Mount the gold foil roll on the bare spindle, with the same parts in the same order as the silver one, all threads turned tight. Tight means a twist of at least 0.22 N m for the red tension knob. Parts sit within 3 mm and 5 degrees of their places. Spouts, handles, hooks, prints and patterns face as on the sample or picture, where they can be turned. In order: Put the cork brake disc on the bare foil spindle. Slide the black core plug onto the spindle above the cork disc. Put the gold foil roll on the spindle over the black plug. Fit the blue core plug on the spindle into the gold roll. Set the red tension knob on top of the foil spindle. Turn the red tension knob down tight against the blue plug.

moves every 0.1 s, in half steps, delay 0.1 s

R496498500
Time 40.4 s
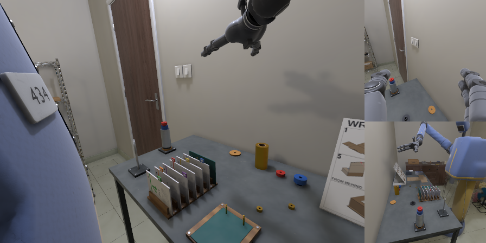C516 R545486417493529595600498507153t500408677i515590678m485590678e587403248

B498503500
B494510501
B488520503
B482530504
B477539505
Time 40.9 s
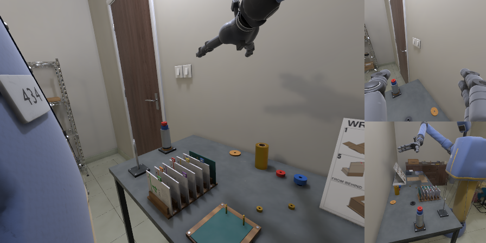C516 R538486421493529595600499508153t500408677i515590678m485590678e582403252

B473546506
B470550506
B467553507
B467555507
B468554507
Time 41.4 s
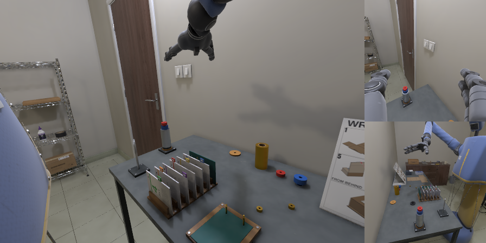C516 R505486438491529595599499510153t500408677i515590678m485590678e556403268

B469551507
B472545506
R501498498 B477539505
B482531504
B487522503
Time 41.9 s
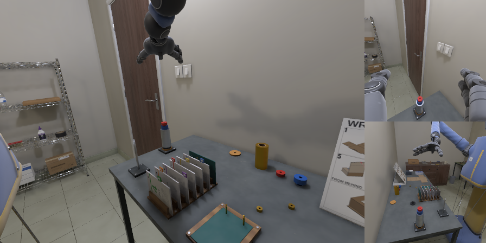C516 R475486452489529595599498512153t500408677i515590678m485590678e529404284

B493512502
hold
hold
hold
hold
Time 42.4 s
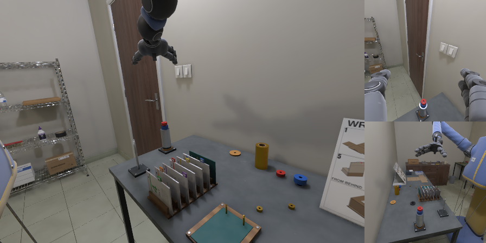C516 R471486455488529595599499513153t500408677i515590678m485590678e522404288

hold
hold
hold
hold
hold
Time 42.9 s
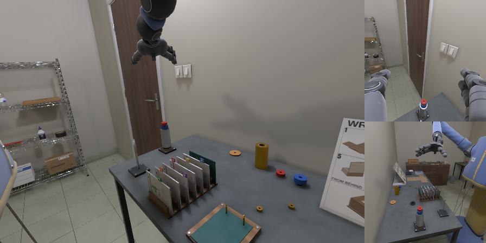C516 R470486455488529595599499513153t500408677i515590678m485590678e522403288

R496498500
hold
hold
hold
hold
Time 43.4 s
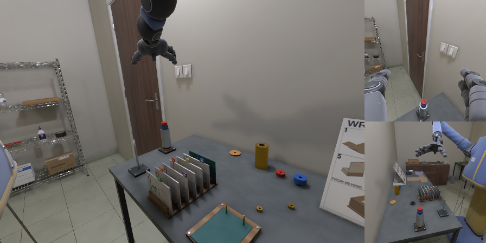C516 R470486455488529595599499513153t500408677i515590678m485590678e522403288

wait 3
R504508502498502499500t500504500i500496500m500496500
R516522503496504500500t500512500i500488500m500488500
R533542504492506498500
R549560507489508499500t500510499i500490499m500490499e512520512
R558572507487510499500t500508499i500490499m500490499e511522518
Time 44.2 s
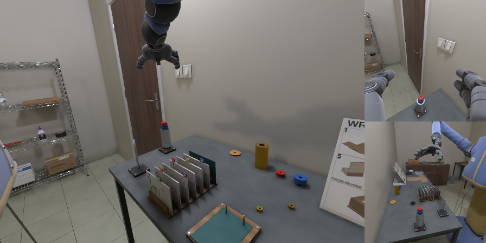C516 R476494455491534594600499510137t500419677i515579679m485579679e523405289

R562576509486510498500t500507500i500489500m500489500e527546513
R563578507486510498500t500506500i500488500m500488500e537564506
R566578506485512500500t500506500i500487500m500487500
R566578506485512500500t500507500i500488500m500488500
R560576508486510498500t500508500i500488500m500488500
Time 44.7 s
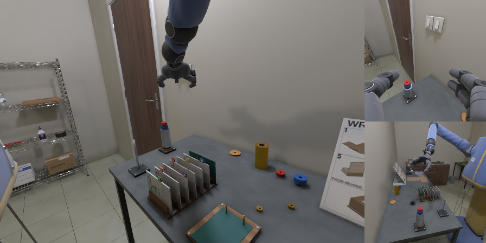C516 R495516457500546589600499500109t500430677i515561678m485561678e529416293

R562576509486512498500t500508500i500488500m500488500
R564576510486512498500t500509500i500488497m500488497e524556520
R565578508486512498500t500509500i500488491m500488491e525560518
R566580506486512498500t500510500e513544528
R563576507486510498500t500510500i500495493m500495493e506532536
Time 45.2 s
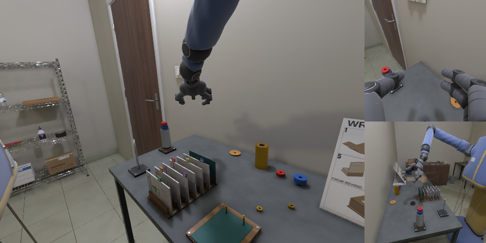C516 R515539459509557582599497490077t500443677i515542673m485542673e534428300

R560576508486510498500t500511496i500498496m500498496e504532539
R563576507486512498500t500512490e503536541
R562578509485512500500t500505498i500498498m500498498e512558532
R565576508485512500500t500506502i500494498m500494498e517572525
R566578506486512498500t500501497i500501500m500501500e511566534
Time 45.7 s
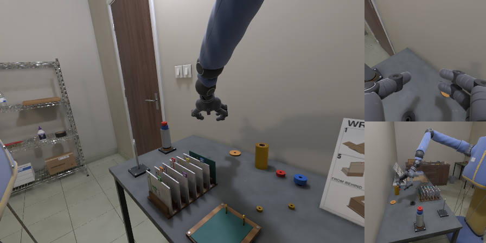C516 R533562461517568572598495481059t500457671i515538667m485538667e536439309

R565578508486512498500t500503496i500499500m500499500e501552545
R562576509486512498500t500506495i500498500m500498500e495542550
R562576509486512498500t500500496i500502500m500502500
R564576510486510496500
R561574506486510496500
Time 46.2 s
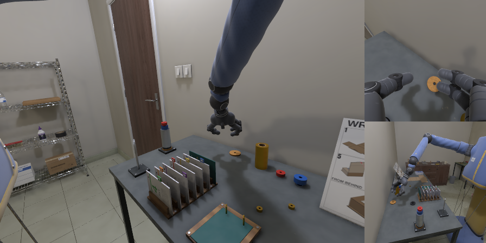C516 R552584462524577560596491472052t500462667i515537666m485537666e536452321

R555564505487510499500e496562538
R540544505492508498500e502564519
R521526503496506498500e502546510
R508510502e499526511
Re498512508
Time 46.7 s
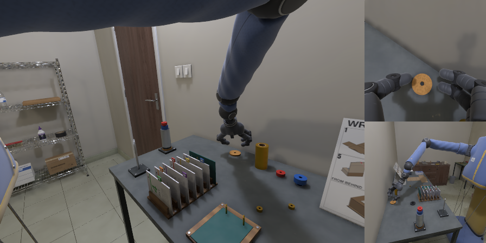C516 R564599463529581552594488467057t500460666i515539666m485539666e536466328

R496498500498500499500
hold
hold
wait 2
R496494500
hold
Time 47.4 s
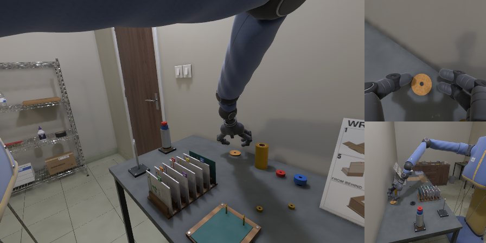C516 R564599463529581551593488467057t500460666i515539666m485539666e535466329

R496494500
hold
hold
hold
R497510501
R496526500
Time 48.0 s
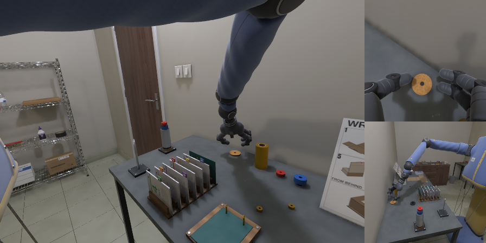C516 R564598463529581551593488467057t500460666i515539666m485539666e535466329

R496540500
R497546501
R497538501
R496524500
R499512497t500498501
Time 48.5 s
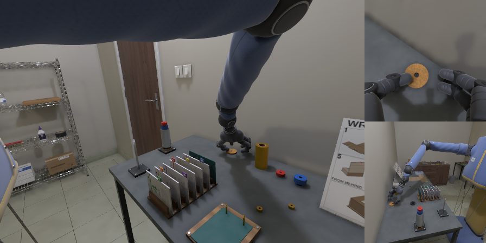C516 R563608464529581551594488467055t500461664i515539666m485539666e535473331

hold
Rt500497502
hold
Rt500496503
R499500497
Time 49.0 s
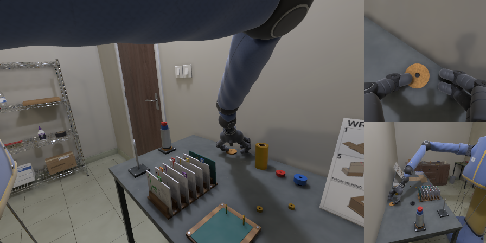C516 R563609464528581552594489467055t500461664i515539666m485539666e535474331

R499486497t500496503
R498466499
R498444499
R496448498t500501500
R496464500t500502499
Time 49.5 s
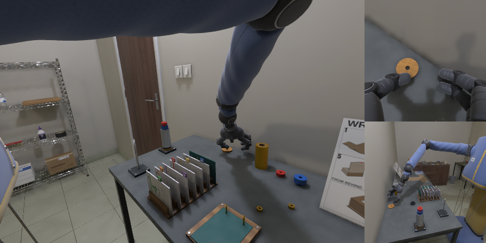C516 R564603463529581551593488467059t500458667i515539666m485539666e535469329

R497484501
hold
R497498501
hold
hold
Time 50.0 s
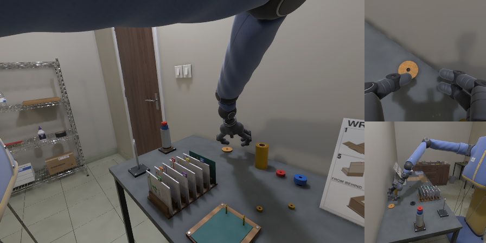C516 R564598463529581551593488467057t500460666i515539666m485539666e535466329

hold
R491498509
R486500520
R477504536501504498500
R469508548501506498500
R467518549500504500500
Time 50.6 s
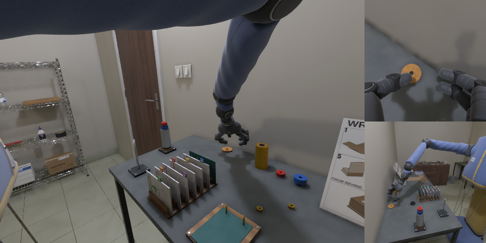C516 R561599468530581551593487466057t500460666i515539666m485539666e534467333

R473528540500504500500
R484536521
R493536506
R500526500
R498518499
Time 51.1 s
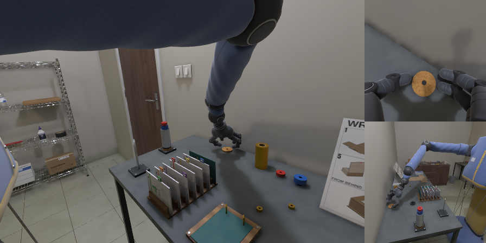C516 R556607476531581550592488463057t500460666i515539666m485539666e530475342

hold
hold
R497498501
hold
Rt500502497i500496494m500496494
R498498499t500512493i500488494m500488494
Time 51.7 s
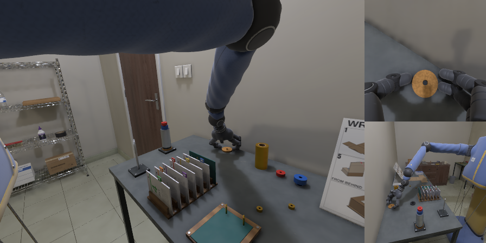C516 R556610476531581550592488463056t500460665i515539666m485539666e529477343

Ri500488495m500488495
hold
Rt500497501i500503499m500500498
Rt500500501i500503499m500496497
Rt500504500i500501498m500494496
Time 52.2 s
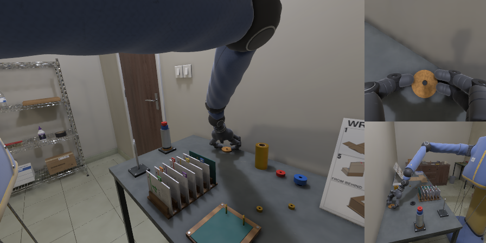C516 R556610476531581550592488463045t500464661i515529660m485533661e529477343

Rt500507498i500498498
Rt500508496i500496499m500493498
R497494501t500508494
R497492501
R497490501m500490497
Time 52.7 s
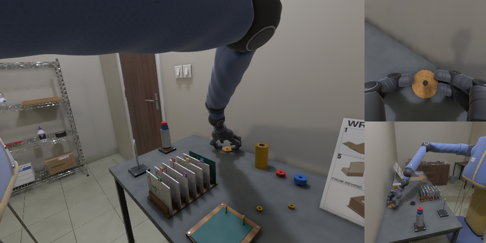C516 R556610476531581550592488463043t500465660i515527658m485535661e529477343

R498488499t500506497m500489496
R496478498
R493468497
R472452489500496500500
R448440478500494500500
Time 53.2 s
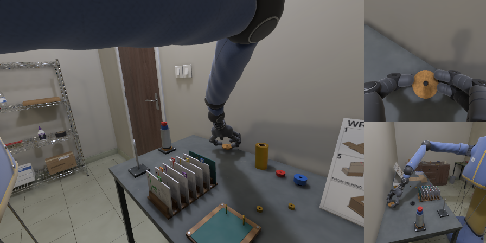C516 R556605476531581550592487463043t500466659i515526658m485536662e530474341

R426442468498490499500
R411456459498488499500
R407466457500486500500
R405466458499486502500e505462474
R405466457499486502500
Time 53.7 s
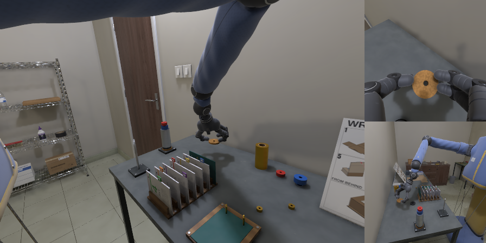C516 R533591466526580554595487473043t500466659i515526658m485536662e533460333

R403464458499486502500
R405464457497486501500
R405464457498486499500
R403464458500486500500e498468486
R403466458499486502500e497470488
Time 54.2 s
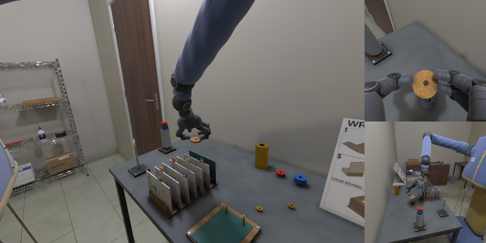C516 R508582454519580556598487486043t500466659i515526658m485536662e533450326

R405464458497486501500e496472489
R405464458497486501500e492468494
R405466458499486502500e491468496
R405466458500486500500t500505499m500488495
R404466456500486500500
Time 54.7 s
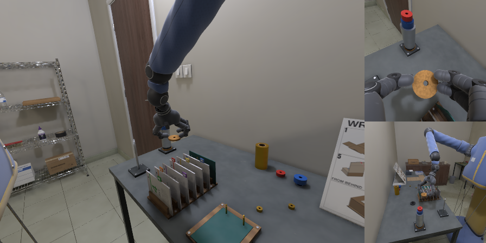C516 R482572442512581558599487498043t500466659i515526658m485536662e531439325

R405464457497486501500
R405466458497486501500e482468510
R404472460499486502500e479470517
R405484463499488502500
R414494467500488500500
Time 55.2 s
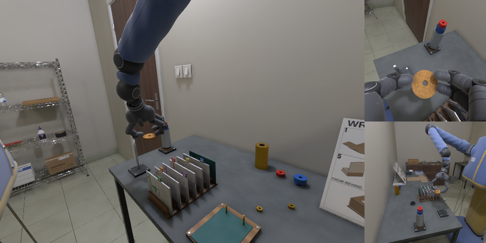C516 R456564430504581559599487511044t500464661i515526658m485534660e526430328

R436500477498490499500
R459502488
R480500495499498502500
hold
hold
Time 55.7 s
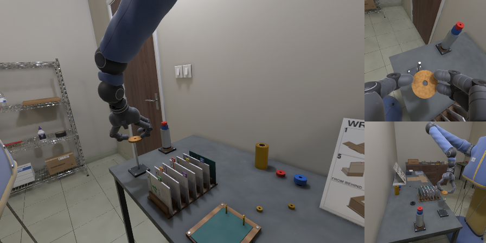C516 R443564426500581559598488516044t500464661i515526658m485534660e522429335

hold
hold
hold
R497500501
R497500503
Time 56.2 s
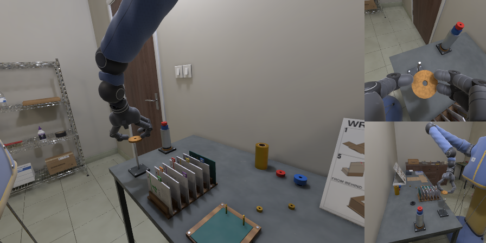C516 R443564426500581559598488517044t500464661i515526658m485534660e522429334

hold
R496498500
hold
hold
R494500508
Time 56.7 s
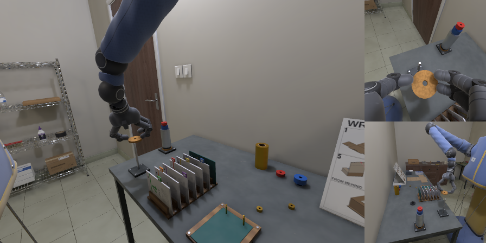C516 R443564426500581559598488517044t500464661i515526658m485534660e522429335

R489502519499500497500e489500519
R482504529e481498533
R479504537499500497500e479500537
R478504538499500497500
R480502535
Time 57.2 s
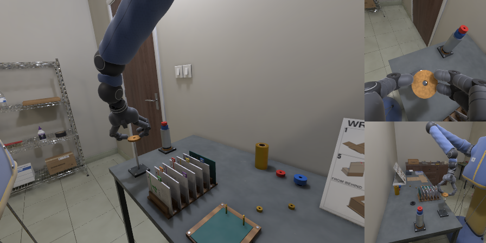C516 R440566433501581558598486517044t500464661i515526658m485534660e517429342

R483502527498500499500
R486502520
R492500512
hold
hold
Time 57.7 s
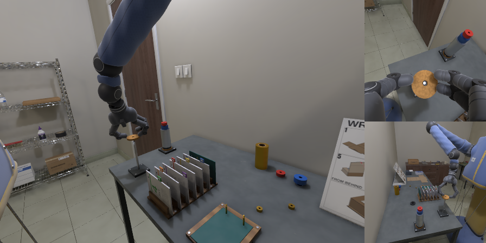C516 R437567439502582557598486517044t500464661i515526658m485534660e513429349

hold
R497504501
R497512503
R497520503
R497524501
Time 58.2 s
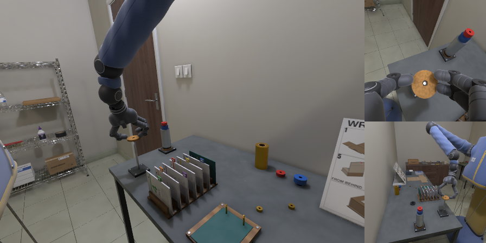C516 R437568439502582557598486517044t500464661i515526658m485534660e513431349

R498528499
R497532501e503526512
R496548500t500507496m500490496e502538519
R496566500e511562518
R499580502
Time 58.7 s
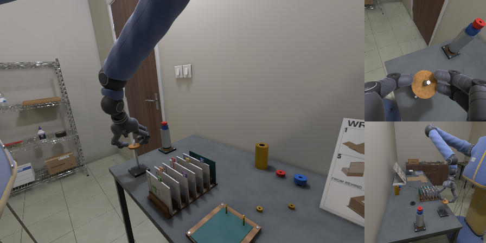C516 R437580439502582557598486517043t500464660i515526658m485534660e514438353

R497588501
R498586499
R497574501
R497554501
R496536500e502534505
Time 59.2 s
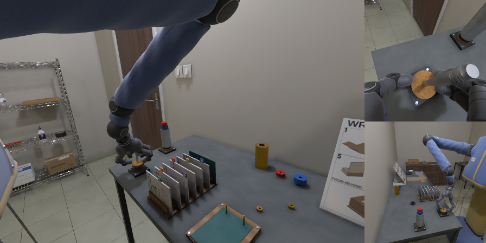C516 R437602439502582557598486517044t500464660i515526658m485534660e517460358

R498524499
R497516501
hold
hold
R498500499
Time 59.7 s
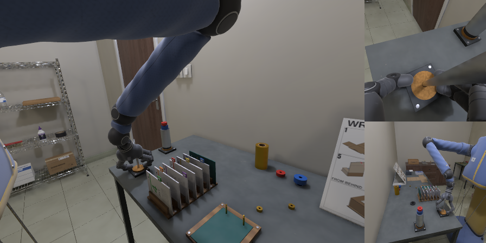C516 R437608439502582557598486517043t500464659i515526658m485534660e517466359

hold
Rt500505499m500492498
R498496499t500502500m500497499
R498492499t500499501i500501500m500501500
R497490501t500498503i500502500m500503503
R497490501t500496506i500504500m500503505
R496492500t500498504i500511507m500504506
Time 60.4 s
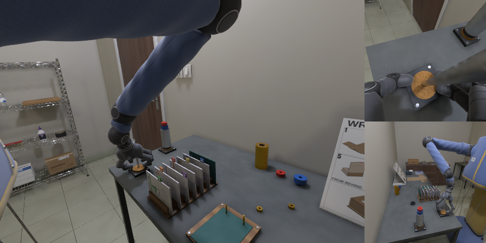C516 R437607439502582557598486517045t500464661i515527658m485535661e518465359

R497492501t500499501
R498482499t500499500i500508507
R498466495
R497444479
R496426461t500500499e499430478
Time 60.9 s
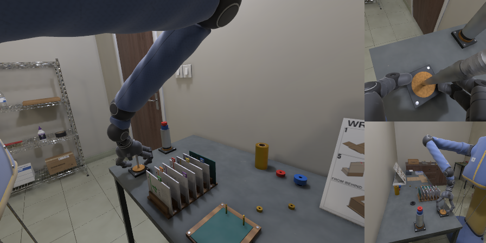C516 R438602438502582557598486517056t500461665i515538666m485539666e518461358

R499412458501506498500t500500499e496412474
R501406463498512499500t500499500e482406483
R504404478498522499500t500499501e458392501
R508400493499532497500
R511398501497538497500
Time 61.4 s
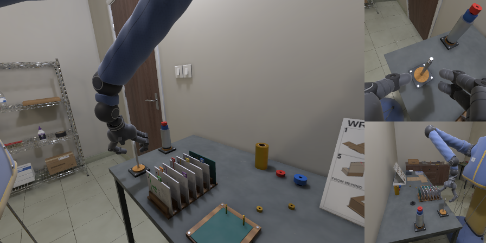C516 R438578429507582557599486508057t500460665i515539667m485539667e513436354

R514400504497538497500e421384510
R522406506499538497500e428396498
R532418506499538497500e443416489
R546432510499538497500e458436487
R556446512499538497500
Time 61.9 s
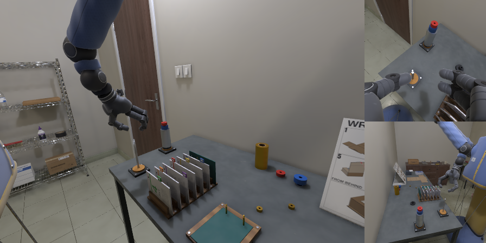C516 R444555429525582552596485477057t500459665i515538667m485539667e493407355

R564460514499538497500
R573470514499538497500
R581482515499536497500
R589494517499536497500e504506502
R594508517499538497500e504516511
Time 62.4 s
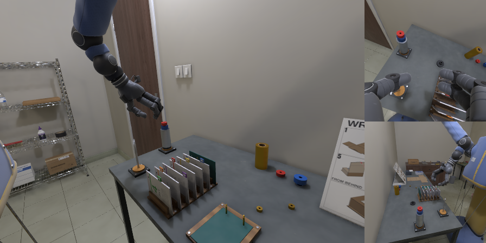C516 R465543432544582538580484442057t500459665i515538667m485539667e490400351

R592518516499538497500e510528518
R589532517499536497500e512542527
R585544517500536496500
R571552513500536496500
R558552513501536498500
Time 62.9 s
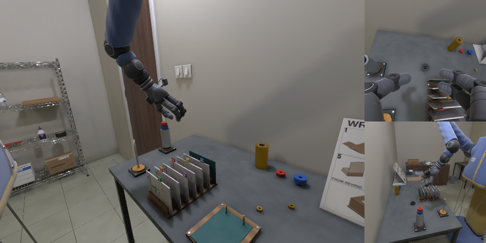C516 R492550436555582519555482418057t500459665i515538667m485539667e492408356

R554558512499536497500
R552564511499536497500
R550572512500536496500
R550576510500536496500
R546578510501534498500e499586546
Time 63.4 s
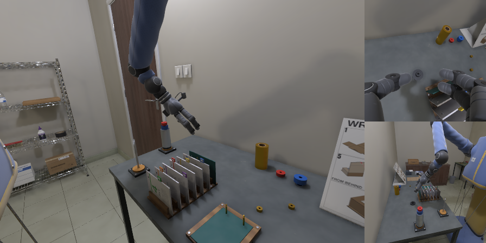C516 R508567439559581498523481404057t500459665i515538667m485539667e494426369

R541572508501530498500
R528554506501520498500
R516532503501512498500
R506512501501506498500
hold
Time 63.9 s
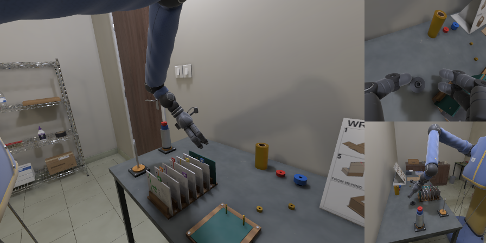C516 R519585440557580483498481402057t500459665i515538667m485539667e494444377

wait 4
R498498499
hold
hold
hold
R499506502t500508494i500492494m500492494
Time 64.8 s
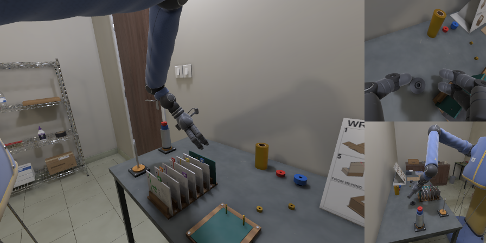C516 R519585440558580483498481402057t500459665i515538667m485539667e494445378

R501516503t500513493i500489493m500488493
R502524505i500489494
R502528505t500506498i500493498m500493498
R501532503
R502536501t500501500
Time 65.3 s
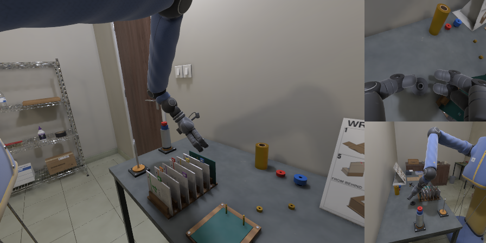C516 R520591441558580483498481402032t500472658i515526660m485527660e494449379

R499544497t500493503i500498500m500498500
R496550494t500501500i500499500m500499500
R496548494
R495542496
R496530498500500500500e496528509
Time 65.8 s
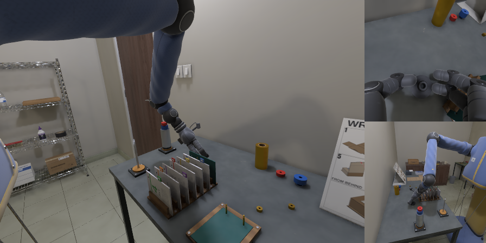C516 R520604440558580483498481402031t500472659i515525660m485525660e494459381

R496518498t500501500e493520510
R497506501
hold
hold
hold
Rt500508500i500492500m500492500
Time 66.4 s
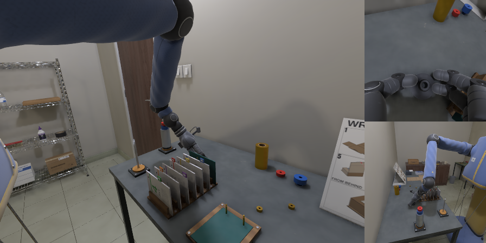C516 R520609440558580483498481402029t500473659i515525660m485525660e493463383

Rt500501500i500499500m500499500
Rt500503498i500497499m500498499
Rt500503500i500495500m500495500
Ri500495500m500495500
hold
Rt500500499i500500499m500499500
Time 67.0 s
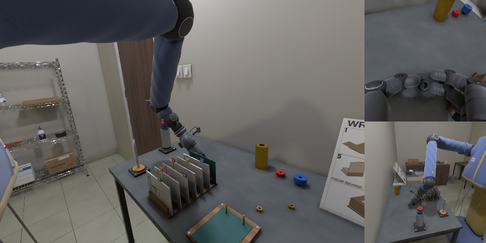C516 R520609440558580483498481402019t500478658i515519660m485520660e493463383

Rt500503497i500498498m500497498
Rt500506496i500496498m500494497
Rt500507497i500495498
R498490499t500507497i500495498m500493497
R499478502t500507497i500496499m500492497
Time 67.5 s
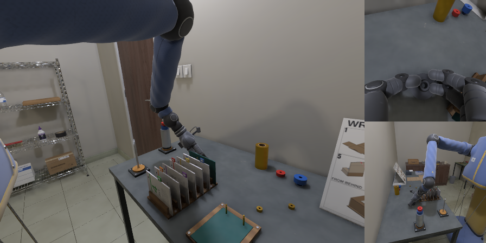C516 R520609440558580483498481402013t500481657i515514658m485518660e494463383

R496456505500498500500
R492434507500496500500t500507497i500498500m500491497
R484428506500488500500
R478434501500474500500t500507497i500498500m500490497
R471442496500466500500
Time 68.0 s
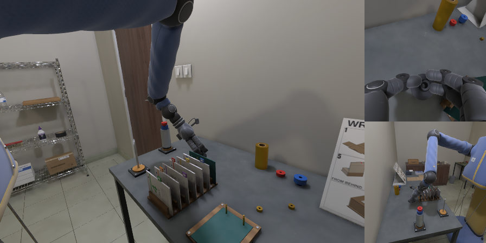C516 R518596442558580486502481402010t500482658i515510657m485518660e494452380

R467446491500466500500i500499500e504434473
R458448490500466500500t500506497i500501500m500491496
R450450488500464500500i500501501m500492497
R444454488500464500500t500505498i500502501
R444462488500466500500t500504498e526476463
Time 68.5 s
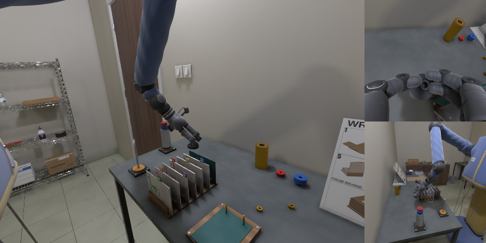C516 R508581440560580507535481408010t500482658i515509657m485518661e494433372

R448470489500466500500m500493497e541496459
R454478490499464502500i500501501
R456478491500464500500
R452478489500464500500t500504498
R450480490500464500500
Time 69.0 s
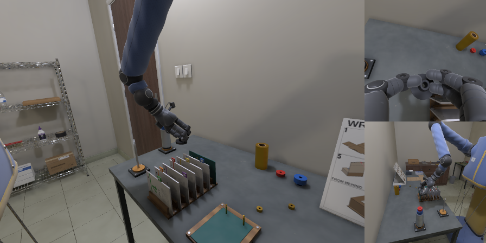C516 R495574438554580526564481426011t500481659i515511658m485518661e500426363

R449480492500464500500
R448482489500466500500
R446482488499466502500
R441482489499464502500
R441480490500464500500e524490463
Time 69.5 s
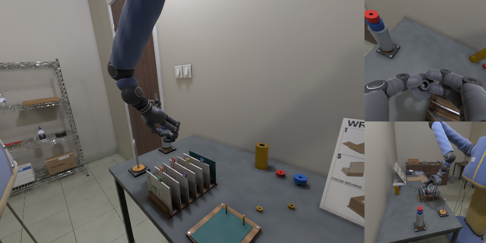C516 R482569435544580541583481448011t500481659i515511659m485518661e504421355

R441480490500464500500e526494462
R442482491500464500500i500501500e535500457
R443484489499464502500e536504455
R442484491501464503500e536510455
R442486493501464503500
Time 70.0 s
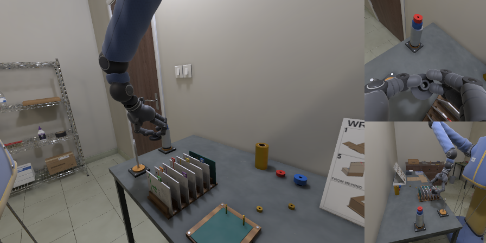C516 R464564433526580554597480483011t500481659i515511659m485518661e509418346

R442492493500464500500m500492496
R443498494500464500500i500499500
R444502496499466502500
R455502497501472503500
R470502499501482503500e521522483
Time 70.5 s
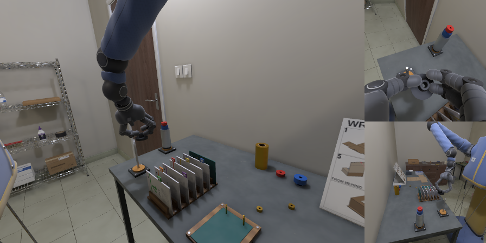C516 R448563431507580560597480516011t500481659i515511659m485518661e516423339

R483502499499490502500e511512490
R491498500500496500500
hold
R497498501
hold
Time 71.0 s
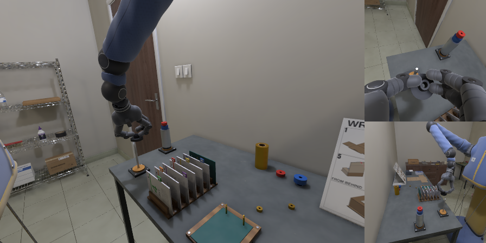C516 R444563431501580560595481524011t500481659i515511659m485518661e518425337

hold
R491500511
R481500522502500501500
R472500533504500500500
R469502539507500499500
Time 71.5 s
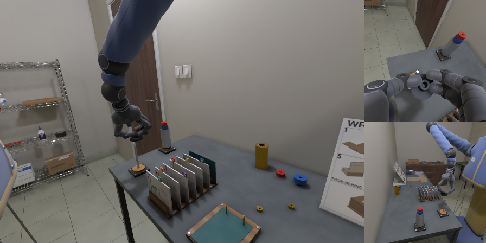C516 R443564433500579561595481524011t500481659i515511659m485518661e517426340

R475508530
R485510519504500500500
R490516507
R496522500e506522507
R497524501
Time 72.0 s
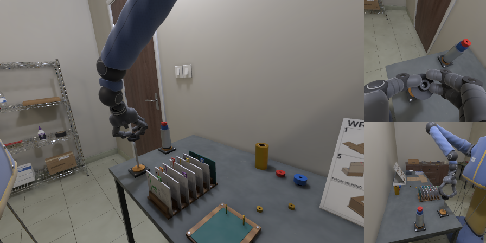C516 R438566440500577564595480524011t500481659i515511659m485518661e515431347

R496530500
R497542501
R497556501
R498576499
R497590501e516588518
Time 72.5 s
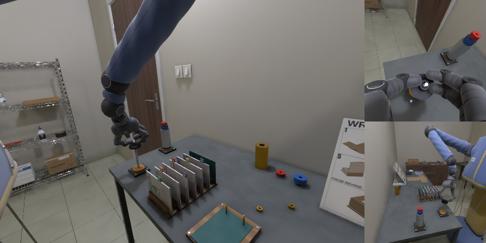C516 R438576440500577564595480524011t500481659i515511659m485518660e517441351

R497588501e512584517
R497578501
R498558499
R498534499
R497522501
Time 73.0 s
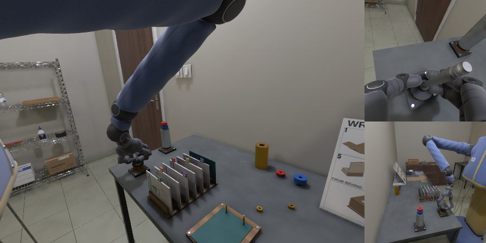C516 R438599440500577564595480524011t500481659i515511659m485518660e520462355

R497518501
hold
R497502501
Rt500505498
hold
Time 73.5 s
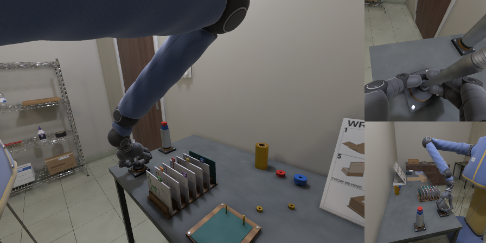C516 R438604440500577564595480524011t500481658i515511659m485518660e520466355

Rt500504499m500494498
R497500501t500501500m500498500
R497498501t500499500i500501500m500501500
R497496501t500498500i500503500m500502500
R497494501t500497500i500504500m500503500
R496482498t500495500i500505500m500504500
R497468492t500488500i500516501m500511500
R497448472t500484503i500523506m500519507e505452480
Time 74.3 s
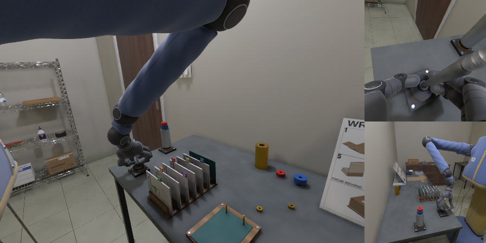C516 R438601440500577564595480524020t500476659i515515659m485522660e520465355

R503434455500502500500t500484509i500523511m500518510e508434468
R527428455500506500500t500489509
R554428468501510503500i500508506
R576438482503514503500
R588448494503518503500
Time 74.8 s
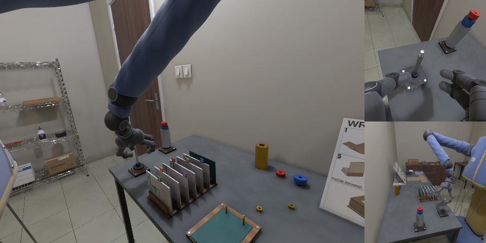C516 R446583430503576565596481518061t500458668i515541670m485542670e524448343

R595454500504518502500t500499501e529464419
R594458501504518502500t500501500e529470417
R594462501504516502500t500500499e527478418
R597466499504516502500t500499500e524484419
R600472498503518503500t500499500e527496418
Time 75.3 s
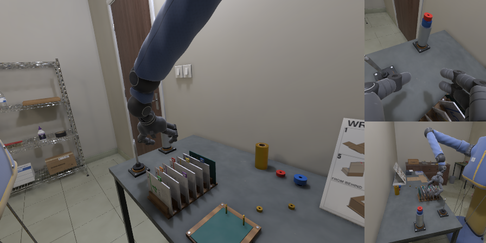C516 R474572429512574566599483501061t500458669i515542670m485542670e532438321

R602478498503518503500e523502425
R601482500505518503500e521510430
R599486499505520503500e531544422
R602488498504522502500e532552425
R605492497504520502500e520534443
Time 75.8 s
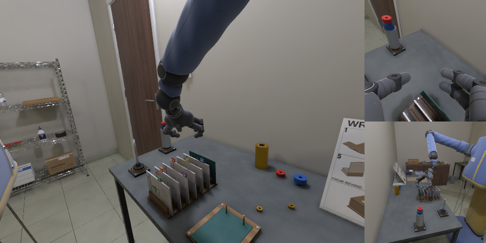C516 R503567428521572566598487483062t500457669i515542670m485542670e539441300

R601494500505518503500e512516450
R599498499505518503500
R602496498504520502500
R602498498504520502500
R603500501505518503500
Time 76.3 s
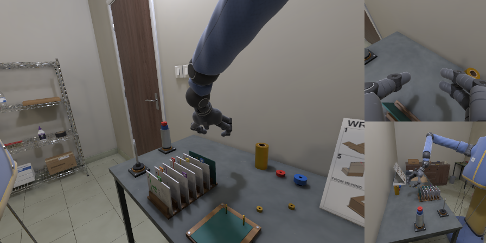C516 R533567428530570564593491465062t500457669i515542670m485542670e542446287

R602500498505518503500e506518483
R602502498503522503500
R598506501505522503500
R598514501505520503500
R597520499504518502500
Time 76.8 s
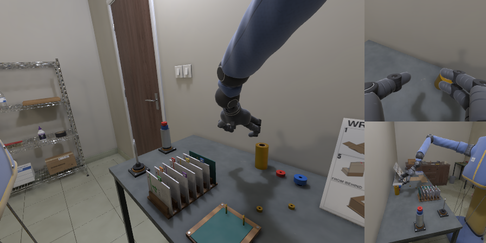C516 R562569427539569561585497448062t500457669i515542670m485542670e544451282

R591528498504518502500
R578534498504514502500e506534511
R551528499502510501500
R527518499501506498500
R509508500501504498500
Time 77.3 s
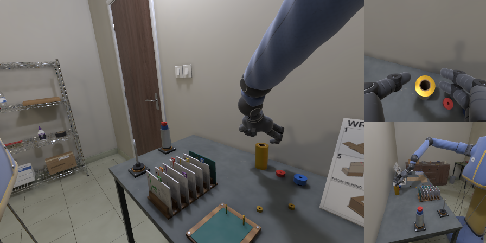C516 R583577427545569557579500438062t500457669i515542670m485542670e545458283

hold
hold
hold
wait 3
R497496503
hold
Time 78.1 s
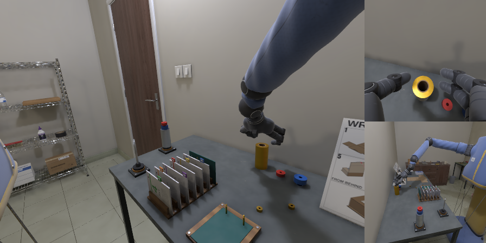C516 R584578427546568557577500437062t500457669i515542670m485542670e545460284

hold
hold
R494506499
R492520498
R494534499
R496544500
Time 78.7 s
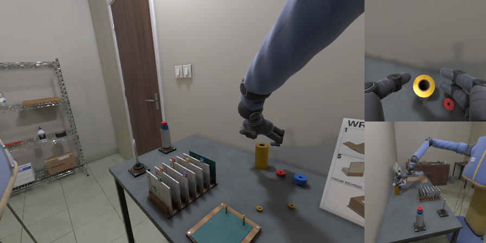C516 R583580427546568557577500437062t500457669i515542670m485542670e546461285

R497546501
R497540501
R496530498
R496516498
R496506498
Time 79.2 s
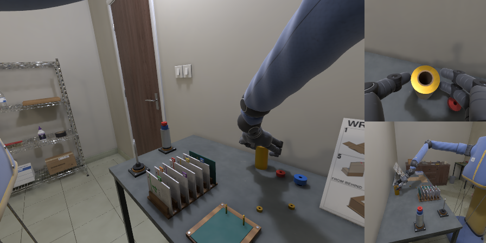C516 R583592427546568557577500437062t500457669i515542670m485542670e546469287

hold
hold
Rt500502498i500496494m500496494
Rt500510492i500488490m500488490
Rt500509495i500499500m500499500
Rt500504499i500499502m500499502
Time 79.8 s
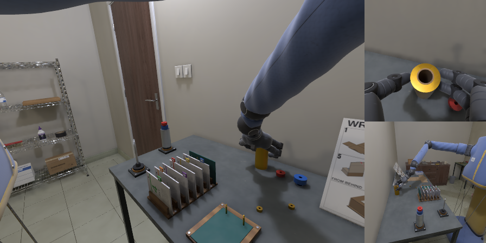C516 R583593427546568557577500437054t500460666i515536665m485536665e546469287

Rt500504500i500498502m500498502
Rt500504500i500494499m500492498
R497496501t500505499
R497482501t500505497i500496498m500494497
R496466500i500497498
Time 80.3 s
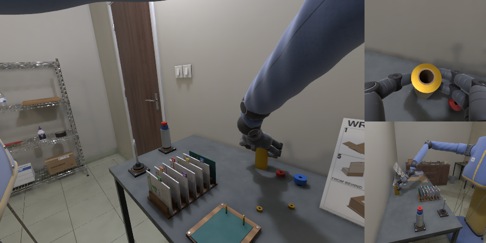C516 R583593427546568557577500437048t500464665i515534667m485535667e546469287

R484440501500498500500
R463422503500494500500m500494497e495454487
R434430505500492500500
R406450508500488500500m500494497
R397464510500486500500
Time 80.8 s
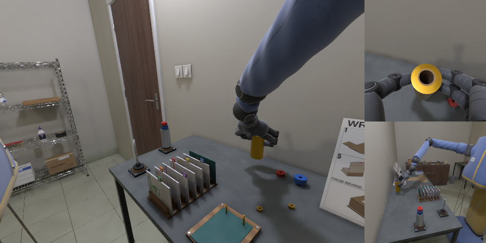C516 R575579427544568559580500440048t500464663i515534666m485535665e545460284

R397468510500486500500
R395470509499486502500e496478505
R395466509500486500500t500506498i500498498m500494497e494476513
R392466510500484500500e494478513
R393470508499484502500
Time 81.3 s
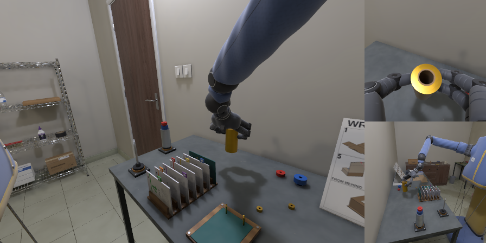C516 R547570430536568564587500450048t500464663i515534665m485535664e544453285

R395468509499486502500t500506497m500493496
R395466509500486500500
R393468508500486500500e490476526
R395468509500486500500
R395466509498484499500i500497499m500493497
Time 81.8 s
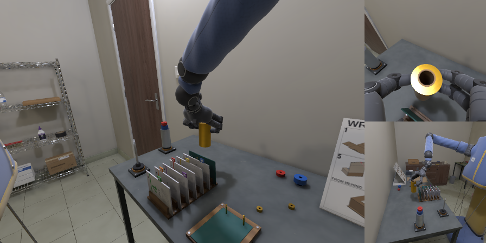C516 R518562432527568568593500463047t500465662i515534664m485535663e542446291

R396468507497484501500
R395470509499484502500e487476534
R395470509500484500500e485476537
R395470509500484500500t500506497i500498498m500492496e483478541
R395470509499486502500e481476546
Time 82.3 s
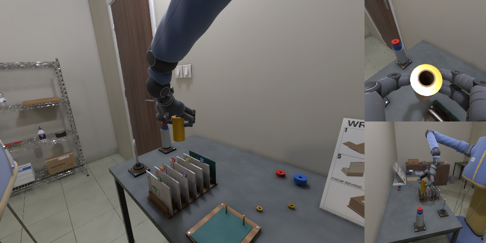C516 R489554435517568571597500477047t500465662i515533664m485534662e537438302

R393470508500486500500e476474553
R391474507500488500500e470472561
R391478507499488502500e466476564
R390480509500486500500e466478564
R399490509500486500500e467488562
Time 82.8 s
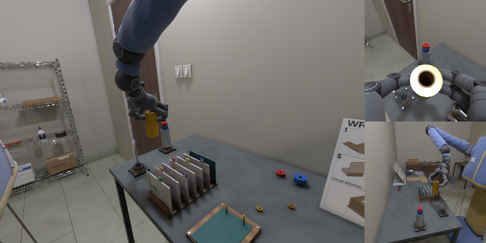C516 R459548437508568573599500489047t500465661i515533662m485534661e529429320

R407498506499488502500
R432504504500490500500
R457504502500494500500
R479500502
hold
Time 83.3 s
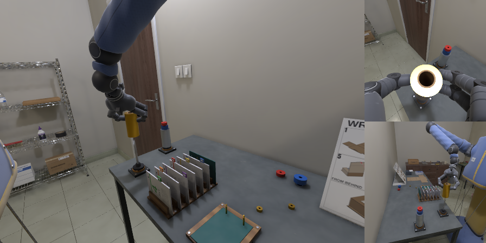C516 R439547439501568573600500498047t500465661i515533662m485534661e521427335

hold
hold
R497508501497498497500
R497520501496498494500
R495534502495500496500
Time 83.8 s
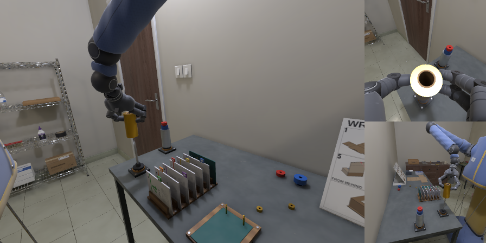C516 R438548439501569573600499499047t500465661i515533662m485534661e520427336

R495544502e500532524
R497562501
R498576499
R499586497e520588518
R498586499e516588518
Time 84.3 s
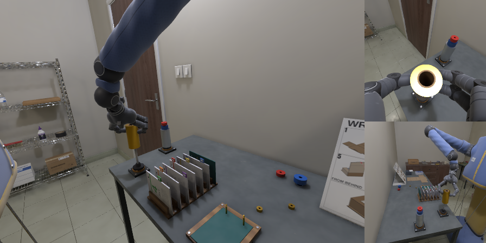C516 R438564439502570571600497500047t500465661i515533662m485534661e522440343

R496568498m500492496e516578509
R496548498501500498500
R496532498
R496524500
R498520499
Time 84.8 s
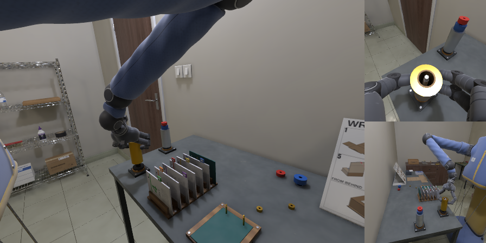C516 R438582439503570572600497499047t500465661i515533662m485534660e525457346

R498520499
R497520501
R497520501
hold
hold
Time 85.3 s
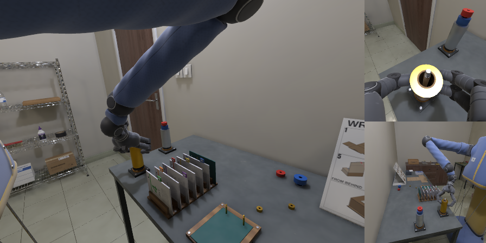C516 R438587439503570572600497499046t500465660i515533662m485534660e526464347

hold
Rt500504499i500499500m500494498
R497496501t500501500i500499500m500498500
R497494501t500499501i500501501m500500501
Rt500498504i500502504m500502504
R496494500t500498505i500502505m500503506
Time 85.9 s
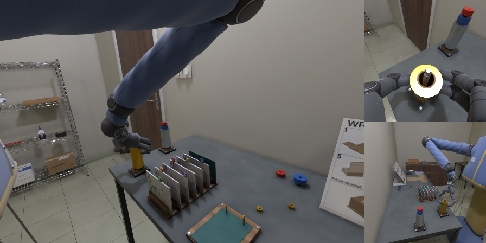C516 R438587439503570571600497499048t500464661i515533663m485535660e526464346

R496490500t500494509i500503507m500503507
R497480501t500494507i500505505m500504507
R498466499t500496503i500505503m500503505
R498440495t500499500e494438489
R501420487500502500500t500499499i500502500
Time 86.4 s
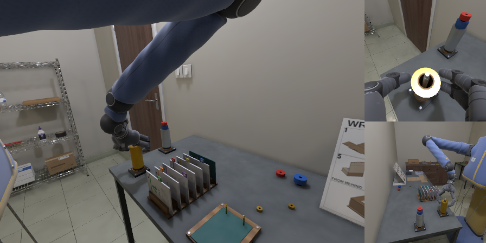C516 R438583439503570572600497499061t500457670i515539670m485541670e525460346

R523424480498510499500t500502498
R553444471498518499500t500501499i500501500
R579466472498526499500t500500499e502442461
R594486473496530498500t500499501e497452472
R598492473497532497500e498462475
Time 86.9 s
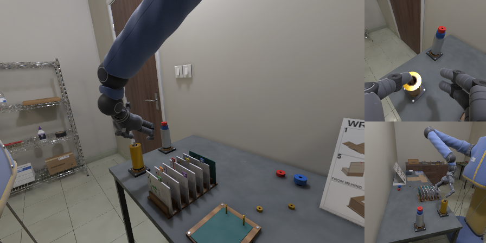C516 R447567434509570571599497490061t500458669i515541671m485541671e524439339

R600494473497534497500e497466479
R600496473497534497500e494468484
R600496473497534497500e497474483
R600500473497534497500e501484483
R602506474497534497500e505490485
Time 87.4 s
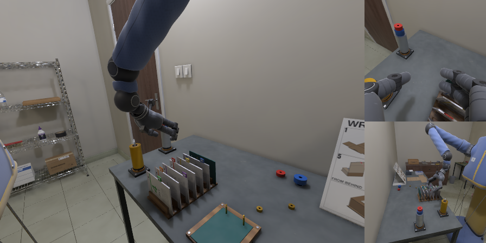C516 R478565425533571563591495458062t500457670i515541671m485541671e524430332

R599510475497532497500e504496491
R600514473495534496500e508506493
R599516475496536498500e526542481
R599518475497536497500e528548482
R600522473497536497500
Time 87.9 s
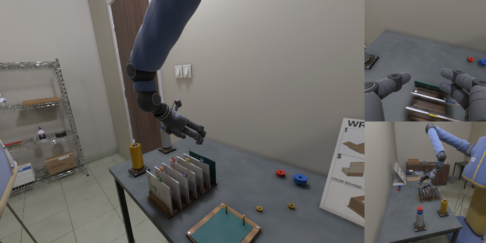C516 R507568417551572548573493432062t500457670i515541671m485541671e527431326

R598524474497536497500
R597526476497534497500
R597528476497534497500
R598530474497534497500e507530508
R598530474497534497500e507530510
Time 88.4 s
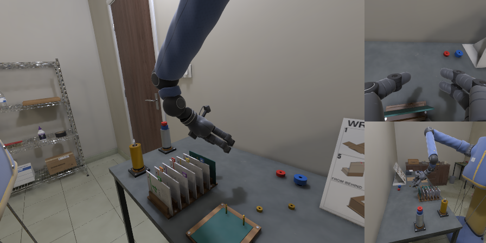C516 R535575409564571527548491413062t500457670i515541671m485541671e531439324

R599528477497534497500
R597528476496532498500
R597530476496532498500
R599528477497532497500
R597530476497532497500
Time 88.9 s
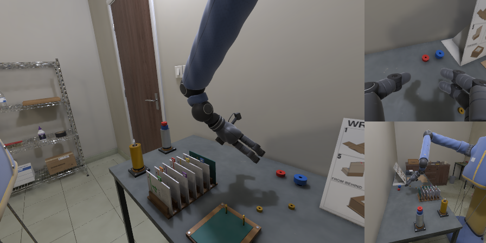C516 R564583402570571504518488402062t500457670i515541671m485541671e533447325

R597528476499532497500e504550520
R597528476499532497500e502548521
R599528477497532497500
R594528477497530497500
R584524479499528497500
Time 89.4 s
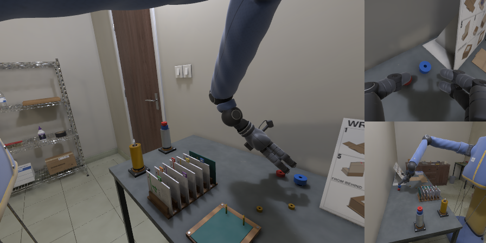C516 R589591395569570483490486402062t500457670i515541671m485541671e534460330

R562516485499520497500
R535508492499512497500
R512502497
hold
hold
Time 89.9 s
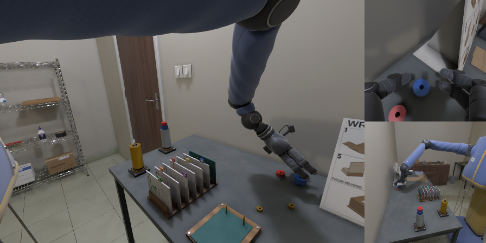C516 R606596390565569468470485406062t500457670i515541671m485541671e533469334

hold
R500508500t500502497i500496494m500496494
R502522501t500505492i500495493m500495493
R499534502i500496492m500496492
R499540502t500503494i500497494m500497494
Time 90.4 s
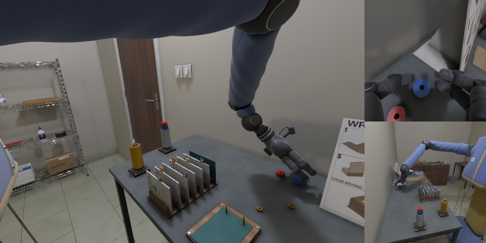C516 R607599390566568468471485406056t500459667i515537666m485538666e533471335

R498534499m500498496
R498518499t500501498
R496506500t500502498
R496500500t500500503i500498499m500498499
Rt500499502i500499500m500499500
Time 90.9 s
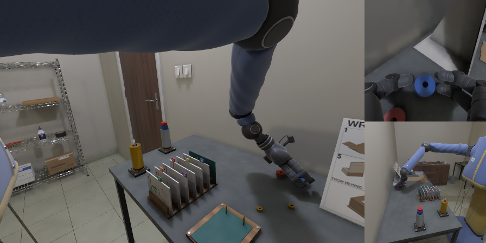C516 R607607390566568468471485406049t500463659i515534660m485534660e533477337

Rt500501499i500500501m500500501
Rt500504497i500496501m500496501
Rt500512497i500494500m500494500
Rt500503499i500497499m500497499
Rt500504500i500497500m500497500
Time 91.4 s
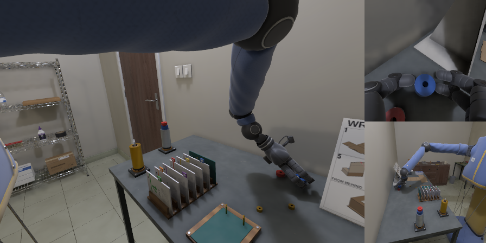C516 R607607390566568469471485406038t500470659i515530660m485530660e533477336

Rt500498500i500495500m500499500
hold
Rt500501499i500499499m500498499
Rt500507497i500497498m500494498
Rt500514495i500492496m500489496
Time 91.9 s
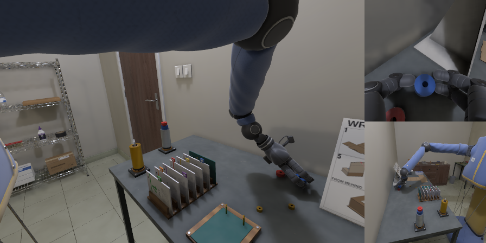C516 R607607390566568469471485406036t500469659i515525660m485529660e533477336

Rt500514494i500490496m500487495
R497492501t500512495
R497480501i500496499m500486495
R493466501t500509496i500500501m500487496
R477448503500494500500t500508497i500502502m500489497
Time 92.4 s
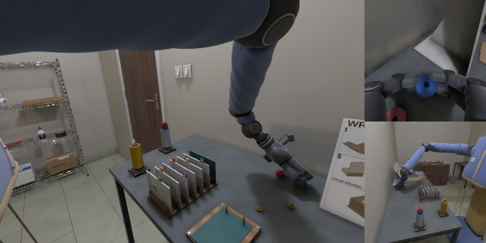C516 R607605390566568469471485406026t500474658i515516656m485529660e533476336

R455434508500484500500t500506498i500503502m500490497
R427438515500474500500t500504498i500503501e504430473
R406454518500468500500t500503498i500503501m500491497
R395462522500466500500t500503499i500503501m500492497
R395466522500466500500t500503499i500503501
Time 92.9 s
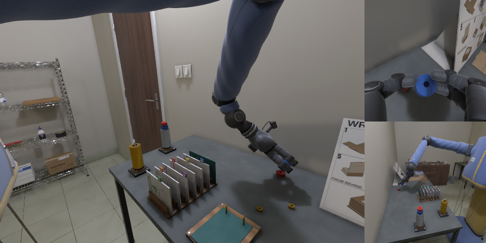C516 R589591394571568484492485401029t500473658i515519658m485529661e534459330

R395466522500464500500t500503499m500493498
R396464520499464502500m500492497
R395462522499464502500t500504498e493460490
R395464522500464500500i500499500e492462494
R394466524500464500500t500505498m500491497e493466492
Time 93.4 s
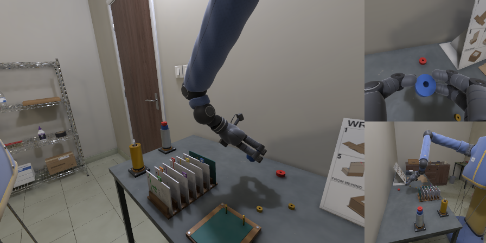C516 R561581401573568509526485405031t500472658i515522659m485529661e533446325

R397466523499464502500t500506498i500498500m500490497e497474483
R395464522499464502500e514504465
R397464523500464500500e519512463
R400464522500464500500m500491497e509496476
R397464523500464500500e502484481
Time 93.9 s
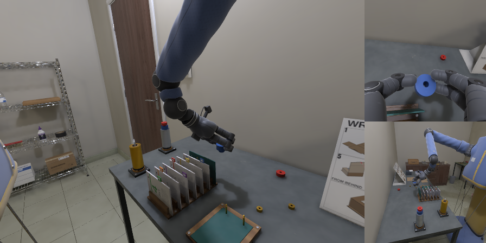C516 R533572407565568533557485419029t500472658i515520659m485528661e532440321

R396466525500462500500e503488479
R396466525500462500500t500505498i500501500m500492497e507492475
R401468523502462501500e511496466
R407472521502462501500e515502458
R414474520499462502500
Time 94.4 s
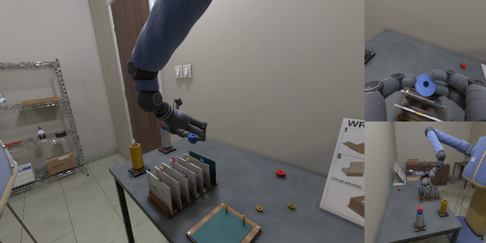C516 R505563414550568554581485444030t500472659i515520659m485529661e532435318

R416476521499462502500
R410478523502466501500
R403482524502468501500e505514498
R395488527500470500500e502516514
R393496528499468502500e507532514
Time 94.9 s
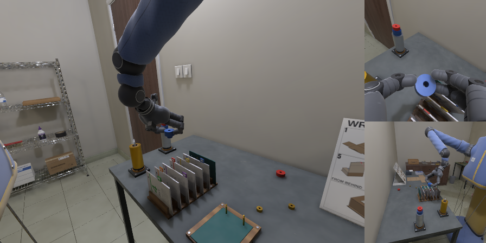C516 R480558420531568566595484472030t500472659i515521659m485529661e533435316

R393504528501466503500e515548507
R396508525502464501500e518558504
R401512525502464501500e517562506
R410512524499468502500
R432508519499476502500
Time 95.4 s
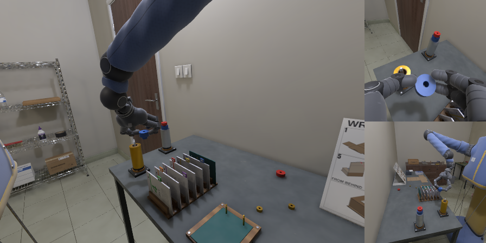C516 R452561427509569572599484503030t500472659i515521659m485529661e532444324

R457506513502484501500
R480502506
R493500501
R497498501499498502500
hold
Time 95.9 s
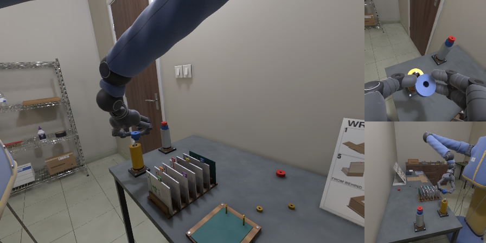C516 R444562430501568573598485513030t500472659i515521659m485529661e533450326

hold
hold
hold
R491500511501500498500
R481502522
R473502534500500496500
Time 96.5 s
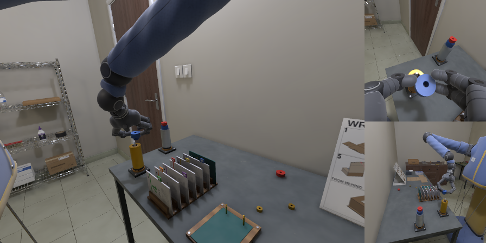C516 R443562431501568573598485513030t500472659i515521659m485529661e533451327

R471502539498500495500e465486563
R473506536e473494549
R480510524499500497500
R489514510
R497518503
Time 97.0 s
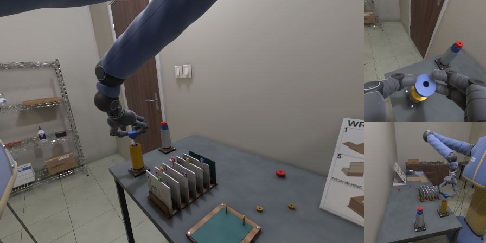C516 R437565440503569572597482514030t500472659i515521659m485529661e526449341

R498522499
R496526500
R496524500
R497522501
R497522501
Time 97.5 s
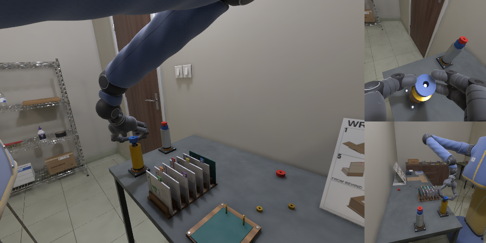C516 R437571440503569572597482514030t500472659i515521659m485529661e527456342

R498520499
R498518499
R497518501
R497512501t500504499m500491497
Rt500505499i500499500m500490497
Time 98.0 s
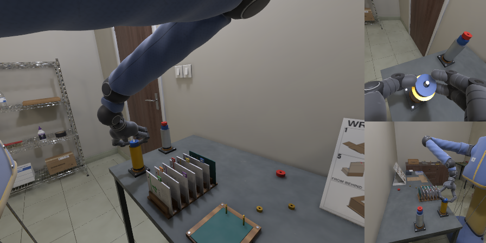C516 R437576440503569572597482514030t500473658i515521659m485529660e528462342

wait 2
R496502500t500503500m500495499
R496498500t500500499i500501500m500499500e501500498
R497498501t500498500i500502500m500501500e502498496
R497494501t500497500i500504500m500502500
R496482500
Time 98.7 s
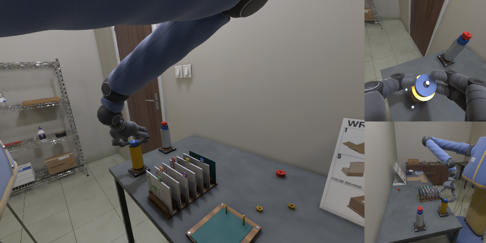C516 R437576440503569572597482514031t500472658i515521659m485530660e528461343

R501468498
R522454495497504501500
R548448491493506501500i500504501m500499500
R573462485489508504500i500505501m500498500
R593480479487510505500e530466415
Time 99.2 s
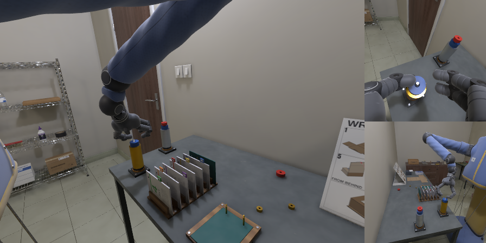C516 R443567439504571571598483512036t500470658i515524659m485531660e529451337

R604488480484512506500e528470414
R605490482484512506500e524476419
R601494481485512504500
R602498479485512504500
R601502481487512505500
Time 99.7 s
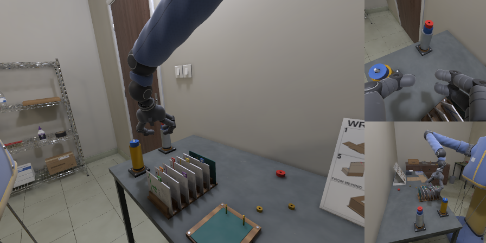C516 R471564432507580560599489503037t500470658i515528659m485529660e536444315

R603506481487512505500e514496440
R604512480485512504500
R601516481483512503500
R601520482483512503500
R599524482484514506500
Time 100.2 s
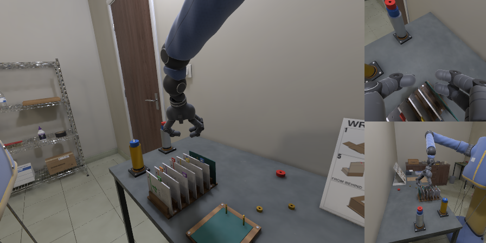C516 R501568426508588548600495493037t500470658i515528659m485529660e539443300

R600528480484514506500
R598530479485512504500e504512495
R597532481485512504500
R596532482485512504500
R596532482485512504500
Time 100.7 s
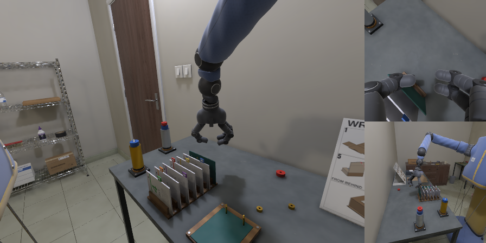C516 R527575420507593535599499483037t500470658i515528659m485529660e541446296

R597534481486512502500
R596534482486512502500
R596532482485512504500
R596532482485512504500
R597536481485512504500
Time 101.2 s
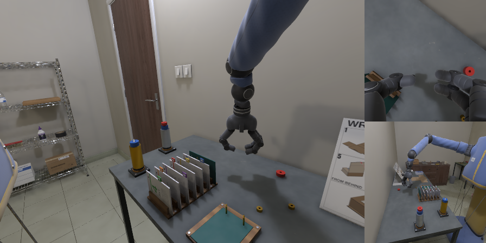C516 R557587414505598519596501471037t500470658i515528659m485529660e542452301

R597534481486512502500
R595534480486512502500
R592530483486512502500
R582528485486510502500
R558520489491508500500
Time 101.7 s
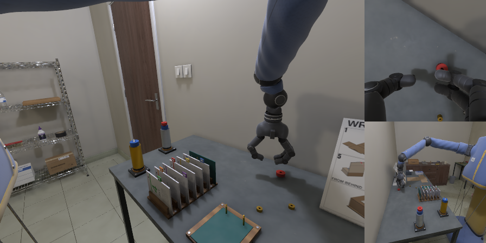C516 R584597408500600505592502460037t500470658i515528659m485529660e540461314

R534512494494504499500
R515502496
hold
R496496498
hold
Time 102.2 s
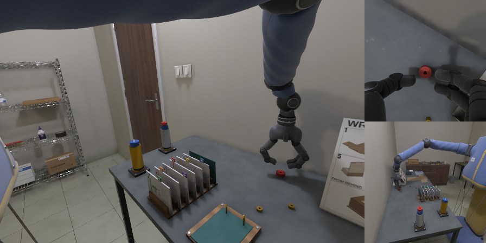C516 R594600406499600500590501457037t500470658i515528659m485529660e538466322

R497500501
R497512501
R497524501
R497538501501502498500
R499546502
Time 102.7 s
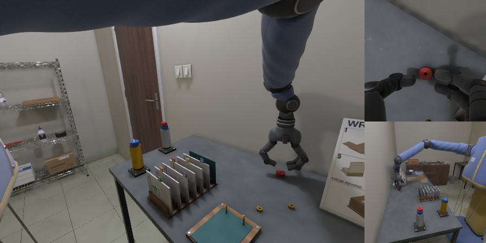C516 R594603406500600500590500457037t500470658i515528659m485529660e538468323

R499536502
R496522500
R496508500
hold
hold
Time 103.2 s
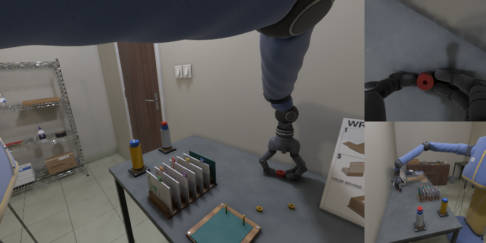C516 R594613406500600500590500456037t500470658i515528659m485529660e538474324

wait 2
Rt500509501i500492501m500491500
Rt500513501i500489501m500488500
Rt500511500i500489500m500488500
Rt500500498i500500498m500499498
Rt500504494i500497496m500495495
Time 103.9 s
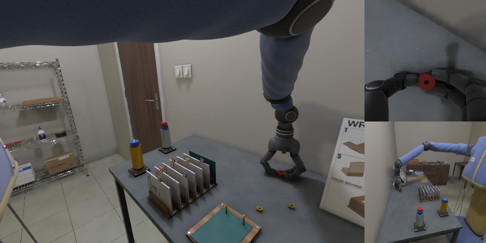C516 R594612406500600500590500456024t500477660i515522661m485523661e538474324

Rt500510492i500493495m500492494
R497490501t500511494
R497476501t500512495i500491497m500489496
R486456502500498500500i500490497
R465436504500496500500t500512495i500490496m500488495
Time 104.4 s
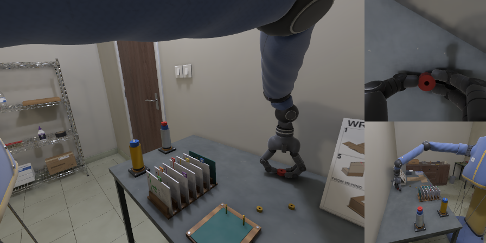C516 R594611407500600500590500456023t500477657i515521659m485523659e538473324

R442434506498492499500
R418446511498488499500t500512495
R402458517499486502500
R398462517499484502500e494462499
R397464514499484502500e492464503
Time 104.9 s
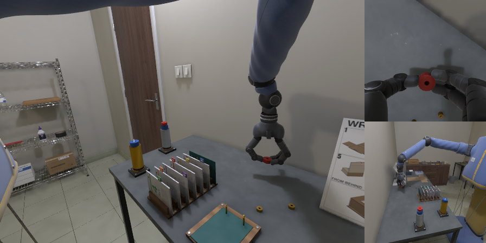C516 R577596409501600500593499464022t500478657i515521659m485523659e538459318

R397464514499486502500
R398464515499486502500
R398460517499486502500
R397464514499484502500
R398462517499484502500
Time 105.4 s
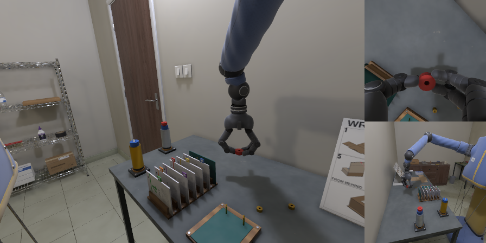C516 R549587413501600500597499478022t500478657i515521659m485523659e536448317

R398464517499486502500
R398464517499486502500
R398464515499484502500
R397468514499484502500
R396470516499484502500e479478532
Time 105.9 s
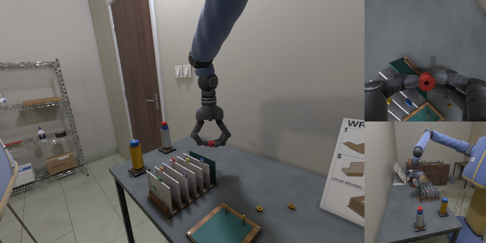C516 R524578418501600500600499491022t500478657i515521659m485523659e532440322

R398470517499484502500e478478534
R395472518499486502500e476482537
R396476516499488502500
R394480515499486502500
R394482515499486502500
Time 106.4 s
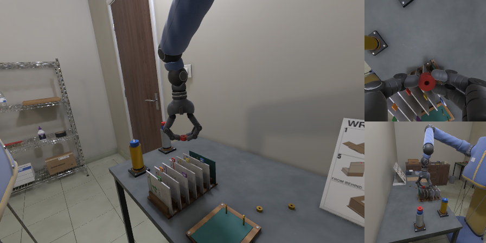C516 R493570422501600500600499507022t500478657i515521659m485523659e525433332

R393484517499486502500
R391486516500486500500
R393488517500486500500
R392490514499484502500e459494556
R396494516499486502500e459496556
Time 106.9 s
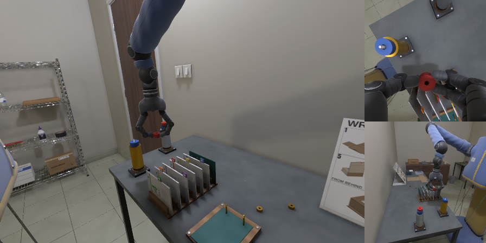C516 R467567427501600500598499519022t500478657i515521659m485523659e515430346

R403500515499488502500
R421504514500488500500
R447506509502492501500
R472502505501496503500
R488500501
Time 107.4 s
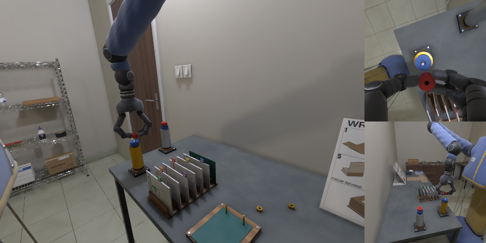C516 R441567431501600500595499531022t500478657i515521659m485523659e505430360

hold
hold
hold
R493502510499500497500
R488506521
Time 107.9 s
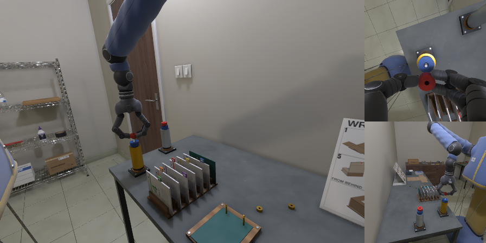C516 R440567431500600500595500532022t500478657i515521659m485523659e505430360

R484508526499500497500t500511496i500490495m500487494
R487510525499500497500
R491510516
R496510505501500498500
R498508499
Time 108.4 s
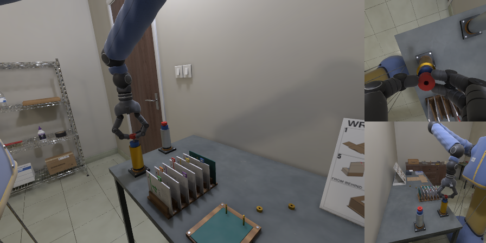C516 R437570437501600499595499532022t500477658i515521659m485522659e500432366

R498506499
R498506499
R498506499
hold
hold
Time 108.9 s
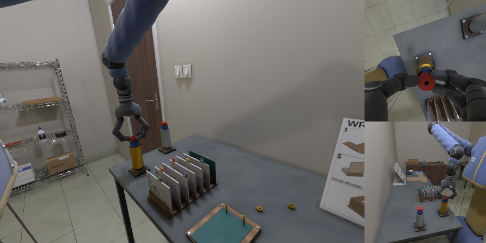C516 R437572437502600499595498532022t500477658i515521659m485522659e500434367

R497502501500542500500
R497502501500584500500
R497502501500598500500e517540501
R497502501498600499500
R496500500498600499500
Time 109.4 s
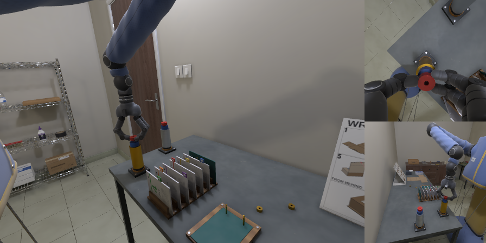C516 R438572437501600499598499483022t500477658i515521659m485522659e503439367

R496502500500598500500
R496502500500600500500
R496500500498600499500e514536498
R496500500498598499500
R495502502500596500500
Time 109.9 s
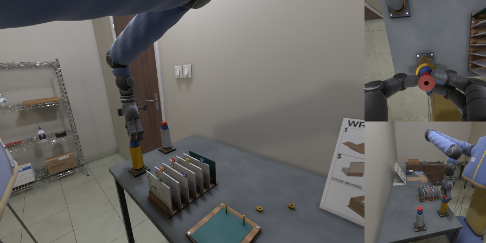C516 R438572437499600498543499410022t500477658i515521659m485522659e508449366

R495500502500596500500
R495500502498596499500e512532497
R495500502498594499500
R495500502498594499500
R495500502499596502500
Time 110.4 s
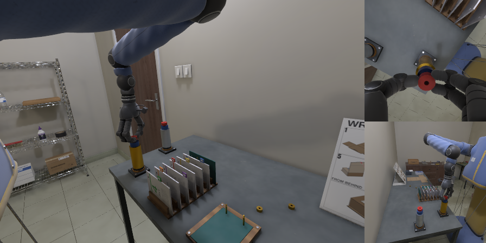C516 R439572437498600499456499410022t500477658i515521659m485522659e512458364

R495500502500594500500e509522495
R495502502498592499500e494486504
R494500504497590501500e495484502
R494500504499588502500
R494500504500586500500
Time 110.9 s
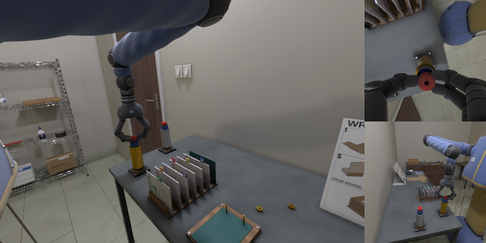C516 R439572437498600501403498477022t500477658i515521659m485522659e513460363

R494500504498586499500e496492505
R494500504497588501500e491476505
R496500505499588502500
R496500505499588502500
R496500505500588500500t500513495i500492497m500489495e497490503
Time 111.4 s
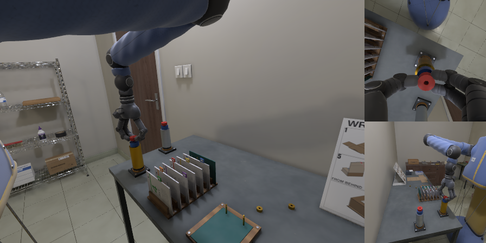C516 R438572436500600502417498556022t500477658i515520659m485522659e513460363

R496500505500588500500e488474508
R496500505499592502500
R497500503499594502500e504524502
R498500504499592502500
R497502503500588500500e490486507
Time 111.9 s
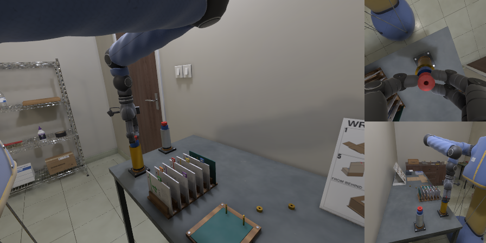C516 R438572436501600502489498599022t500477658i515520659m485522659e513461364

R497502503500568500500e489472506
R498500504500534500500
R499500502
hold
hold
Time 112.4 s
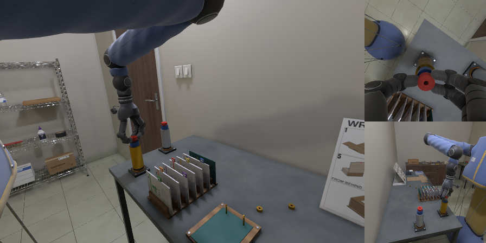C516 R438572436502600501536498593022t500477658i515520659m485522659e511458365

R499502502498498499500t500507497i500496498m500494497e497490501
R499502502498496499500t500501500i500499500m500499500e493476501
R499500502500494500500t500498500i500501500m500501500e491470500
R497500501500492500500t500498500i500503500m500503500e494476499
R497502501500486500500t500497500i500504500m500504500e496484500
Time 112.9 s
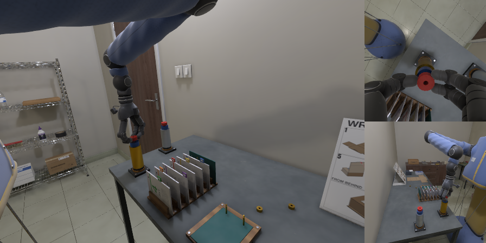C516 R438572437502600501533498594025t500474658i515521659m485523660e509453365

R497500501500476500500t500497501i500504500m500504500
R498498499500446500500t500497501i500503500m500503500
R498498499500418500500t500498500
R498496499502408501500i500502500e496474494
R496496500502404501500
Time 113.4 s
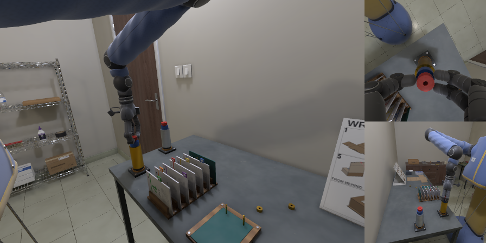C516 R438573437501600501484499599034t500471659i515526659m485527659e508448365

R498496499500404500500i500502501
R498498499500404500500e490472498
R497498501500408500500m500501501
R497498501500412500500
R497496501500414500500e496490500
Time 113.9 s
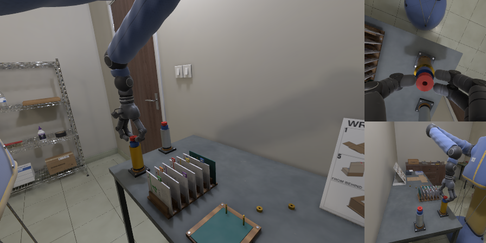C516 R438573436499600501412499548035t500470658i515527660m485528660e505440365

R498498499501410498500
R498500499501406498500
R497498501500406500500e483472503
R497496501500406500500
R497496501500404500500e476466504
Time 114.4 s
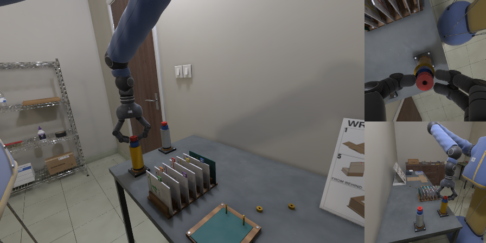C516 R438573437498600500407499463036t500470658i515528660m485528660e502433365

R498498499501404498500
R497498501501406498500
R497498501500406500500e472466507
R497498501502404501500
R499496502502402501500
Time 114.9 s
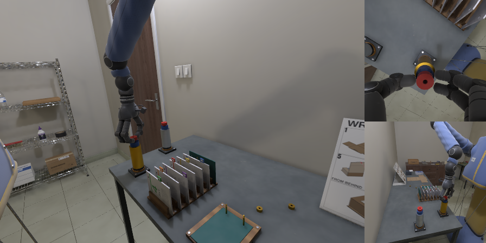C516 R438572437499600499473499404036t500470658i515528660m485528660e494423367

R497498501500400500500e466466506
R498498499501400498500
R498496499503400499500e463464505
R496496500502400501500
R497498501500400500500
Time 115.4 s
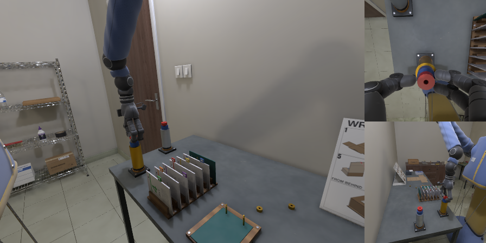C516 R438572437500600499564500423036t500470658i515528660m485528660e484413369

R499498502500400500500e459470508
R498498499502402501500
R498496499502400501500e458470505
R496498500500400500500
R497498501500400500500
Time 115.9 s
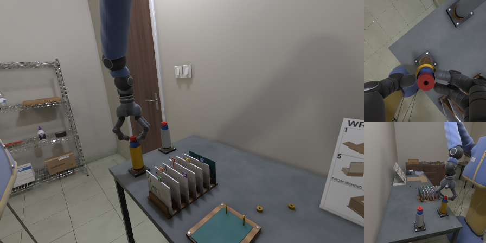C516 R438572437500600500600500509036t500470658i515528660m485528660e472404370

R498498499502400501500
R498496499502424501500e464482506
R498498499500464500500
R498498499
R500498500500500500500
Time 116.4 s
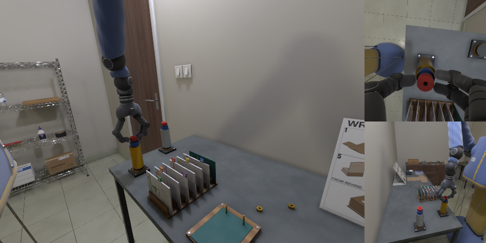C516 R437572437500600500574500567036t500470658i515528660m485528660e461398372

hold
hold
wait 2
R497498497
hold
R499498497
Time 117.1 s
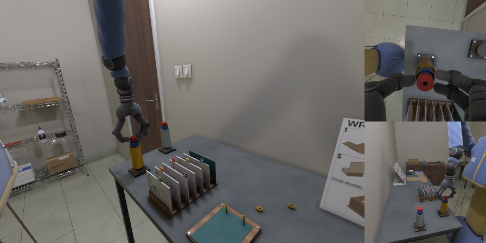C516 R438572437500600500574500567036t500470658i515528660m485528660e461398372

hold
hold
R498498499500502500500t500505500i500496500m500495500e516510499
R498498499500504500500t500512500i500489500m500488500e528516497
R498498499500506500500t500504499i500497499m500497499e532518497
R497498501500506500500t500506496i500496497m500496497e529520498
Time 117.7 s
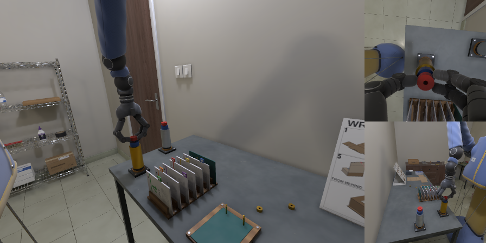C516 R438572437500600500576500565025t500475659i515522660m485523661e464399371

R497500501500506500500t500510493i500494495m500492494e529520498
R497498501500508500500t500512494i500493496m500491495e529520498
R499496502500510500500t500513495i500491498m500489496e530520496
R499496502500520500500t500513495i500492498e533522495
R499496502500552500500i500492498m500489496
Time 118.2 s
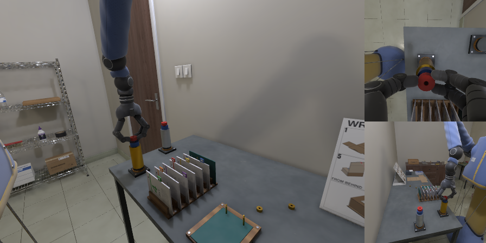C516 R438572437500600500581500559022t500477657i515520658m485523659e472404370

R499496502500584500500t500513494
R499496502498598499500
R500498500498598499500
R500498500500598500500
R500496500500598500500e535534496
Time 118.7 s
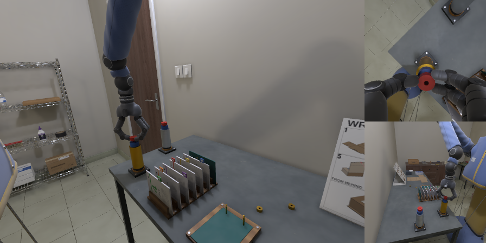C516 R438572437500600500598500481022t500477658i515520659m485523660e483412369

R498496499498596499500
R498498499498596499500
R499498497500596500500
R499496497500596500500e531536494
R497496497500598500500
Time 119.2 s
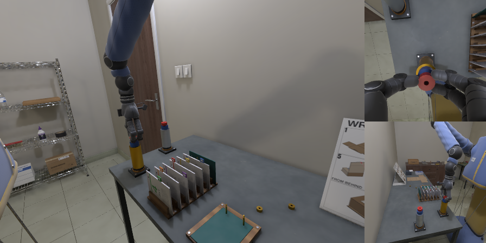C516 R438572437500600500543500410022t500477658i515520659m485523660e493422367

R496498498500598500500
R496496498500596500500e523536497
R495496497498596499500
R494496499498596499500
R494496499500596500500e521536498
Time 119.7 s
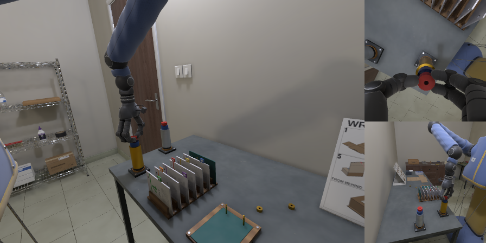C516 R439572437500600500453500412022t500477658i515520659m485523660e500432366

R494496499500594500500
R493496501500590500500e516532499
R493496501500586500500e504512502
R493496501500590500500
R492496503498594499500e511526501
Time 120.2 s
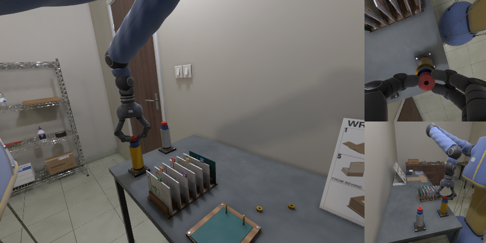C516 R439572436500600500402500480022t500477658i515520659m485523660e505439365

R492496503500596500500
R494496504500596500500e513532500
R494496504500598500500
R493496506498598499500
R495496506500596500500e508530502
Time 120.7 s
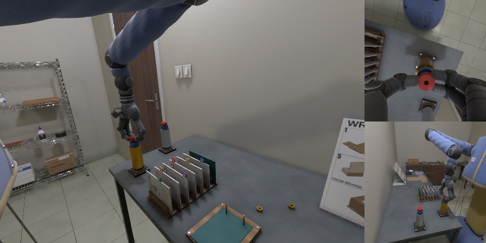C516 R438572436500600500426500567022t500477658i515520659m485523660e509448364

R495496506500596500500e510524498
R495496506500596500500e509530500
R497496505500596500500e509532500
R497496505500578500500
R497496505500540500500
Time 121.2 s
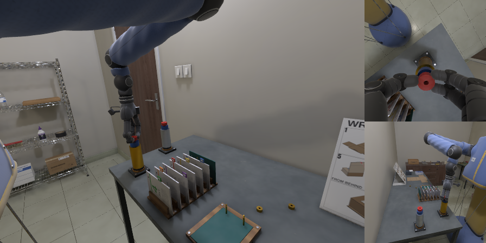C516 R438572436500600500507500600022t500477658i515520659m485522660e511456364

hold
hold
R500496504500496500500t500511494i500494497m500491495e496484500
R500496504500494500500t500504498i500498499m500496499e490474502
R498496504500494500500t500499500i500501500m500501500e491470500
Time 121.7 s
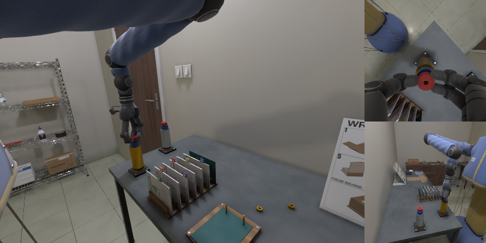C516 R438572436500600500516500599022t500476658i515520659m485522660e511456364

R498496504500492500500t500498500i500502500m500502500e491472500
R498496504500484500500t500498500i500503500m500504500e493480501
R498496504500474500500t500497500i500504500m500505500
R497498501500446500500t500496500i500506500
R498498499500418500500e491474500
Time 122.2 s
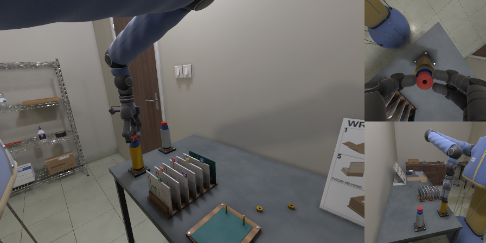C516 R438572437500600500499500600032t500471659i515524659m485526660e509450365

R496498498500406500500
R496498500500404500500t500500499e488472501
R496498500500408500500t500501500
R497496501500414500500e487470500
R500498500500416500500e494482499
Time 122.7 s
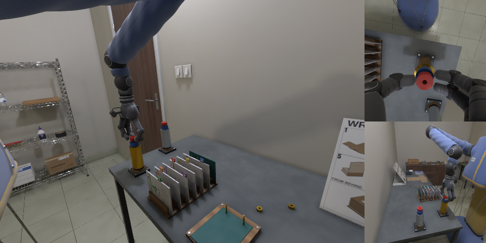C516 R438572437500600500423500563036t500470658i515528660m485528660e506442365

R500498500500414500500
R497498501502410501500
R498498499503406499500
R496500498501404498500
R497498501500402500500e478468505
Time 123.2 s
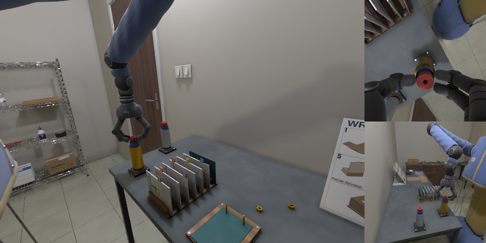C516 R438572437500600500402500482035t500470659i515528660m485528660e503436365

R497498501500402500500
R497496501500402500500
R498498499500402500500e477468503
R500498500502402501500
R498498499502402501500e474466504
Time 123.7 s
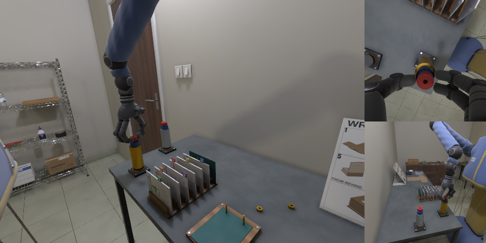C516 R438572437500600500457500410035t500470659i515528660m485528660e496426367

R497498501501402498500
R497498501501404498500
R497498501500402500500e472472505
R497498501502402501500i500500501
R498498499502404501500e467470505
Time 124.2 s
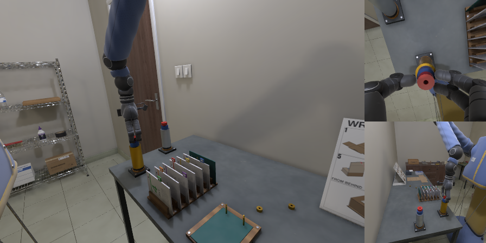C516 R438572437500600500549500413035t500470659i515528660m485528660e487416368

R496498498500402500500
R496498500500402500500
R497498501500402500500e462472507
R497498501500402500500
R498498499500402500500e457472507
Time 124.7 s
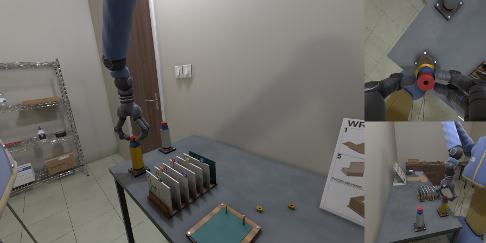C516 R438572437500600500599500488035t500470659i515528660m485528660e477407370

R498498499502402501500
R498498499502404501500
R498498499500432500500
R498498499500472500500
Re495498502
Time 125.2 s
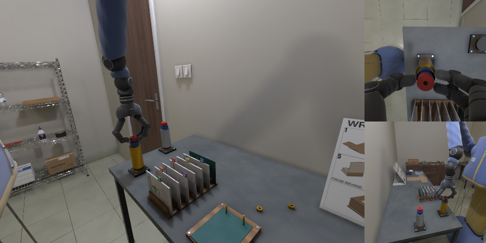C516 R438572437500600500579500561035t500470659i515528660m485528660e465400371

R498498499
hold
hold
hold
R498498499500504500500t500506500i500494500m500494500e516510499
R498498499500506500500t500509500i500492500m500491500e528518497
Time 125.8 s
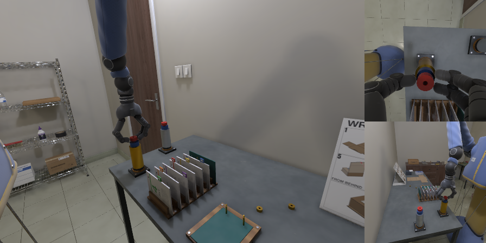C516 R438572437500600500579500561035t500470659i515528660m485528660e464400372

R500498500500506500500t500504499i500497499m500497499e532520497
R500496500500506500500t500506496i500495497m500495497e529518498
R500498500500506500500t500511493i500493495m500492495e529520498
R500498500500506500500t500513493i500492496m500491495e529522498
R499496502501510498500t500514494i500491497m500489496e530522496
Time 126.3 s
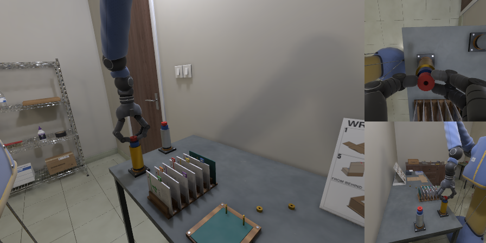C516 R438573437500600500583500556024t500476658i515520658m485523659e472404370

R499496502501520498500t500514494
R500494500500552500500
R500496500500584500500t500514493m500489496
R500496500500596500500m500488495
R500496500500598500500
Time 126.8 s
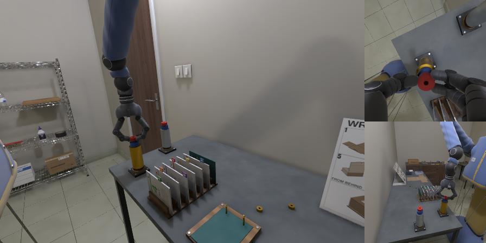C516 R438572437500600500599500512023t500476658i515520659m485523660e480410369

R499496497499598502500
R499496497499598502500
R497496497498598499500e532536497
R497496497498600499500
R495496496500600500500
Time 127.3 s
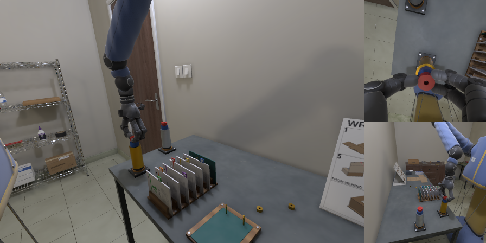C516 R438572437500600500574500433023t500476658i515520659m485523660e491420367

R495496496500598500500e528536495
R495496497500598500500
R493496497500598500500
R493496497500598500500e523538497
R492496498498598499500e517534501
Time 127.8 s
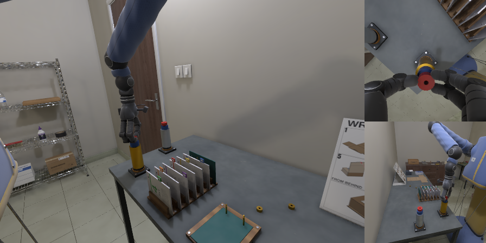C516 R439573437500600500479500402023t500476659i515520659m485522660e500431366

R491496500498598499500e517536501
R491496500500594500500e518536499
R491496500500586500500e513528500
R490496502500584500500e503514503
R490496502500588500500e504514502
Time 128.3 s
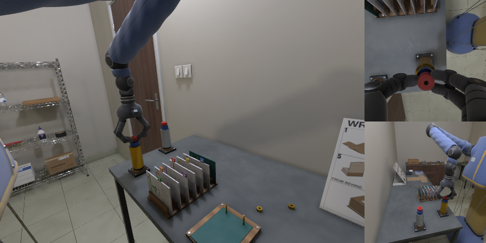C516 R439573437499600500410499456023t500476658i515520659m485522660e505439365

R489496504500592500500e508526502
R491496505500592500500
R491496505498592499500
R491496505498594499500e509532504
R492496507500594500500e507530503
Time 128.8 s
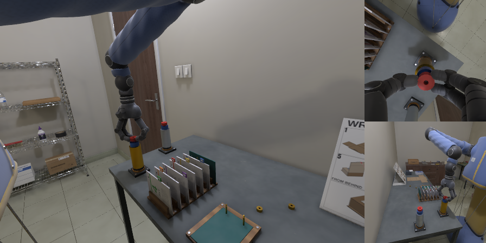C516 R438573436500600500409500542023t500476658i515520659m485522660e508446365

R492496507500594500500e508530502
R495496506500594500500e509530500
R495496506500592500500e509530500
R495496506500592500500e509530500
R497496507498594499500e505528503
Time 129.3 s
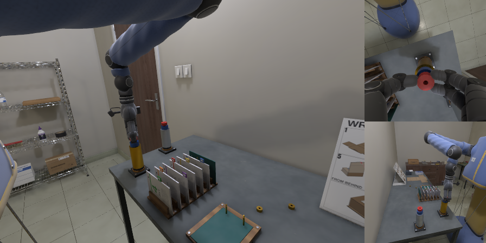C516 R438573436500600500476500597023t500476659i515519659m485521660e511455365

R497496505498574499500e504520502
R497496505500534500500
hold
hold
R497496505500496500500t500511494i500494497m500493496e498486499
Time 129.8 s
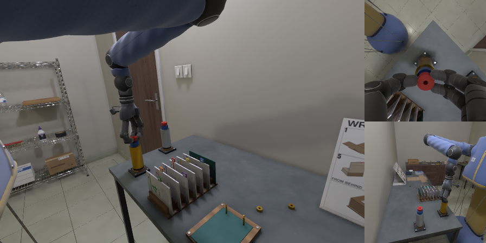C516 R438573436500600500519500598023t500475659i515519659m485521660e512459365

R497496505500494500500t500504498i500498499m500497499e492480503
R497496505500494500500t500499500i500501500m500501500e496482500
R498494504500492500500t500498500i500502500m500502500e498492499
R498496504500484500500t500498500i500504500m500504500e501496498
R497498503500474500500t500497500i500505500m500505500
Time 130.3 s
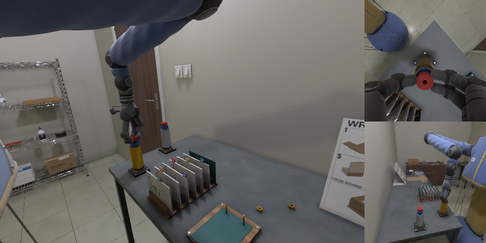C516 R438573437500600500515500599027t500472659i515520659m485522660e511455365

R496496500500446500500t500497499i500506500m500505500
R496498500500418500500t500497500i500505501
R496498500500406500500t500499500e491470500
R496498498500406500500t500501500i500502501
R496496498500408500500
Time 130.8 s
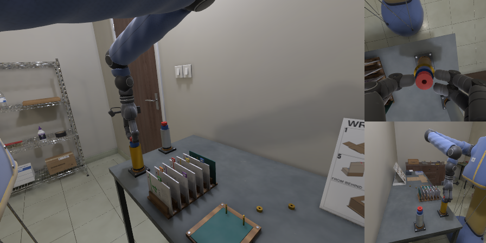C516 R438573437500600500458500591037t500468659i515527660m485528660e509450365

R498498499500406500500e488470501
R499498502503406499500
R497498501502406501500e487470500
R498498499500406500500
R498498499500408500500
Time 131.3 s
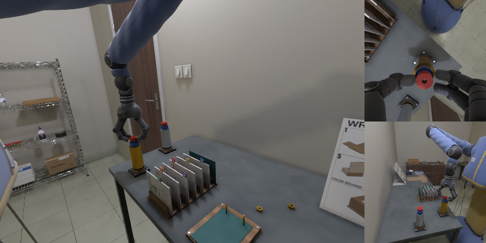C516 R438572437500600500401500514036t500470659i515528660m485528660e505441365

R497498501500406500500e483468503
R498498499501406498500
R497498501501404498500
R497498501500402500500e479468502
R497496501502402501500
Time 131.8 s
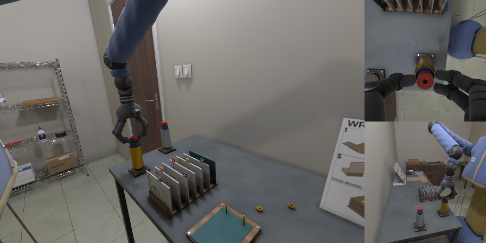C516 R438573437500600500428500430036t500470659i515528660m485528660e500432366

R498498499502402501500e478466501
R498498499500400500500
R498498499500402500500
R497498501500404500500e473468505
R497498501500402500500
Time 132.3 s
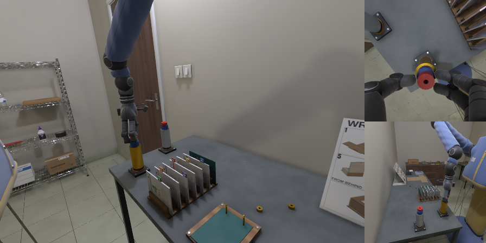C516 R438572437500600500506500400036t500470659i515528660m485528660e493422367

R497498501502402501500
R496498498502402501500e468468503
R496498498500402500500
R496498500501402498500
R497498501502404501500e464470506
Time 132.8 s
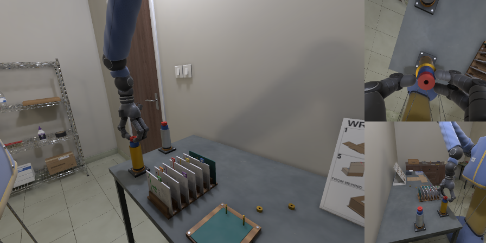C516 R438572437500600500589500455036t500470659i515528660m485528660e482412369

R498498499500402500500
R498496499500402500500
R496498498500402500500
R498498499502406501500e460476506
R498498499502440501500
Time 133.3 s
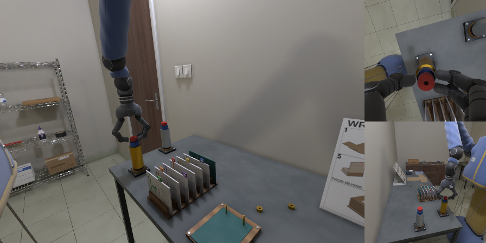C516 R438572437500600500593500537036t500470659i515528660m485528660e471403371

R498498499500480500500
hold
R500498500500500500500
hold
Rt500504500i500497500m500497500
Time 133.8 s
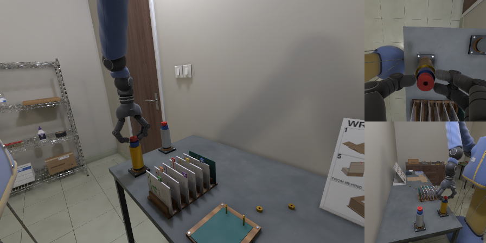C516 R438572437500600500579500561036t500470659i515528660m485528660e467401371

R496498498500502500500t500512500i500488500m500488500e513510500
R498498499500506500500t500503499i500498499m500498499e525516498
R498498499500506500500t500498500i500498500m500499500e521514498
R499498502500506500500t500500498i500498499m500497498e511510501
R497498501500506500500t500507497i500492498m500492498
R496498498500506500500t500513494i500488495m500488495
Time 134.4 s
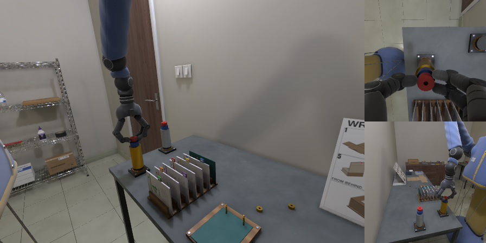C516 R438572437500600500581500558028t500473659i515523660m485525660e470403371

R498498499501510498500t500513494i500489495m500487495
R497496501500518500500
R497496501500548500500t500509497i500494498m500490497
R497496501500580500500t500510496i500493498m500489496
R497498501500596500500t500511495i500492497m500488495e542532495
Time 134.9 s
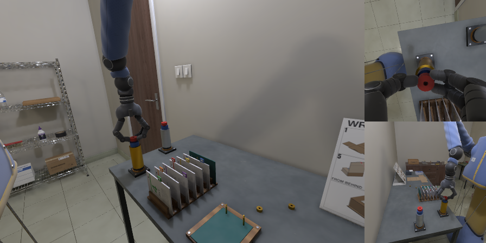C516 R438573437500600500592500539022t500476658i515518659m485522660e473405370

R497498501498598499500t500513493i500490495m500487494
R497498501498598499500
R497498501500600500500
R497496501500600500500m500486494e540536494
R497498501500598500500
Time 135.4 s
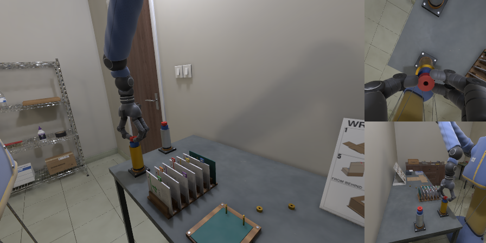C516 R438573438500600500586500449021t500476658i515518659m485522660e485414368

R496498500500598500500
R497496501500598500500e530538496
R496496500498600499500
R495496502498600499500
R495496502500598500500e528538497
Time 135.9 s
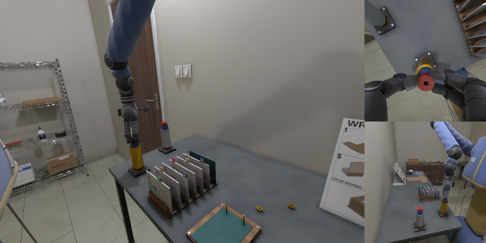C516 R439573437500600500509500400021t500476658i515518659m485522660e494424367

R495496502500598500500
R495496502500598500500e522538499
R495496502498598499500
R497496503498596499500e518536499
R496496505500596500500
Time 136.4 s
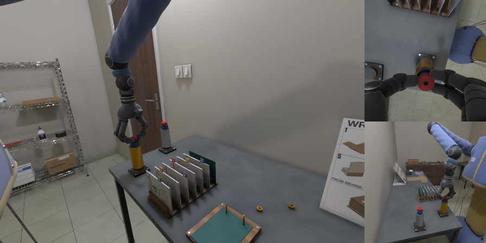C516 R439573436500600500425500434021t500477658i515518659m485522660e502434365

R496496505500594500500e516534499
R496496505498594499500
R496496505498594499500
R496496505500596500500e513534500
R497496505500596500500
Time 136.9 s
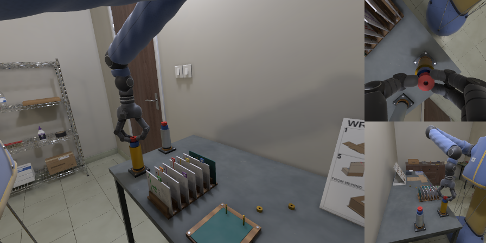C516 R438573436500600500402500519021t500476658i515518659m485522660e507444365

R497496505498594499500
R497496505498594499500e508530502
R497496505500594500500
R497496505500594500500e509528500
R499496506497594501500
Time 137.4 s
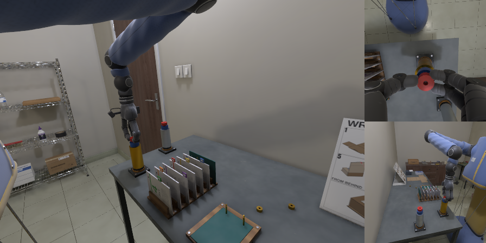C516 R438573436500600500455500589021t500476658i515518659m485522660e510453364

R500496504497594501500t500512494i500492496
R498496504500566500500e505516498
R499496502500528500500
hold
hold
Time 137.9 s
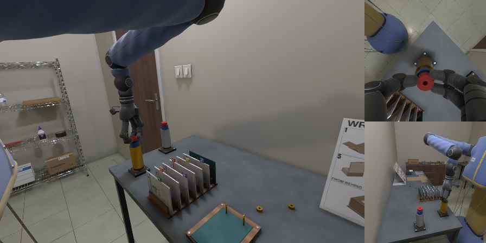C516 R437573437500600500519500598022t500475658i515517659m485521660e511458365

R499496502500496500500t500508496i500495497m500492496e498490499
R499496502500494500500t500502499i500499499m500498499e496482500
R500496500500494500500t500499500i500501500m500501500e496486500
R500496500500492500500t500498500i500502500m500502500e498492499
R500496500500486500500t500497500i500503500m500503500
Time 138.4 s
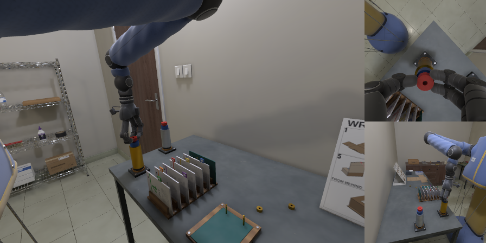C516 R437573437500600500517500599024t500474658i515518660m485522660e510455365

R500498500500474500500t500495500i500507500m500505500
R498498499500444500500t500495500i500510500m500505500
R496498500500416500500e494476499
R496498500500404500500t500501500i500504500
R496496500500404500500e488468501
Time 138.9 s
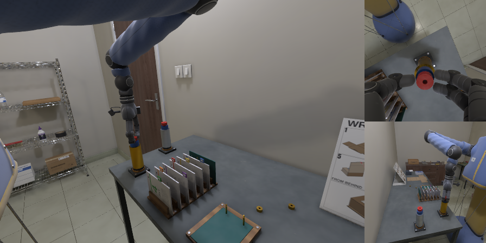C516 R438573437500600500475500597038t500468658i515528660m485528661e509451365

R498498499502404501500
R498498499503402499500
R498498499501404498500e486468502
R500498500500404500500
R499498502500404500500e484466501
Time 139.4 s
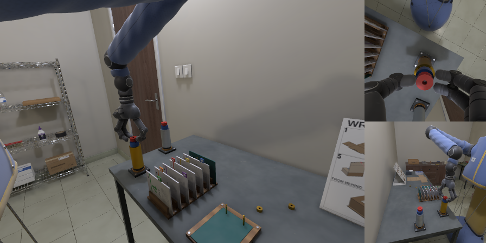C516 R438573437500600500407500538036t500470658i515529660m485528661e506442365

R497498501500404500500
R497496501500402500500
R498498499500404500500e481468502
R500498500502404501500
R497498501502404501500e479466502
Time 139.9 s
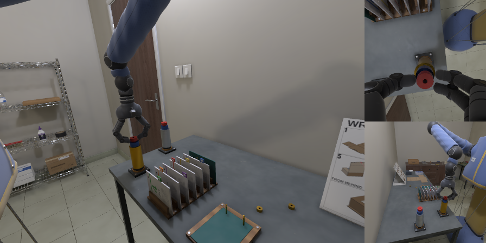C516 R438573437500600499415500448036t500470658i515529660m485528661e500432366

R498498499501404498500
R497498501501402498500
R497498501500404500500e474470504
R499498502500404500500
R497498501500404500500e472468505
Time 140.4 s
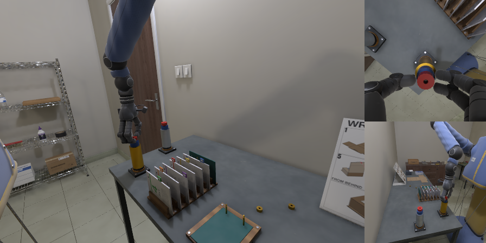C516 R438573437500600500491500400036t500470658i515529660m485528661e493422367

R496498500502404501500
R496498500502404501500e470468504
R498498499500402500500
R498496499500404500500
R497498501500404500500e466472506
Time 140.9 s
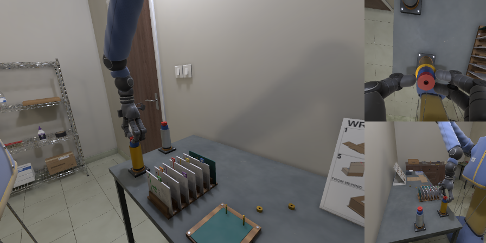C516 R438573437500600500575500434036t500470658i515529660m485528661e483413369

R497498501500402500500
R496498500500400500500e459472508
R498498499502400501500
R496498498502400501500e457474507
R498498499500426500500
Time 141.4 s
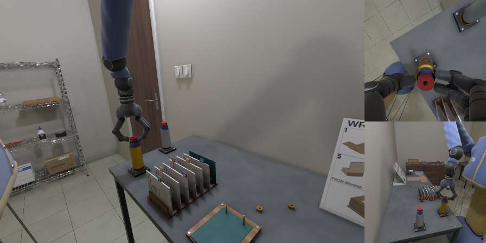C516 R438573437500600500597500523036t500470658i515529660m485528661e472404371

R500498500500468500500
hold
hold
Rt500502500m500498499
R496498498500502500500t500506500i500495500m500494499e511508501
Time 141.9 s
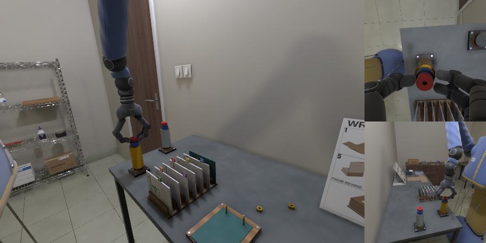C516 R438573437500600500584500554036t500470658i515529660m485528661e467401371

R496498498500504500500e522516499
R497498501500506500500t500499500m500495500e529520498
R499498502500506500500t500498500i500495500m500495500e528520497
R500498500500506500500i500495500m500501500e528520497
R498498499500508500500e528522497
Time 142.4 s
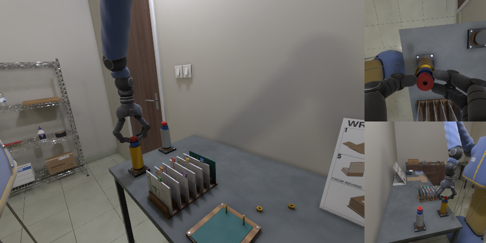C516 R438573437500600500586500550029t500471659i515524660m485522660e472404370

R496498500500512500500i500495500m500502500e529524498
R496498498501520498500i500495500e532526497
R498498499498550499500
R500498500498584499500t500504499i500499499m500498499
R498498499500598500500t500510496i500496497m500493497
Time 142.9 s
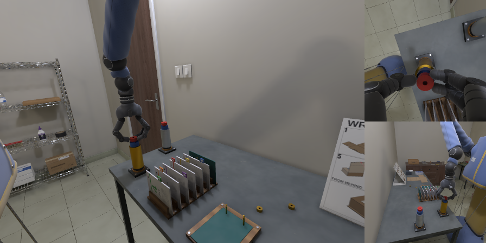C516 R438573438500600500596500529027t500471659i515517660m485524660e481410369

R497498497500600500500t500515493i500492495m500489495
R497498497500598500500t500514493i500490495m500488495e533536495
R497496497498598499500t500514494i500489495m500488495
R497496497498596499500m500487495
R495496497500596500500
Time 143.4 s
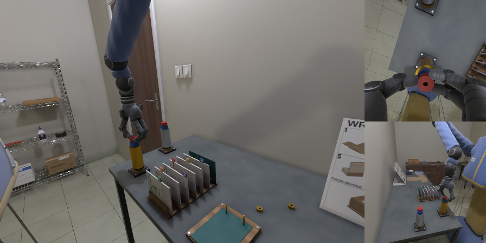C516 R439573438500600500580500440021t500476658i515516659m485523659e491420368

R495496497501596498500e528534497
R495496497500596500500
R492496498500596500500e523536497
R492498498498596499500e520536500
R491496500498596499500e520536500
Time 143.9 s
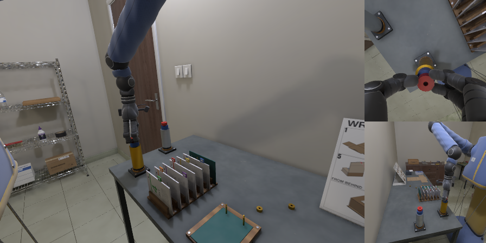C516 R439573437500600500500500400021t500476658i515516659m485523660e500430366

R490496502500596500500e518536499
R492496503500596500500e518538499
R491496505498592499500
R491496505498586499500e502516505
R493496506500586500500e501510503
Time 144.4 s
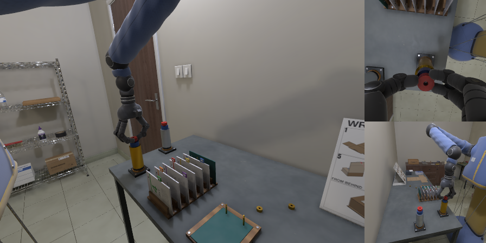C516 R439573436499600500420499439021t500476658i515516660m485523660e505440365

R492496507500592500500e508524502
R494496508500594500500e510532502
R494496508498594499500e509532504
R496496509498596499500e510532502
R496496509500596500500e511534501
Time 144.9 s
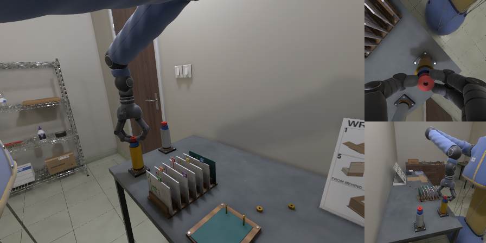C516 R438573436500600500402500522021t500476658i515516660m485522660e508446365

R498496510500596500500e508532502
R498496510498598499500e507532503
R500496509498598499500e508532502
R500496509500592500500e503504499
R503496508500580500500e489462499
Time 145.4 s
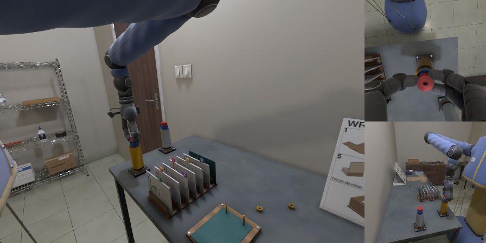C516 R437573436500600500459500591021t500475658i515516659m485522660e510455365

R503496508499568502500e492470498
R506496507500560500500
R509494504500542500500
R510494502499520502500
hold
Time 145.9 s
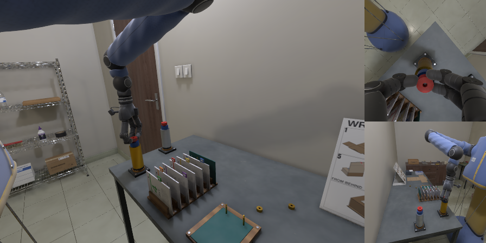C516 R437573437501600500516500599019t500475659i515511659m485523660e509452366

R507494503
hold
R505494503t500507497i500497498m500494498
R500494500t500501500i500499500m500499500
R498492499t500498500i500502500m500501500
Rt500497500i500503500m500502500
R500486500t500496500i500504499m500503499e501482494
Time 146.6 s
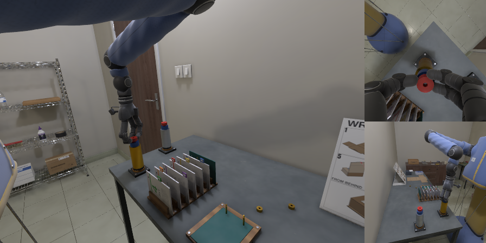C516 R436573437500600500518500598022t500474659i515512660m485525661e509452366

R500476500t500493500i500512499m500507499e494464493
R499458497t500489504i500525503m500515508e490442489
R496440494t500487509i500527508m500512509e490436482
R493426486t500492507i500516508m500508507e498442475
R491422472500500500500i500506506m500503503e506450468
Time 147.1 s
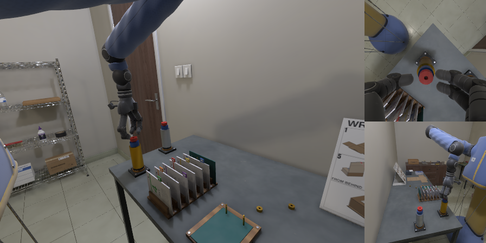C516 R437564436500600500519500598052t500462663i515535664m485538667e507440363

R491424463t500499502m500501501e508454464
R492430461t500499501e508458464
R491442467t500500499
R492460479
R494480489t500500499
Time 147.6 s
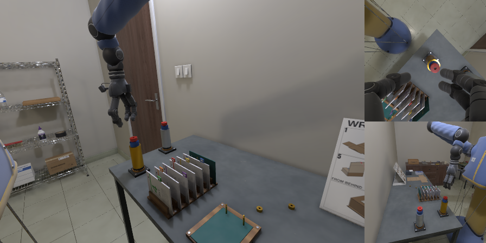C516 R435545427500600501519499598061t500458668i515541669m485541669e508427354

hold
hold
hold
hold
hold
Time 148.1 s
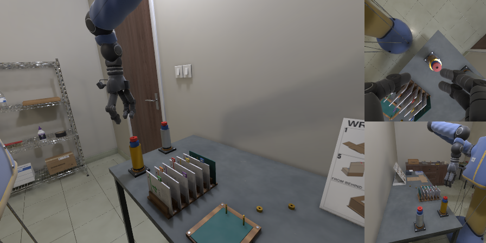C516 R435543426500600500519500598060t500458667i515541669m485541669e508426353

hold
hold
hold
hold
hold
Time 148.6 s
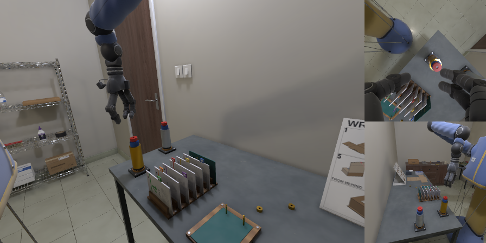C516 R435543426500600500519500598060t500458667i515541669m485541669e508426353

hold
hold
hold
hold
hold
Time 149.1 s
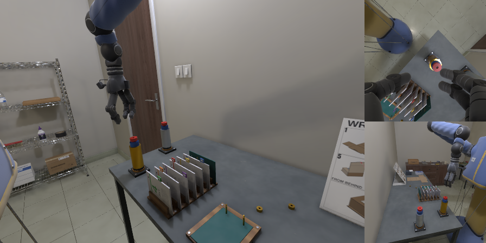C516 R435543426500600500519500598060t500458667i515541669m485541669e508426353

done
